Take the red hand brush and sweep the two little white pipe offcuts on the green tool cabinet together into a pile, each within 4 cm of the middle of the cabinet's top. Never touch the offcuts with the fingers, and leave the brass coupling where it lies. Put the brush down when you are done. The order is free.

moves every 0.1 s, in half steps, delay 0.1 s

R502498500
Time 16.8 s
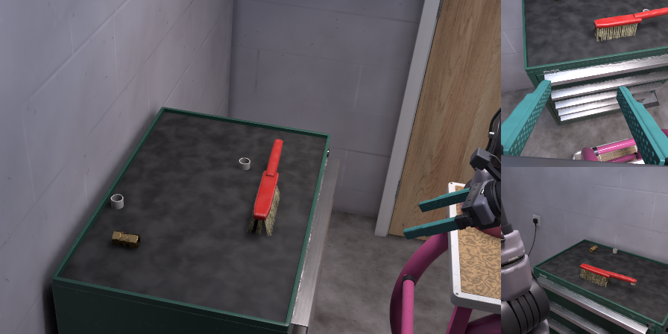C535 R584689487431563536548502588080e645574524

R489504501500496498500
R470510505499490496500
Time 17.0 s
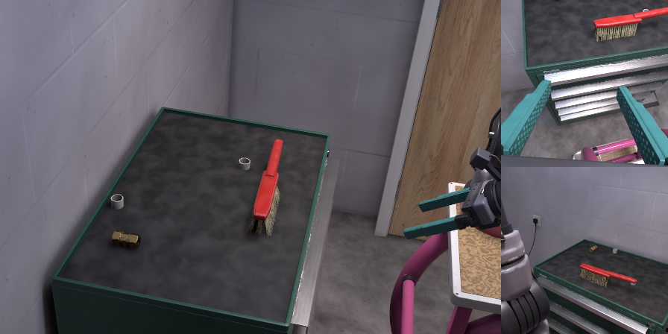C535 R584689487431563536548502588080e645574524

R442520508498484493500
R421528511496476491500
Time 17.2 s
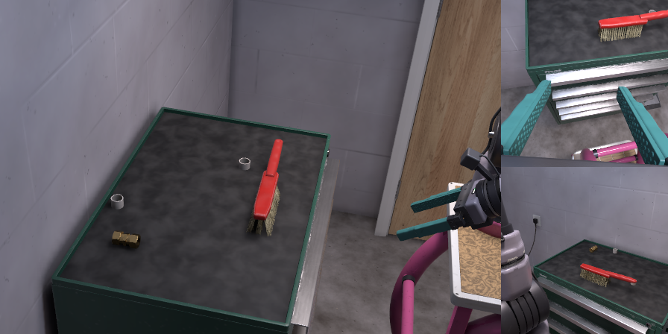C535 R579690488431564533544501590080e645574524

R408534514497472487500
R407534516498468485500
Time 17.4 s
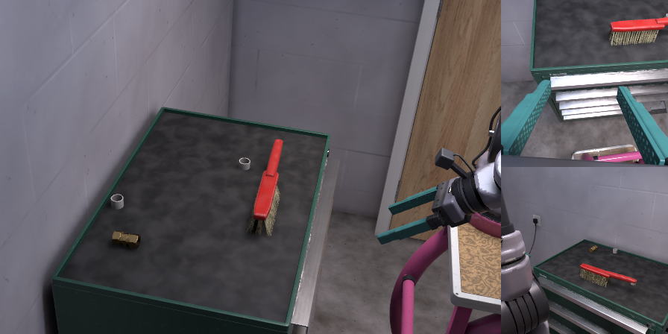C535 R570694489431568526535500594080e643574525

R409534518496466484500
R416532522496466484500
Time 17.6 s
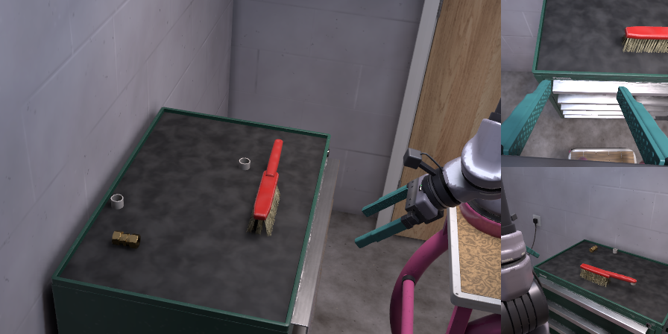C535 R560698491433572517524499597080e640575526

R423530526498466485500
R431528528498464485500
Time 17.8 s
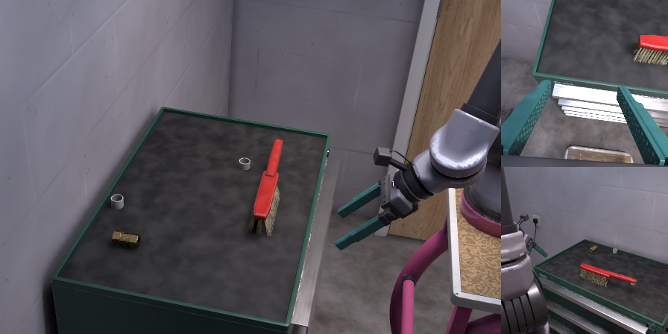C535 R551702494435576508512500599080e636575526

R439524530498466485500
R448522534498466483500
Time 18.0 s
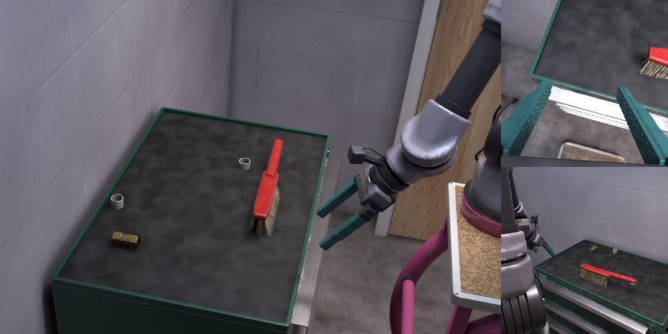C535 R544705497439579500499500600080e632575527

R458518537498466483500
R465516541500468485500e459506523
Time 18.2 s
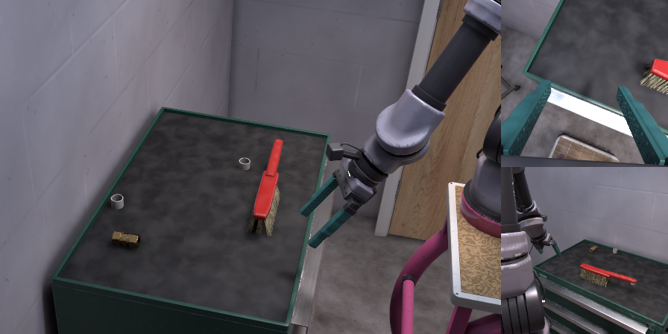C535 R538707500445583492487501599080e628576527

R472514545499468487500e456506536
R475512549499466487500e457506541
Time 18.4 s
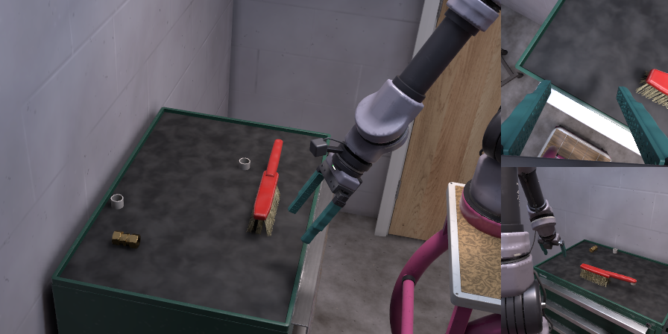C535 R535709505451586486476502597080e624577529

R480508555501466488500e462508536
R487508561501466488500e466508529
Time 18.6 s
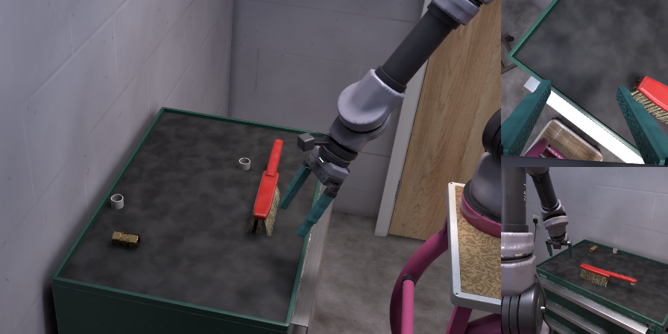C535 R532711511457588480464504593080e619578533

R492506566501464490500
R496504571500464492500
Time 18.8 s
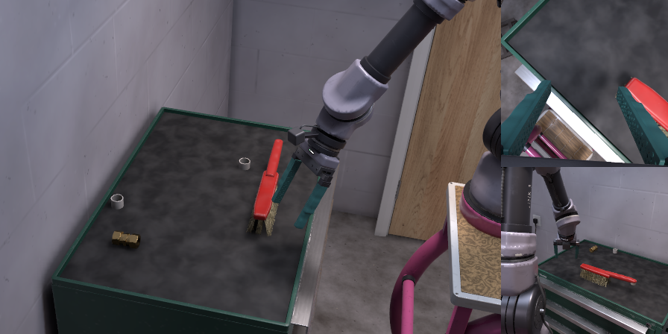C535 R531712517464590475452505588080e616578536

R499504576501464494500
R500502581501462494500
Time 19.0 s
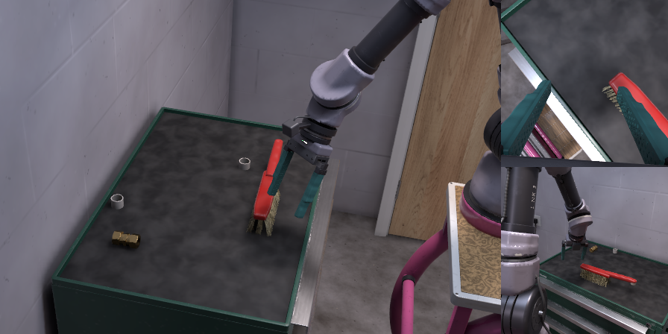C535 R530712525470591471441506581080e613579540

R501500587501462496482
R502500591500464500500
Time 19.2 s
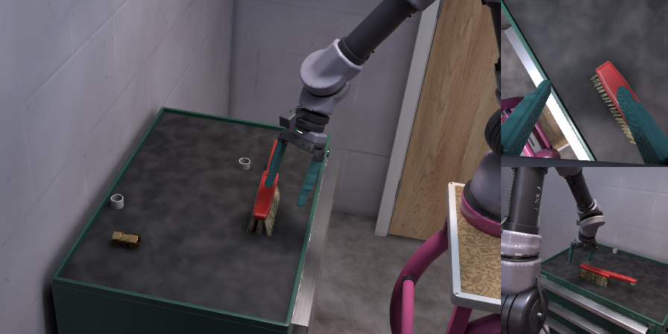C535 R530713534476591467430507571080e609580543

R503498594500464502500
R502498598498464501500
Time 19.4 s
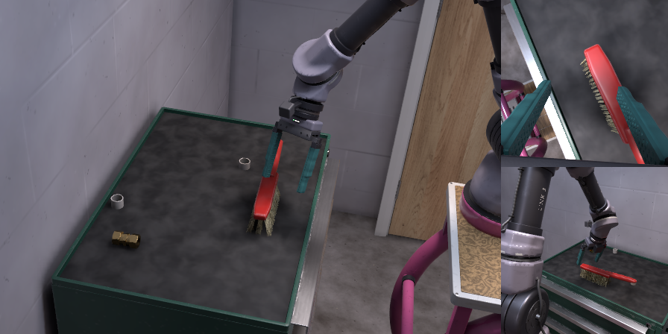C535 R530713544480591464421507561080e606582547

R502498599497464503500
R499498601499464506500
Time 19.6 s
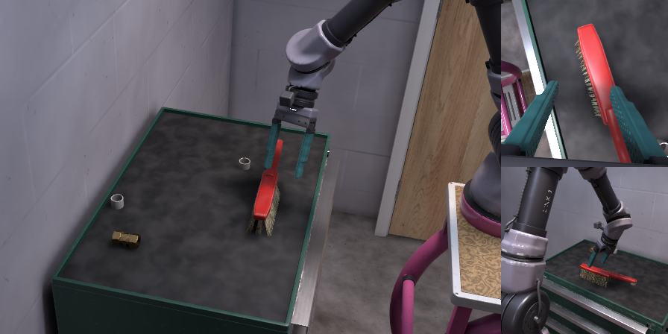C535 R530713555484591461414507550062e603584552

R498498598498464508500
R496498598496464509500
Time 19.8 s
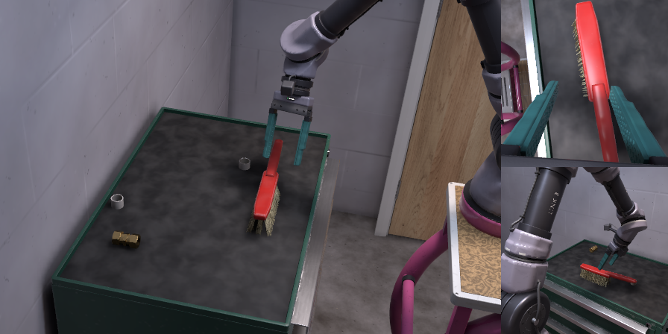C535 R530712566487590458408505538062e600586558

R495498585496470507500
R496498563497478505500
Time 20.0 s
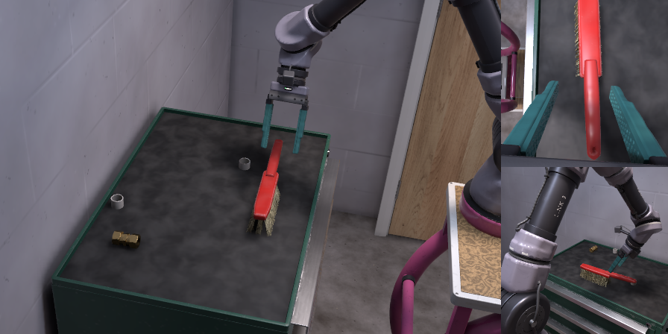C535 R530713576490589455403502526062e596589564

R497498536499486504500
R500498516
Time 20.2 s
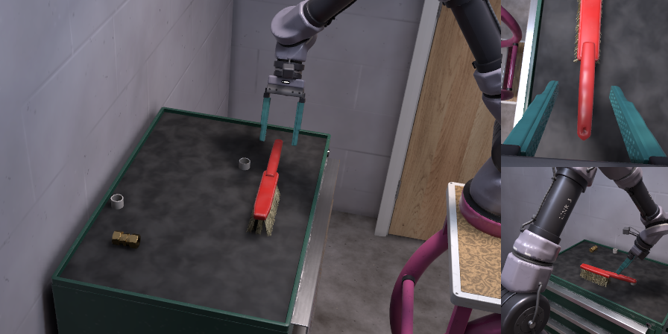C535 R529713582492588453402501519062e594591568

hold
hold
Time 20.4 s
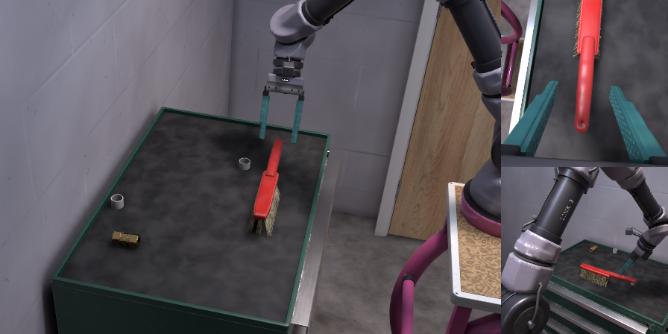C535 R529713584492588453401500517062e593592570

hold
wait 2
R501496494
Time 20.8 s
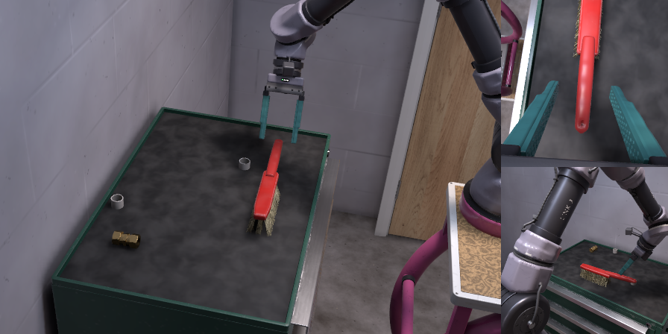C535 R529713583492588454402500517062e593592570

R501494494
hold
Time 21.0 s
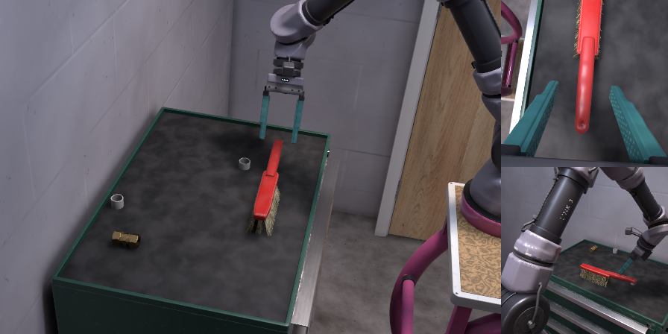C535 R529712583492588454402500517062e593592570

hold
R501512490
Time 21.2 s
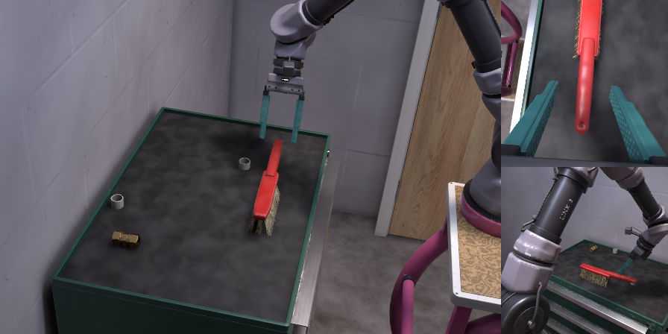C535 R529712583492588454402500517062e593592569

R499526481
R499542473
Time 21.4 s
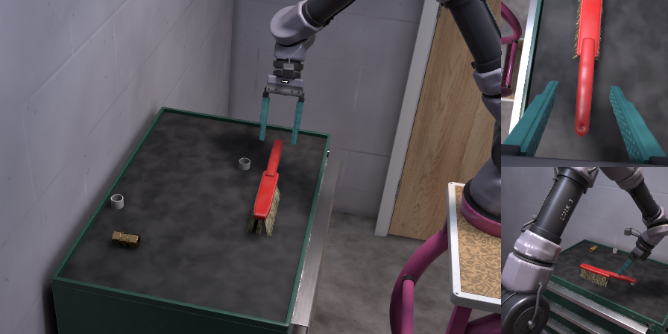C535 R529714582492588454402500518062e593592569

R498550468500500502488
R496552468
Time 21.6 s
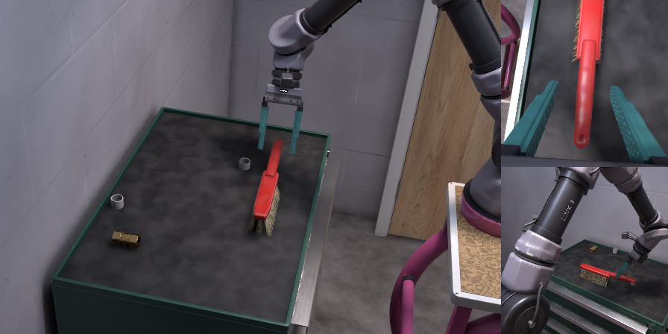C535 R528719579492588454402500517062e591594569

R497544472
R499534479
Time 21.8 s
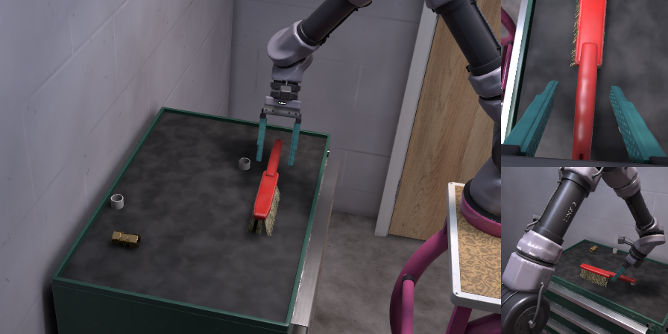C535 R528725576492588453402500517062e588596569

R500526484
R501514490
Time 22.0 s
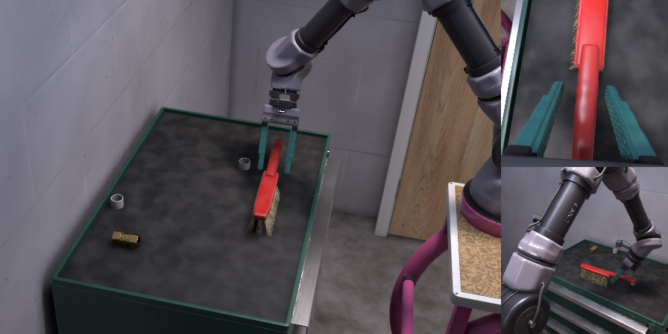C535 R527728574492588453402500518050e585597569

hold
hold
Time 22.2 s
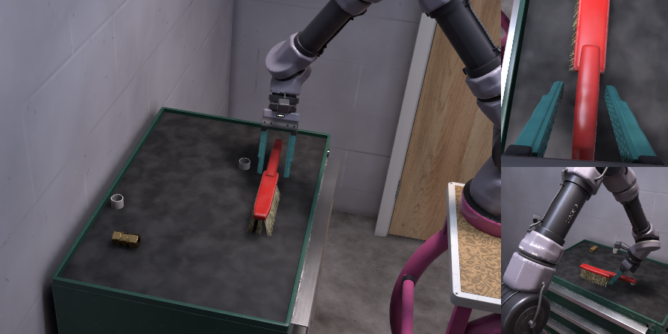C535 R527730573492588453402500517050e584598569

R501496496500500500460
R501496496500500500460
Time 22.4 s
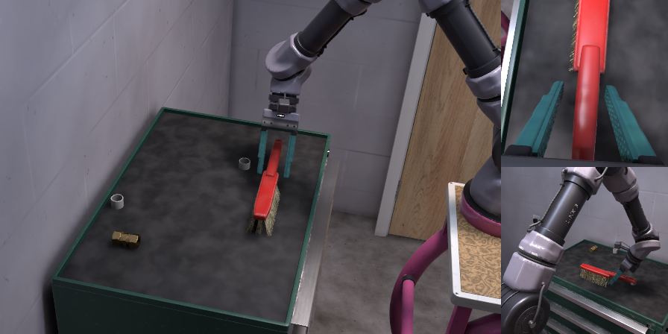C535 R527730573492588453402500517035e584598569

R502498499500500500479
hold
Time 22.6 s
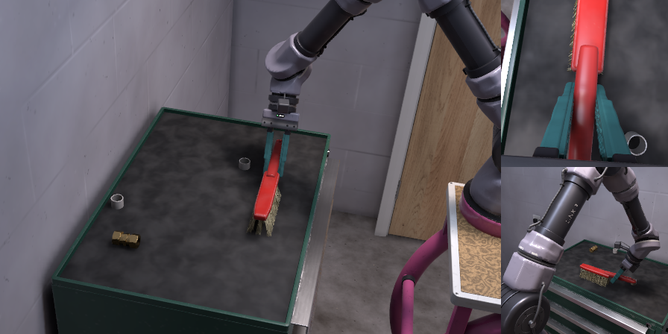C535 R527730573492588453402500517022e584598569

hold
hold
hold
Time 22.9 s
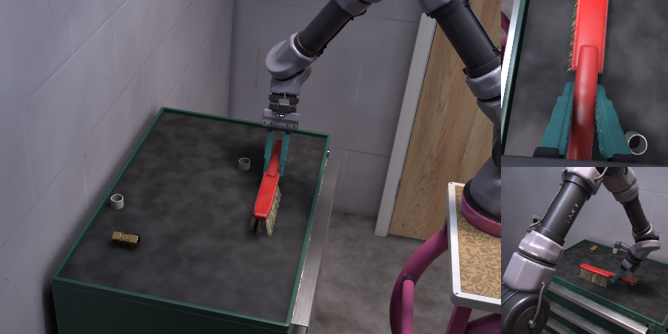C535 R527730573492588453402500518022e584598569

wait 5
R502498500
hold
hold
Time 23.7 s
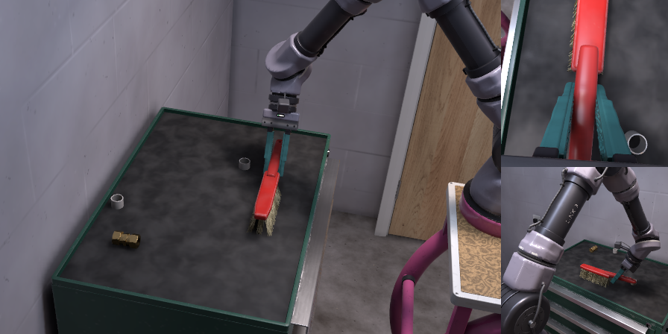C535 R527730574492588453402500517022e584598570

hold
R502478499
R500456498
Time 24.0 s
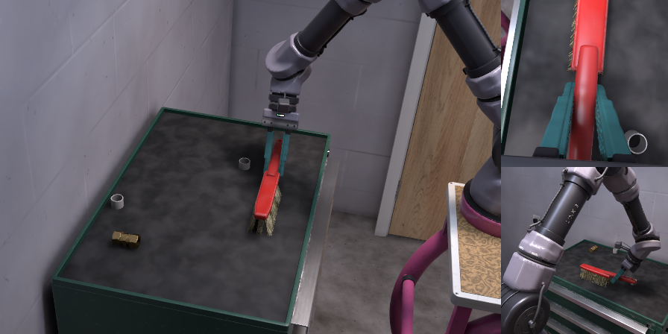C535 R527730574492588453402500517022e584598570

R491438496500500502500
R476436498499500504500
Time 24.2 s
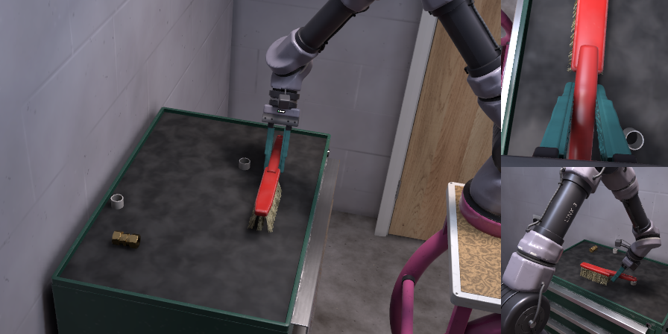C535 R527726574492588454402500517022e587596568

R449454499499500510500
R421474501502500515500
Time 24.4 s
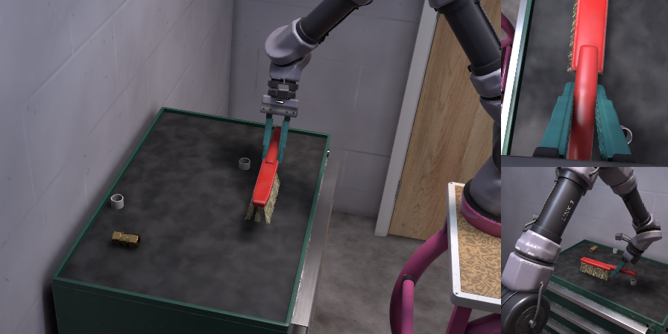C535 R525719574491588454402499517022e589594567

R403486500502502517500
R395488498501502519500
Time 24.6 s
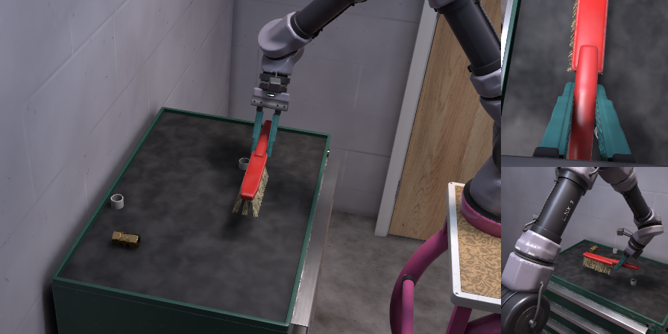C535 R517717574487588455402494517022e588595567

R395490500501502519500
R395490500503500521500
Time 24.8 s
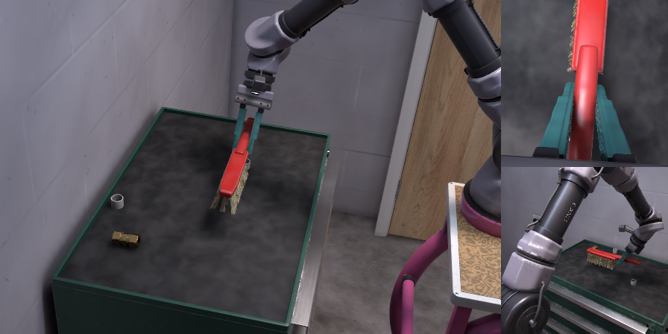C535 R506716574481588456402488518022e584598567

R393492500503500521500
R393496500503502521500
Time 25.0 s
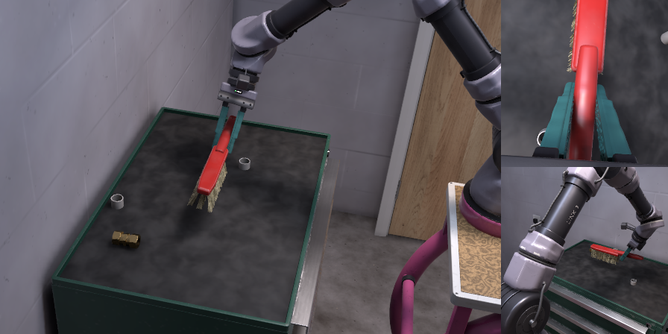C535 R494715574475587457404481518022e580601568

R393498500503502519500
R393498500503502519500
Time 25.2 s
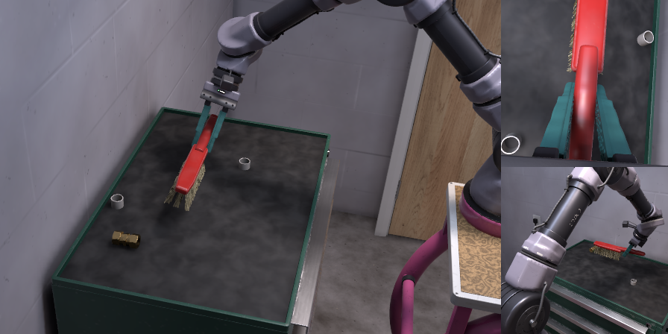C535 R483715574468585458405474518022e576606568

R393500500503500521500
R395502500501500521500
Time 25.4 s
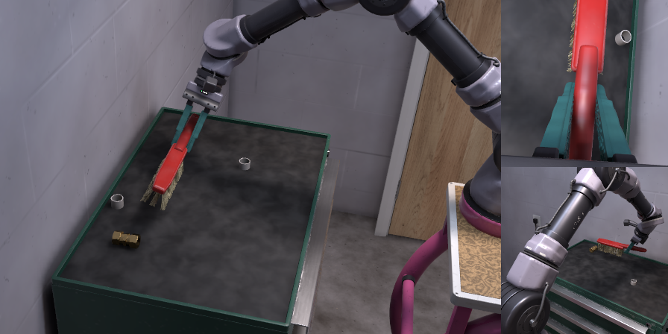C535 R471716575463584460407467518022e571611568

R399508501501502519500
R409516502502502517500
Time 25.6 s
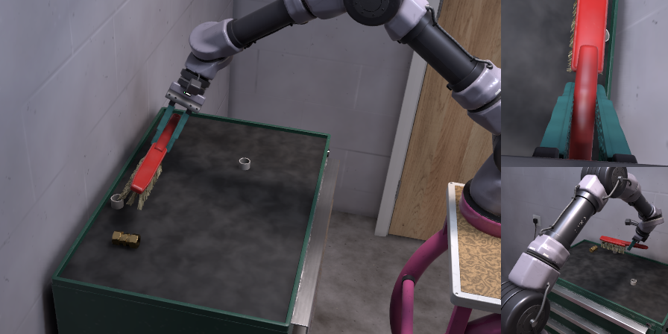C535 R460716575457581460410461517022e566617569

R434520500502502515500
R459520500
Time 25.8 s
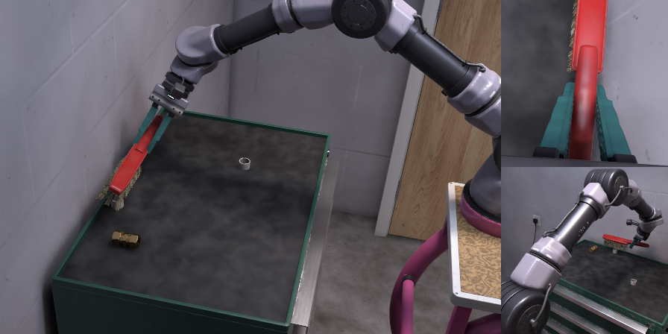C535 R450718575452579462412456517022e562624570

R482510498499500506500
R496502499
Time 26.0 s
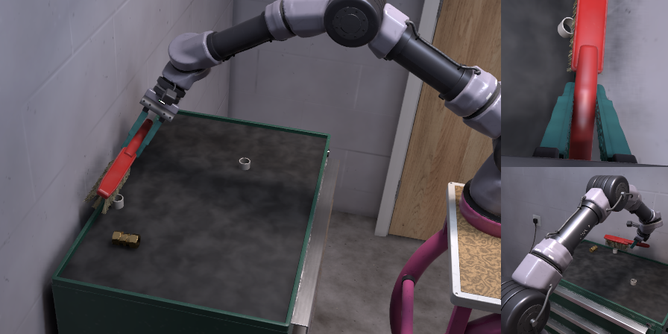C535 R445721575449578463414452518022e559628570

R502494500500500502500
hold
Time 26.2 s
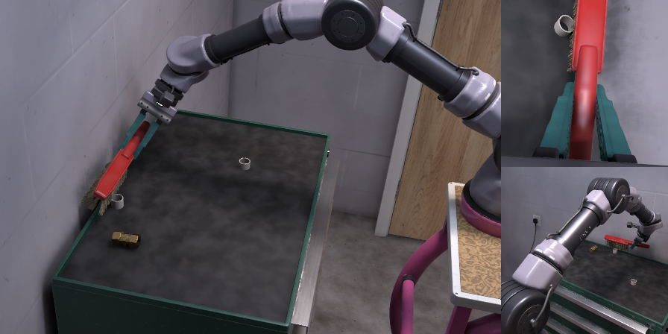C535 R444722575448577462414451518022e559629571

R503498497
R500508498
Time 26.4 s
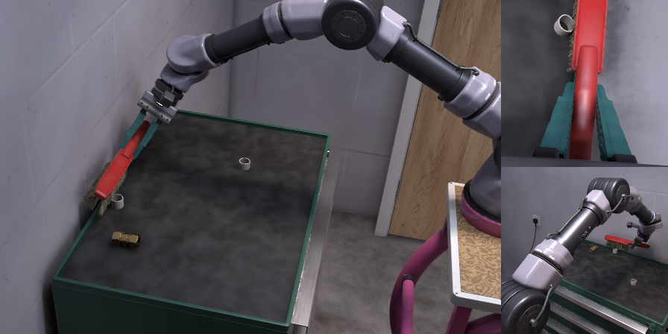C535 R444722575449577463414451517022e559629570

R500516498
R507518498
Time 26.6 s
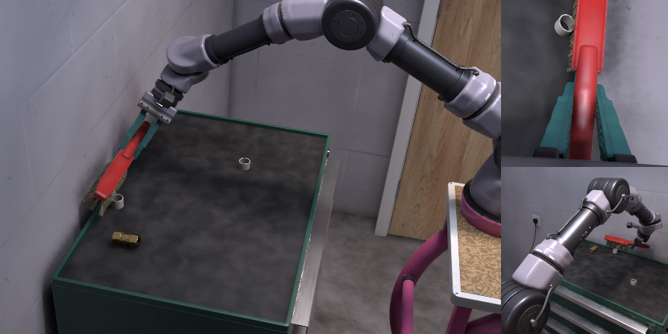C535 R444722575449577463414451517022e559629570

R513512497498498501500
R513506497498492501500
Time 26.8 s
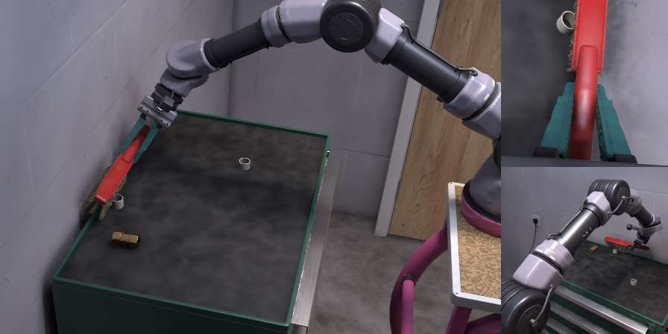C535 R444725575449577463414451517022e558630571

R513502499498484500500
R515502500498474500500
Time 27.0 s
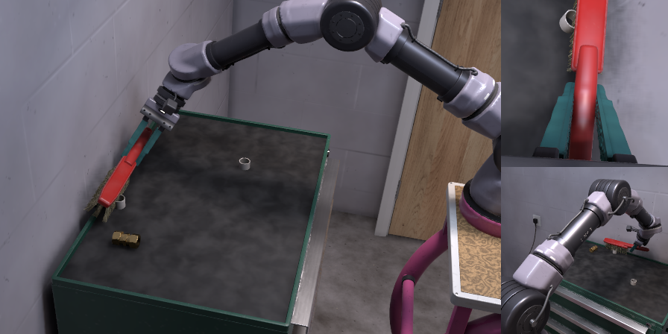C535 R445726575449577461414451515022e558631572

R521506499498468500500
R532508498498468501500
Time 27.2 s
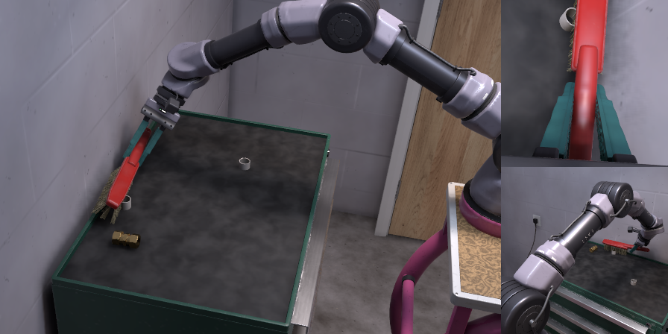C535 R447727575453577456413452508022e558633574

R541508500500470502500
R555502503500474500500
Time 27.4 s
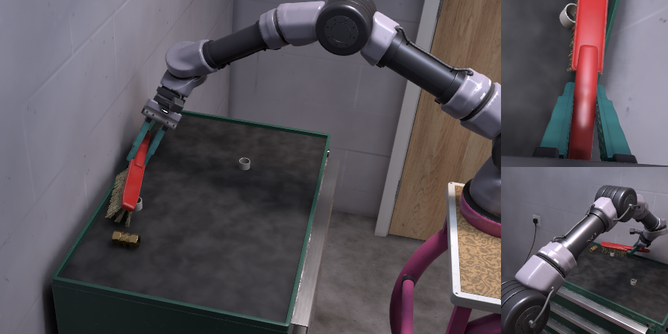C535 R449728575459577451413451497022e558635577

R566498506498478500500
R572494510498482500500
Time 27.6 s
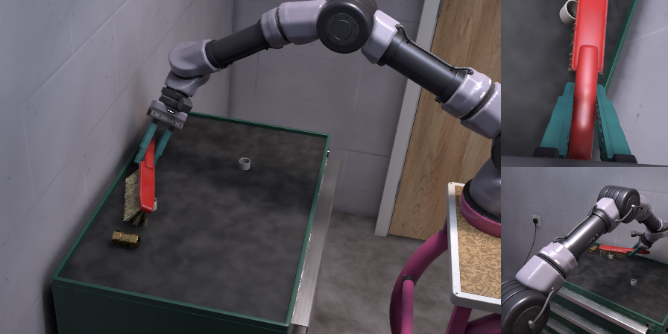C535 R455729575464577447414451488022e559635579

R575496515498484500500
R577496515498486500500
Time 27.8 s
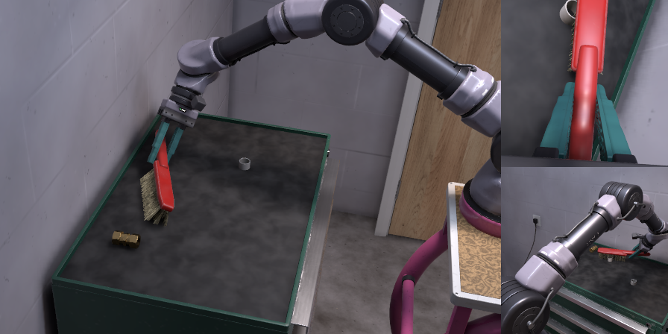C535 R462729577468577445415451482022e561631582

R576496517498488500500
R564496514498492500500
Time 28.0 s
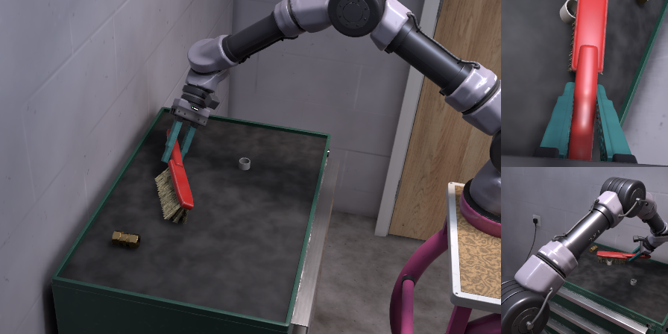C535 R470729579471577443416451478022e565627584

R548492512500494500500
R518476502
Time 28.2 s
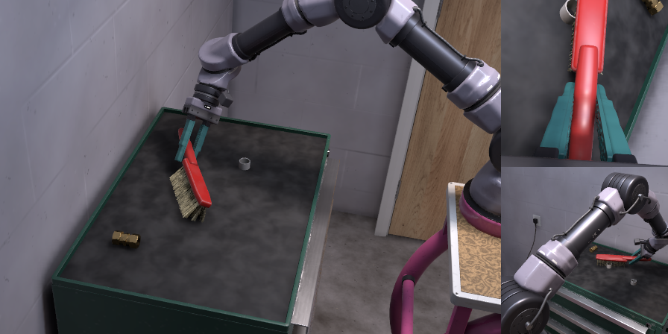C535 R477729580472576442417451475022e567624585

R495456497499500498500
R494444499499506498500
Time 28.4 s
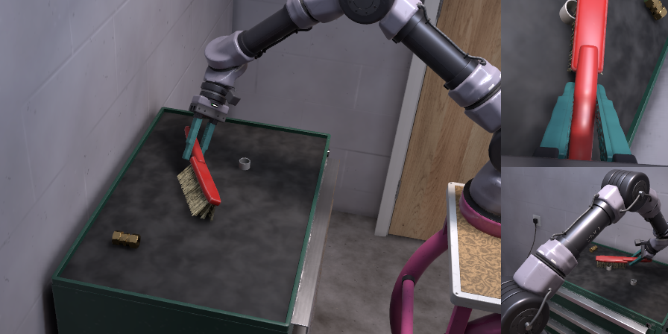C535 R480727581473577442417451473022e569622586

R507444506501514496500
R527458515501522494500
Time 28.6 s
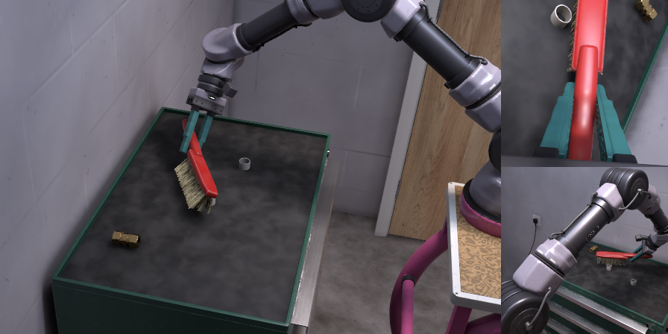C535 R479722581473577442416452475022e570620584

R542476521500530492500
R551488525498536491500
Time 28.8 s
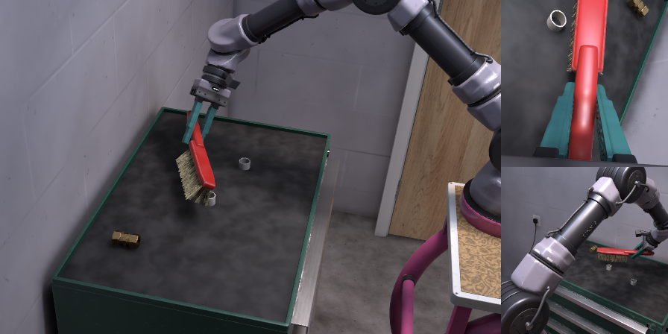C535 R481718583470578445414453481022e573614583

R554490524498538491500
R556492524501536490500
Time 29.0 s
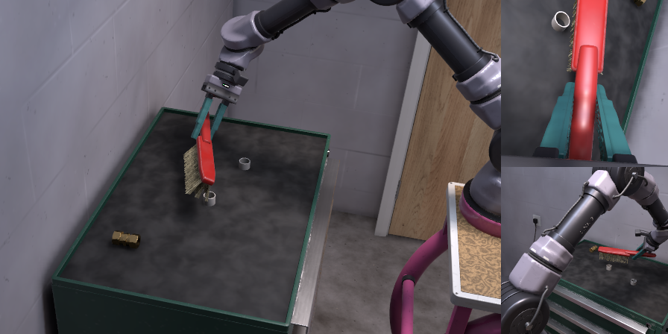C535 R486717586465579449410456493022e578609581

R554490522499536489500
R551492517498536491500
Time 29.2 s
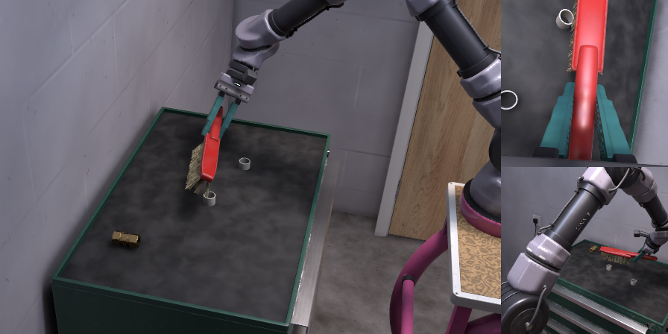C535 R492716589461580455409459506022e582604579

R551492517498538491500
R552492515496538491500
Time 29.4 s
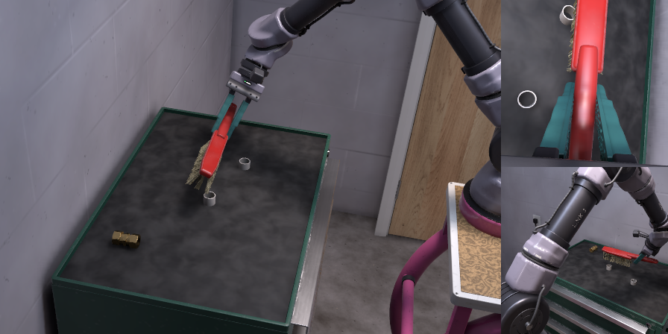C535 R497716591458581460409462519022e586600578

R550492515496536493500
R548494512496536493500
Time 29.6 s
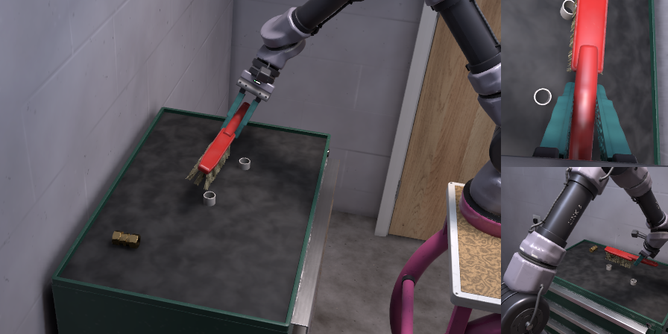C535 R502715593455583466412465532022e590596575

R547494510496538493500
R548494508494538492500
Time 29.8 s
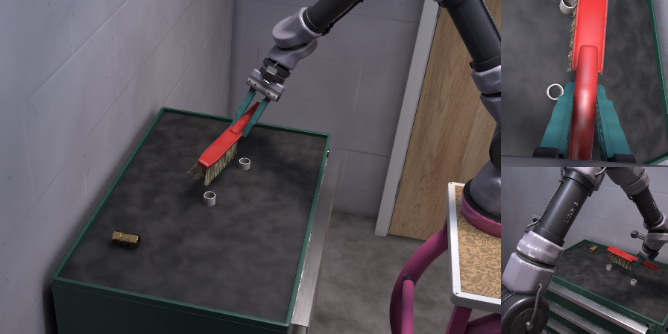C535 R507715595453583471416468544022e593593573

R546494507494536492500
R544496507493536494500
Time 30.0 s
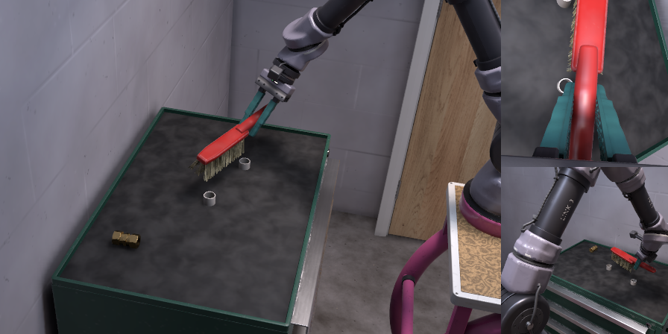C535 R512715596452584476423471556022e597590571

R542496504493536494500
R540496504493538496500
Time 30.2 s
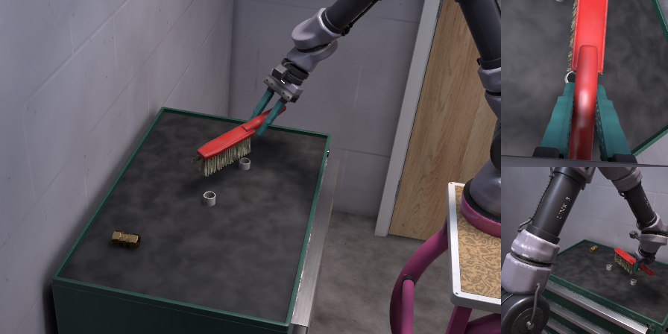C535 R516715597451585481430475567022e599588569

R538496503493538496500
R537496501493536496500
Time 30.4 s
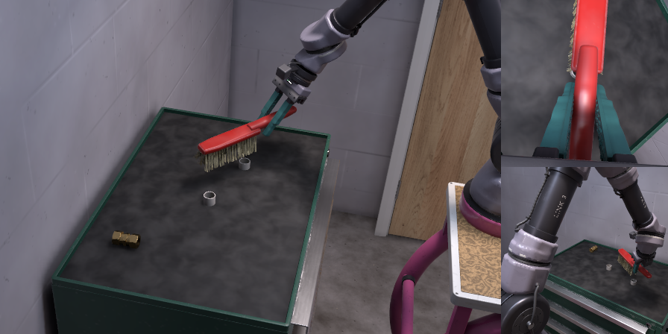C535 R521715598450586486440478577022e602586568

R535498501493536496500
R535498501492538498500
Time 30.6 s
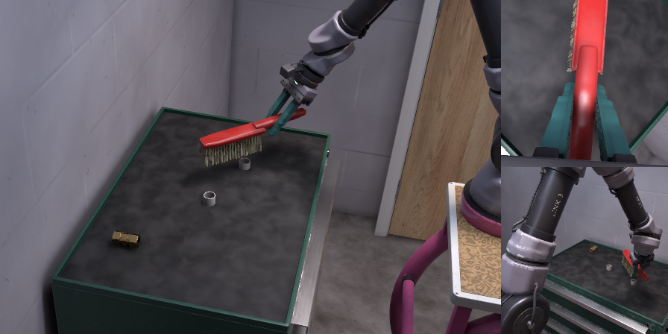C535 R524715598450586491451481585022e605584566

R533498500490538498500
R529498499490536498500
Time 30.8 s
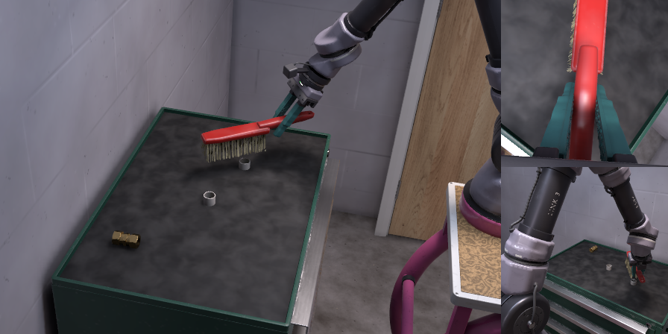C535 R528715598451587496464484592022e607583564

R527500499492536498500
R525500498492538500500
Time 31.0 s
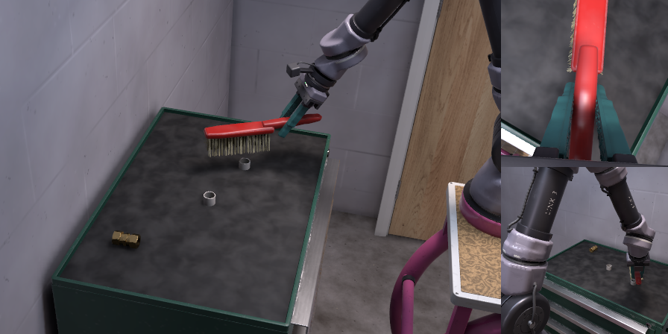C535 R531716598452588499476488596022e609582563

R523500498491538502500
R521500497491536502500
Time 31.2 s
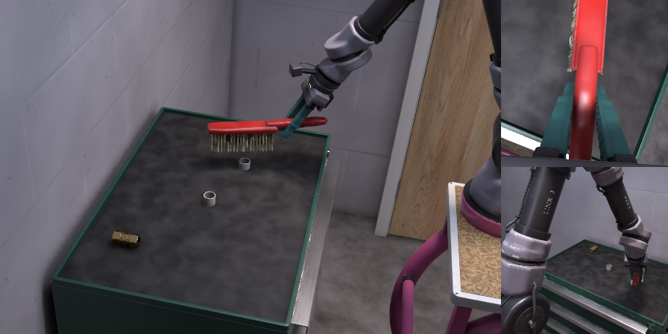C535 R534716599452588504490490599022e610581562

R519500499491536502500
R516508500491536502500
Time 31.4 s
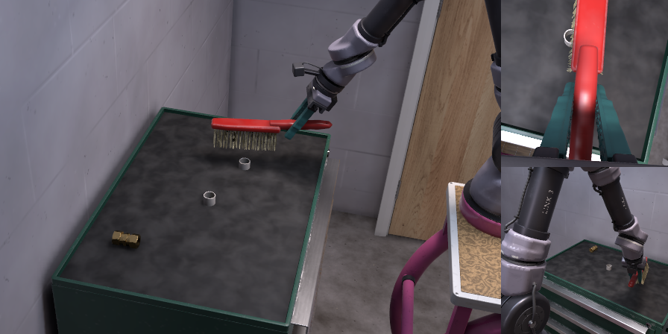C535 R536717599453588508504494600022e611581561

R515514500493534502500
R513518499495526503500
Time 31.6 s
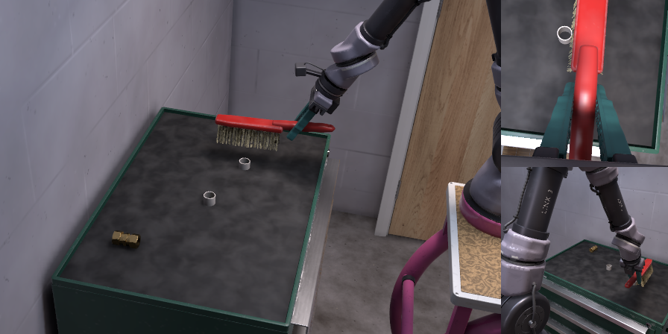C535 R538718599454588511518497598022e611581561

R509516498497518503500
R504508501500510502500
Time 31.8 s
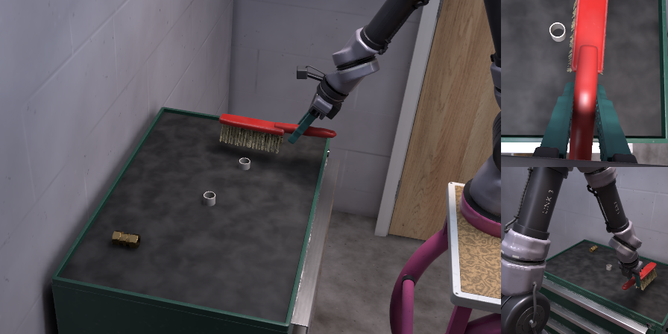C535 R539720599455588514528499596022e609581560

hold
hold
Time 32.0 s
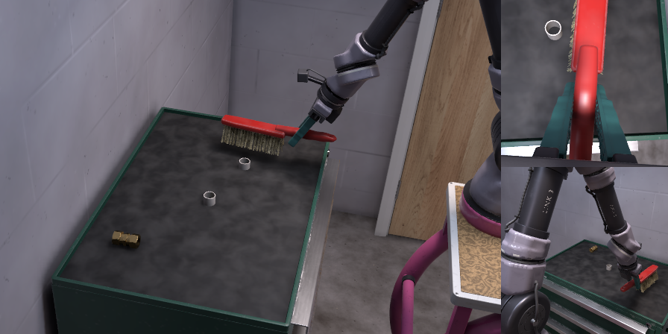C535 R540722599455588516533500595022e607582559

R500494498
R499496496
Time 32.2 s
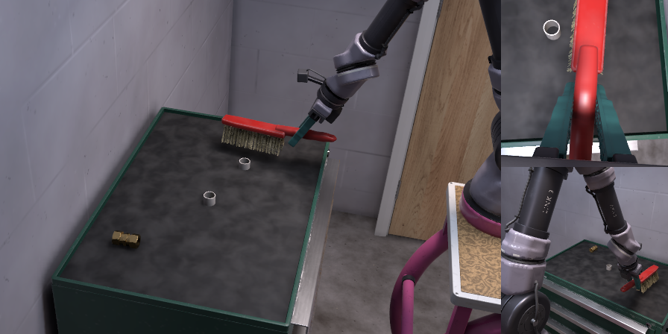C535 R540722599455588516533500595022e607582559

R497510489500498502500
R494522482500496502500
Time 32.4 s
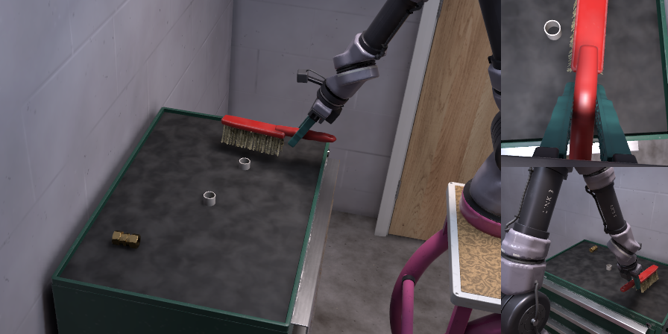C535 R539722599455588516532500595022e607582558

R492528473
R490524465
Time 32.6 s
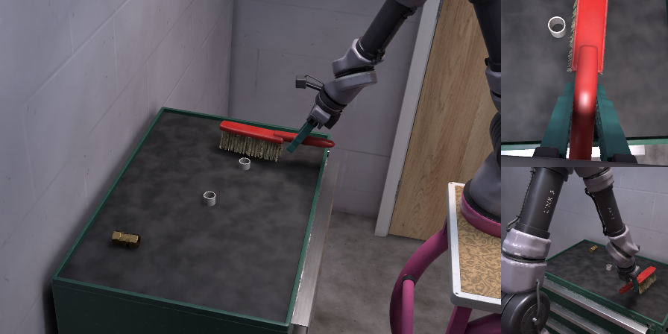C535 R538726597455588514531500595022e603584557

R486516455502506500500
R483506446502512500500
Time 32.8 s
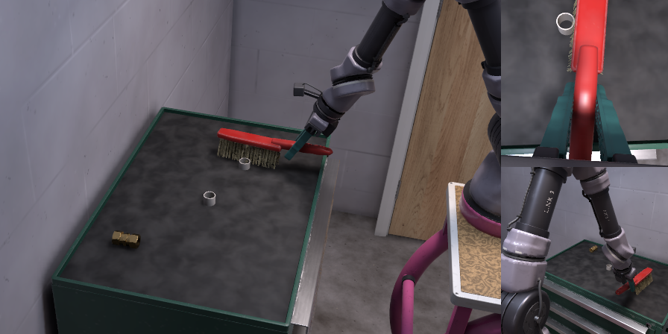C535 R537729593455588515532500595022e599586554

R476498430500518502500
R467496417500522502500
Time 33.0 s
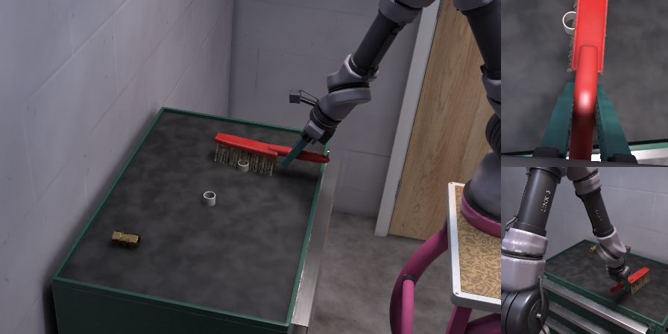C535 R535730587456588518537500593022e597587547

R461496410501522502500
R457496409501518502500
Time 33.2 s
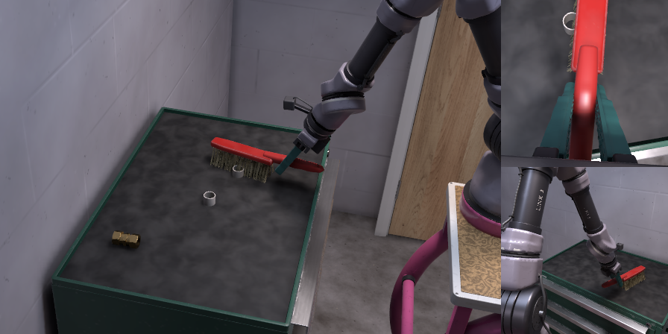C535 R531729578458588521545500589022e596588539

R454496412500512502500
R455496418500510500500
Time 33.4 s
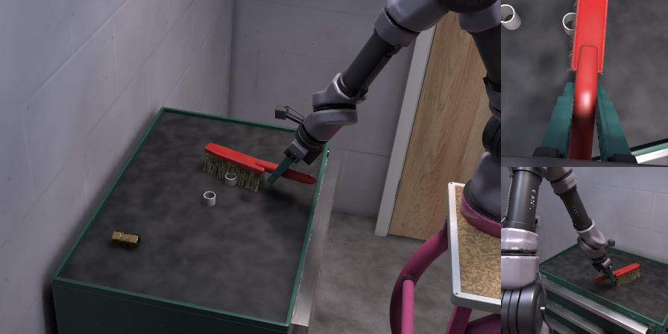C535 R526729568459588524551500586022e595590528

R463496435
R474496454501502502500
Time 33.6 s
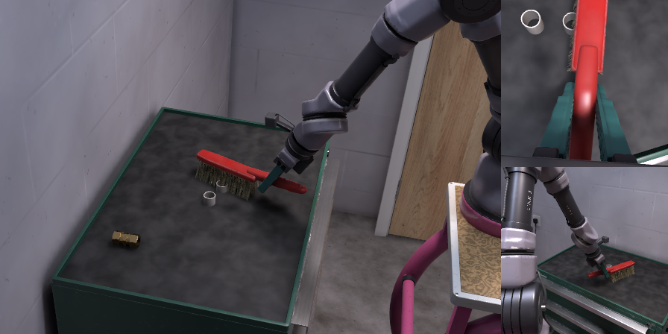C535 R521729560460588525553500585022e595591522

R487496478
hold
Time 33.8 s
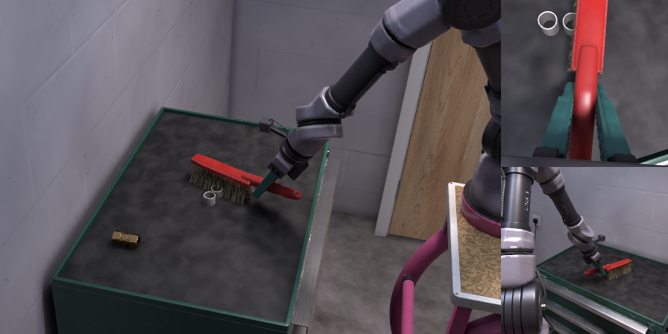C535 R519729556460588526554500584022e594593518

R502496500
hold
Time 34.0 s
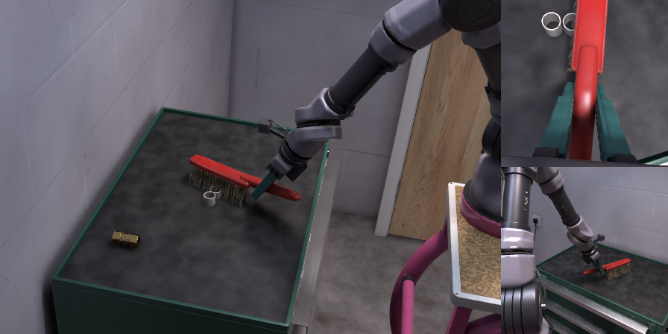C535 R519729555460588526554500584022e594593517

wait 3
R501496502
hold
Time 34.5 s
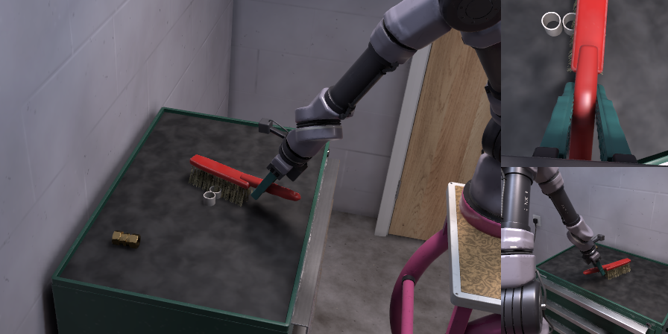C535 R519729555460588526554500584022e594593517

R502496500500502500500
hold
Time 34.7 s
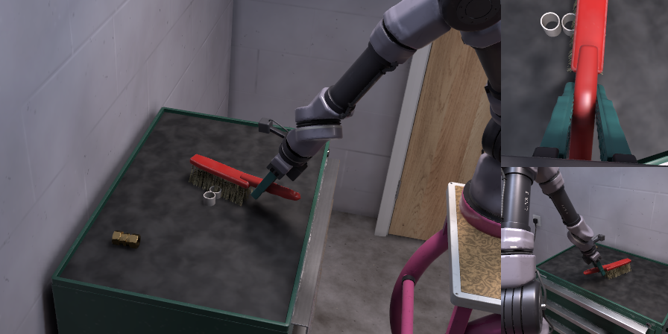C535 R519729556460588526554500584022e594593517

hold
R507482512501500502500
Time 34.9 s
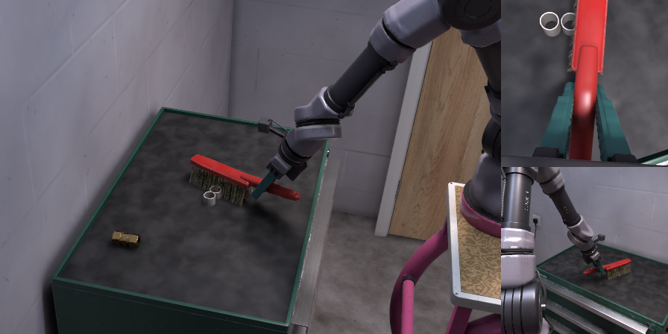C535 R519729556461588526555500584022e594593518

R514468526
R515468547
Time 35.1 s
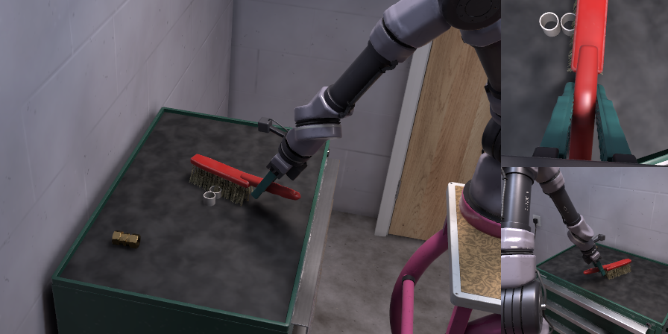C535 R519728557461588526555500584022e595592518

R507478564
R498492565
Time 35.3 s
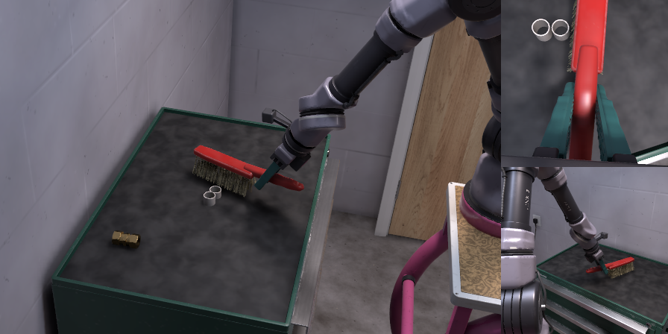C535 R521725561460588526555500584022e597589523

R492506556
R493522535
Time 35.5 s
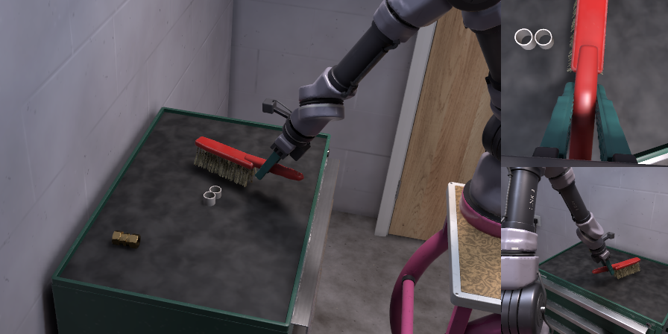C535 R521724568460588526555500584022e596588529

R496528516
R500518502
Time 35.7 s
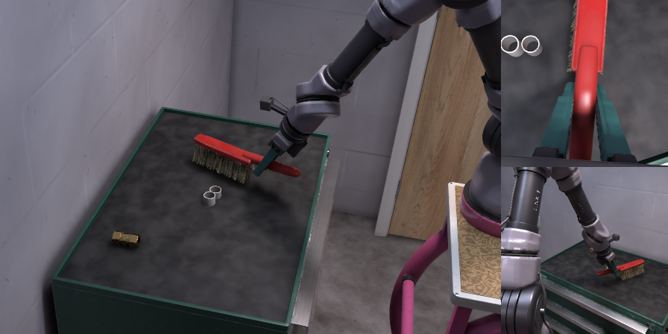C535 R520727573460588526555500584022e593590532

hold
hold
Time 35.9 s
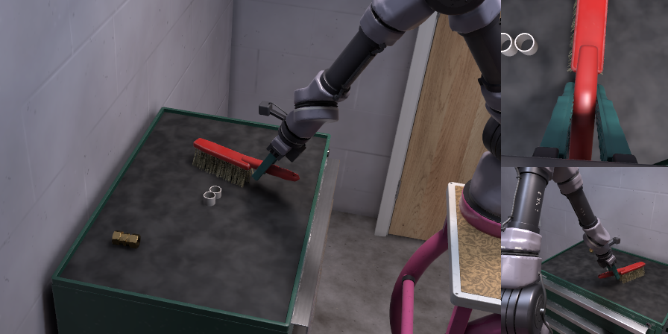C535 R519730574460588526555500584022e591592531

R502496500
R500498500500500500534
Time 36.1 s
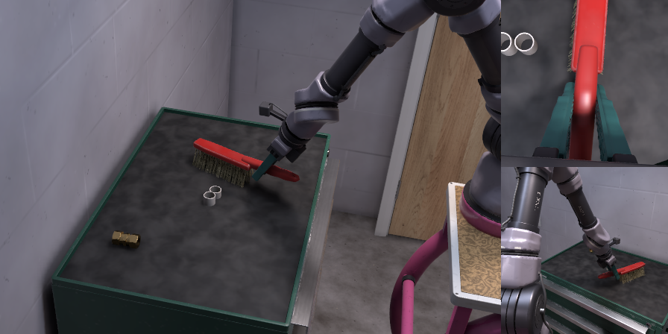C535 R519730573460588526555500584022e591592530

hold
R502498499
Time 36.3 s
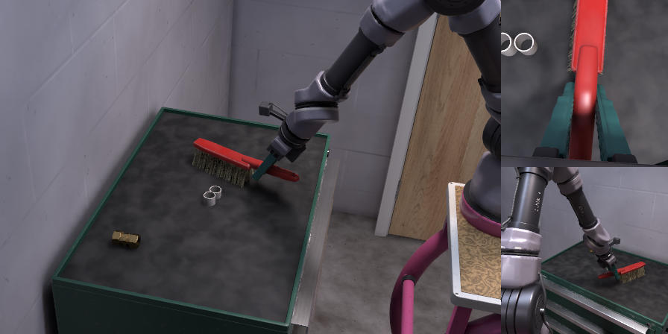C535 R519730574460588526555500584022e591592531

hold
hold
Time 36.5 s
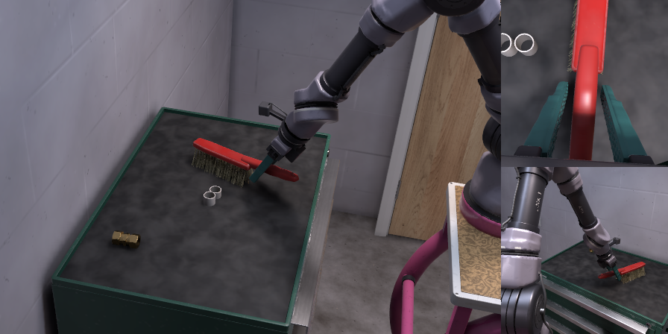C535 R519730573460588526555500584054e590592530

hold
R502494499
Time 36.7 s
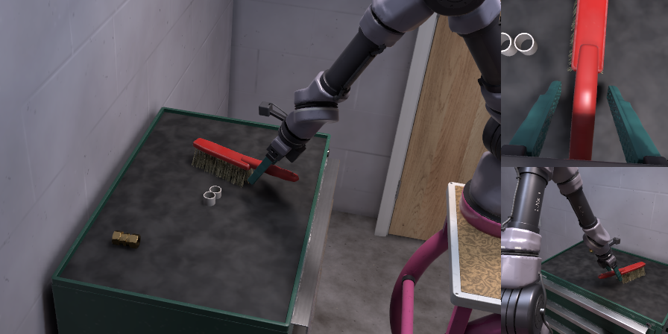C535 R519730573460588526555500584056e591592531

R510480494
R517464490
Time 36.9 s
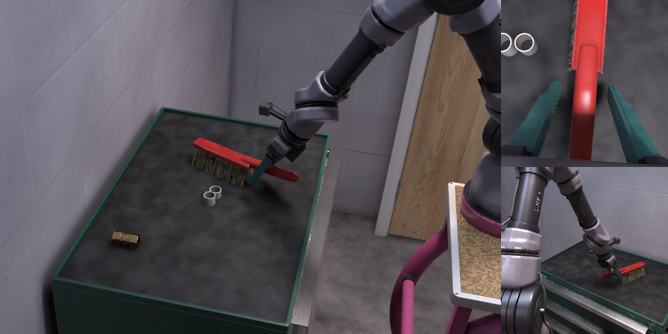C535 R520729573460588526555500584056e591592531

R525440484
R530422481
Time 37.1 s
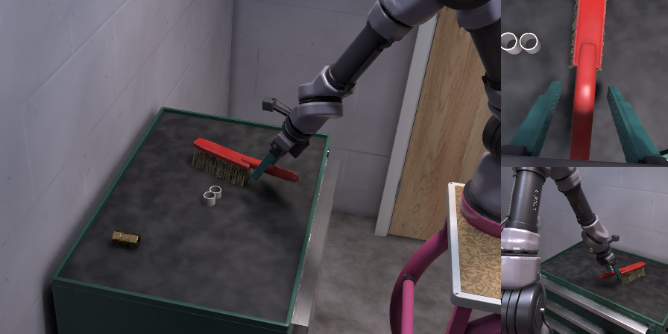C535 R521725572460588526555500584056e595589531

R532414479
R527416484
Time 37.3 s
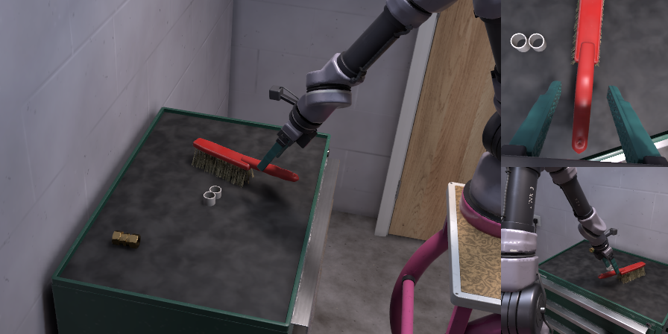C535 R525716570460588526555500584056e603584532

R519434488e568472515
R513456491
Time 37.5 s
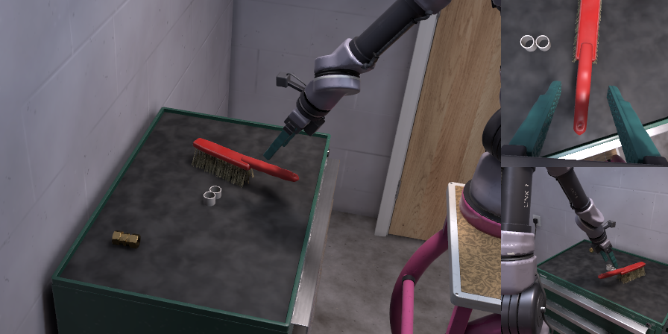C535 R527707569460588526554500584056e613580535

R508478494
hold
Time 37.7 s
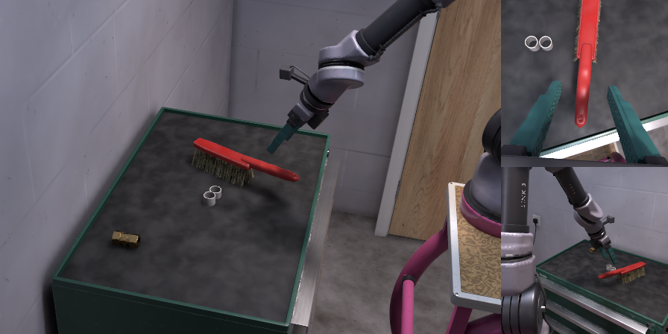C535 R528704568460588526554500584056e618578535

hold
hold
hold
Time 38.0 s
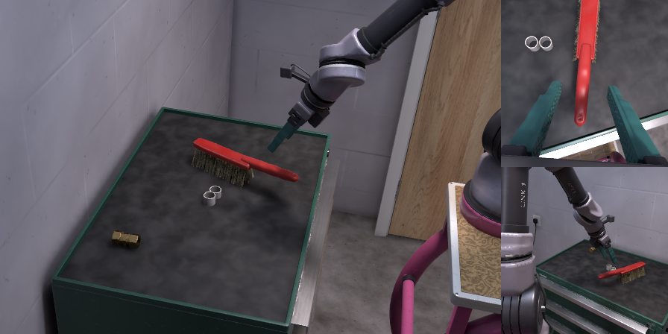C535 R528704568460588526555500584056e619577536

hold
R501498496
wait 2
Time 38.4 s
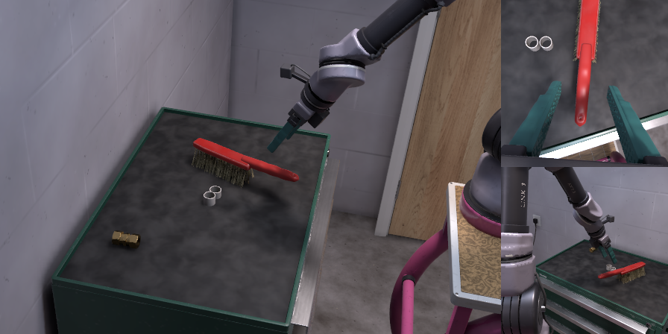C535 R528704567460588526555500584056e619577536

hold
hold
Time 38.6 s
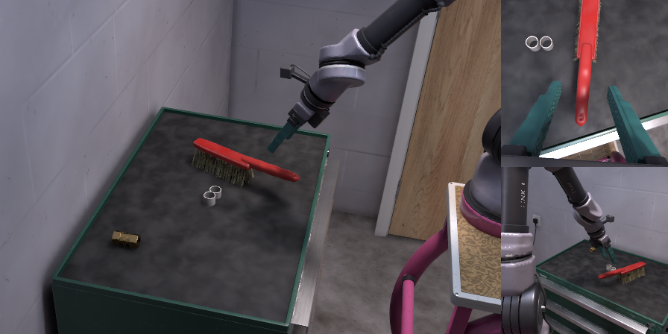C535 R528704567460588526555500584056e619577536

hold
hold
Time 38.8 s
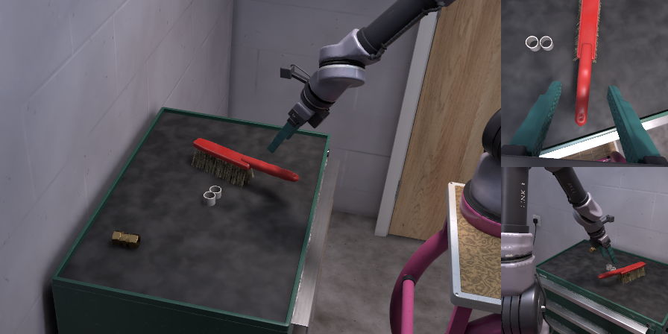C535 R528704567460588526555500584056e619577536

hold
hold
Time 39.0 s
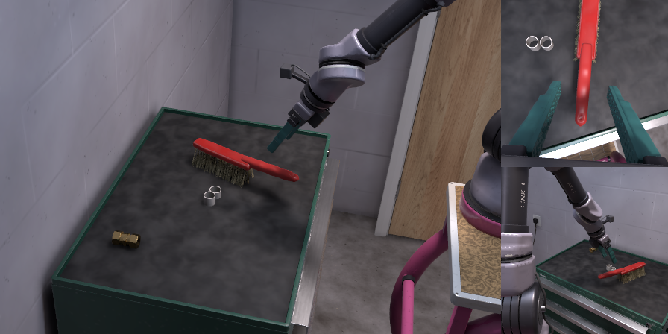C535 R528704567460588526555500584056e619577536

hold
hold
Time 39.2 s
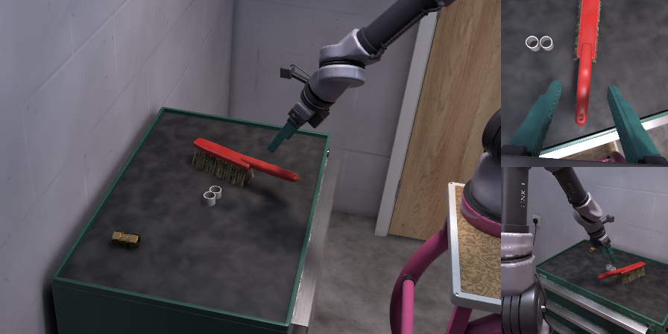C535 R528704567460588526555500584056e619577536

done
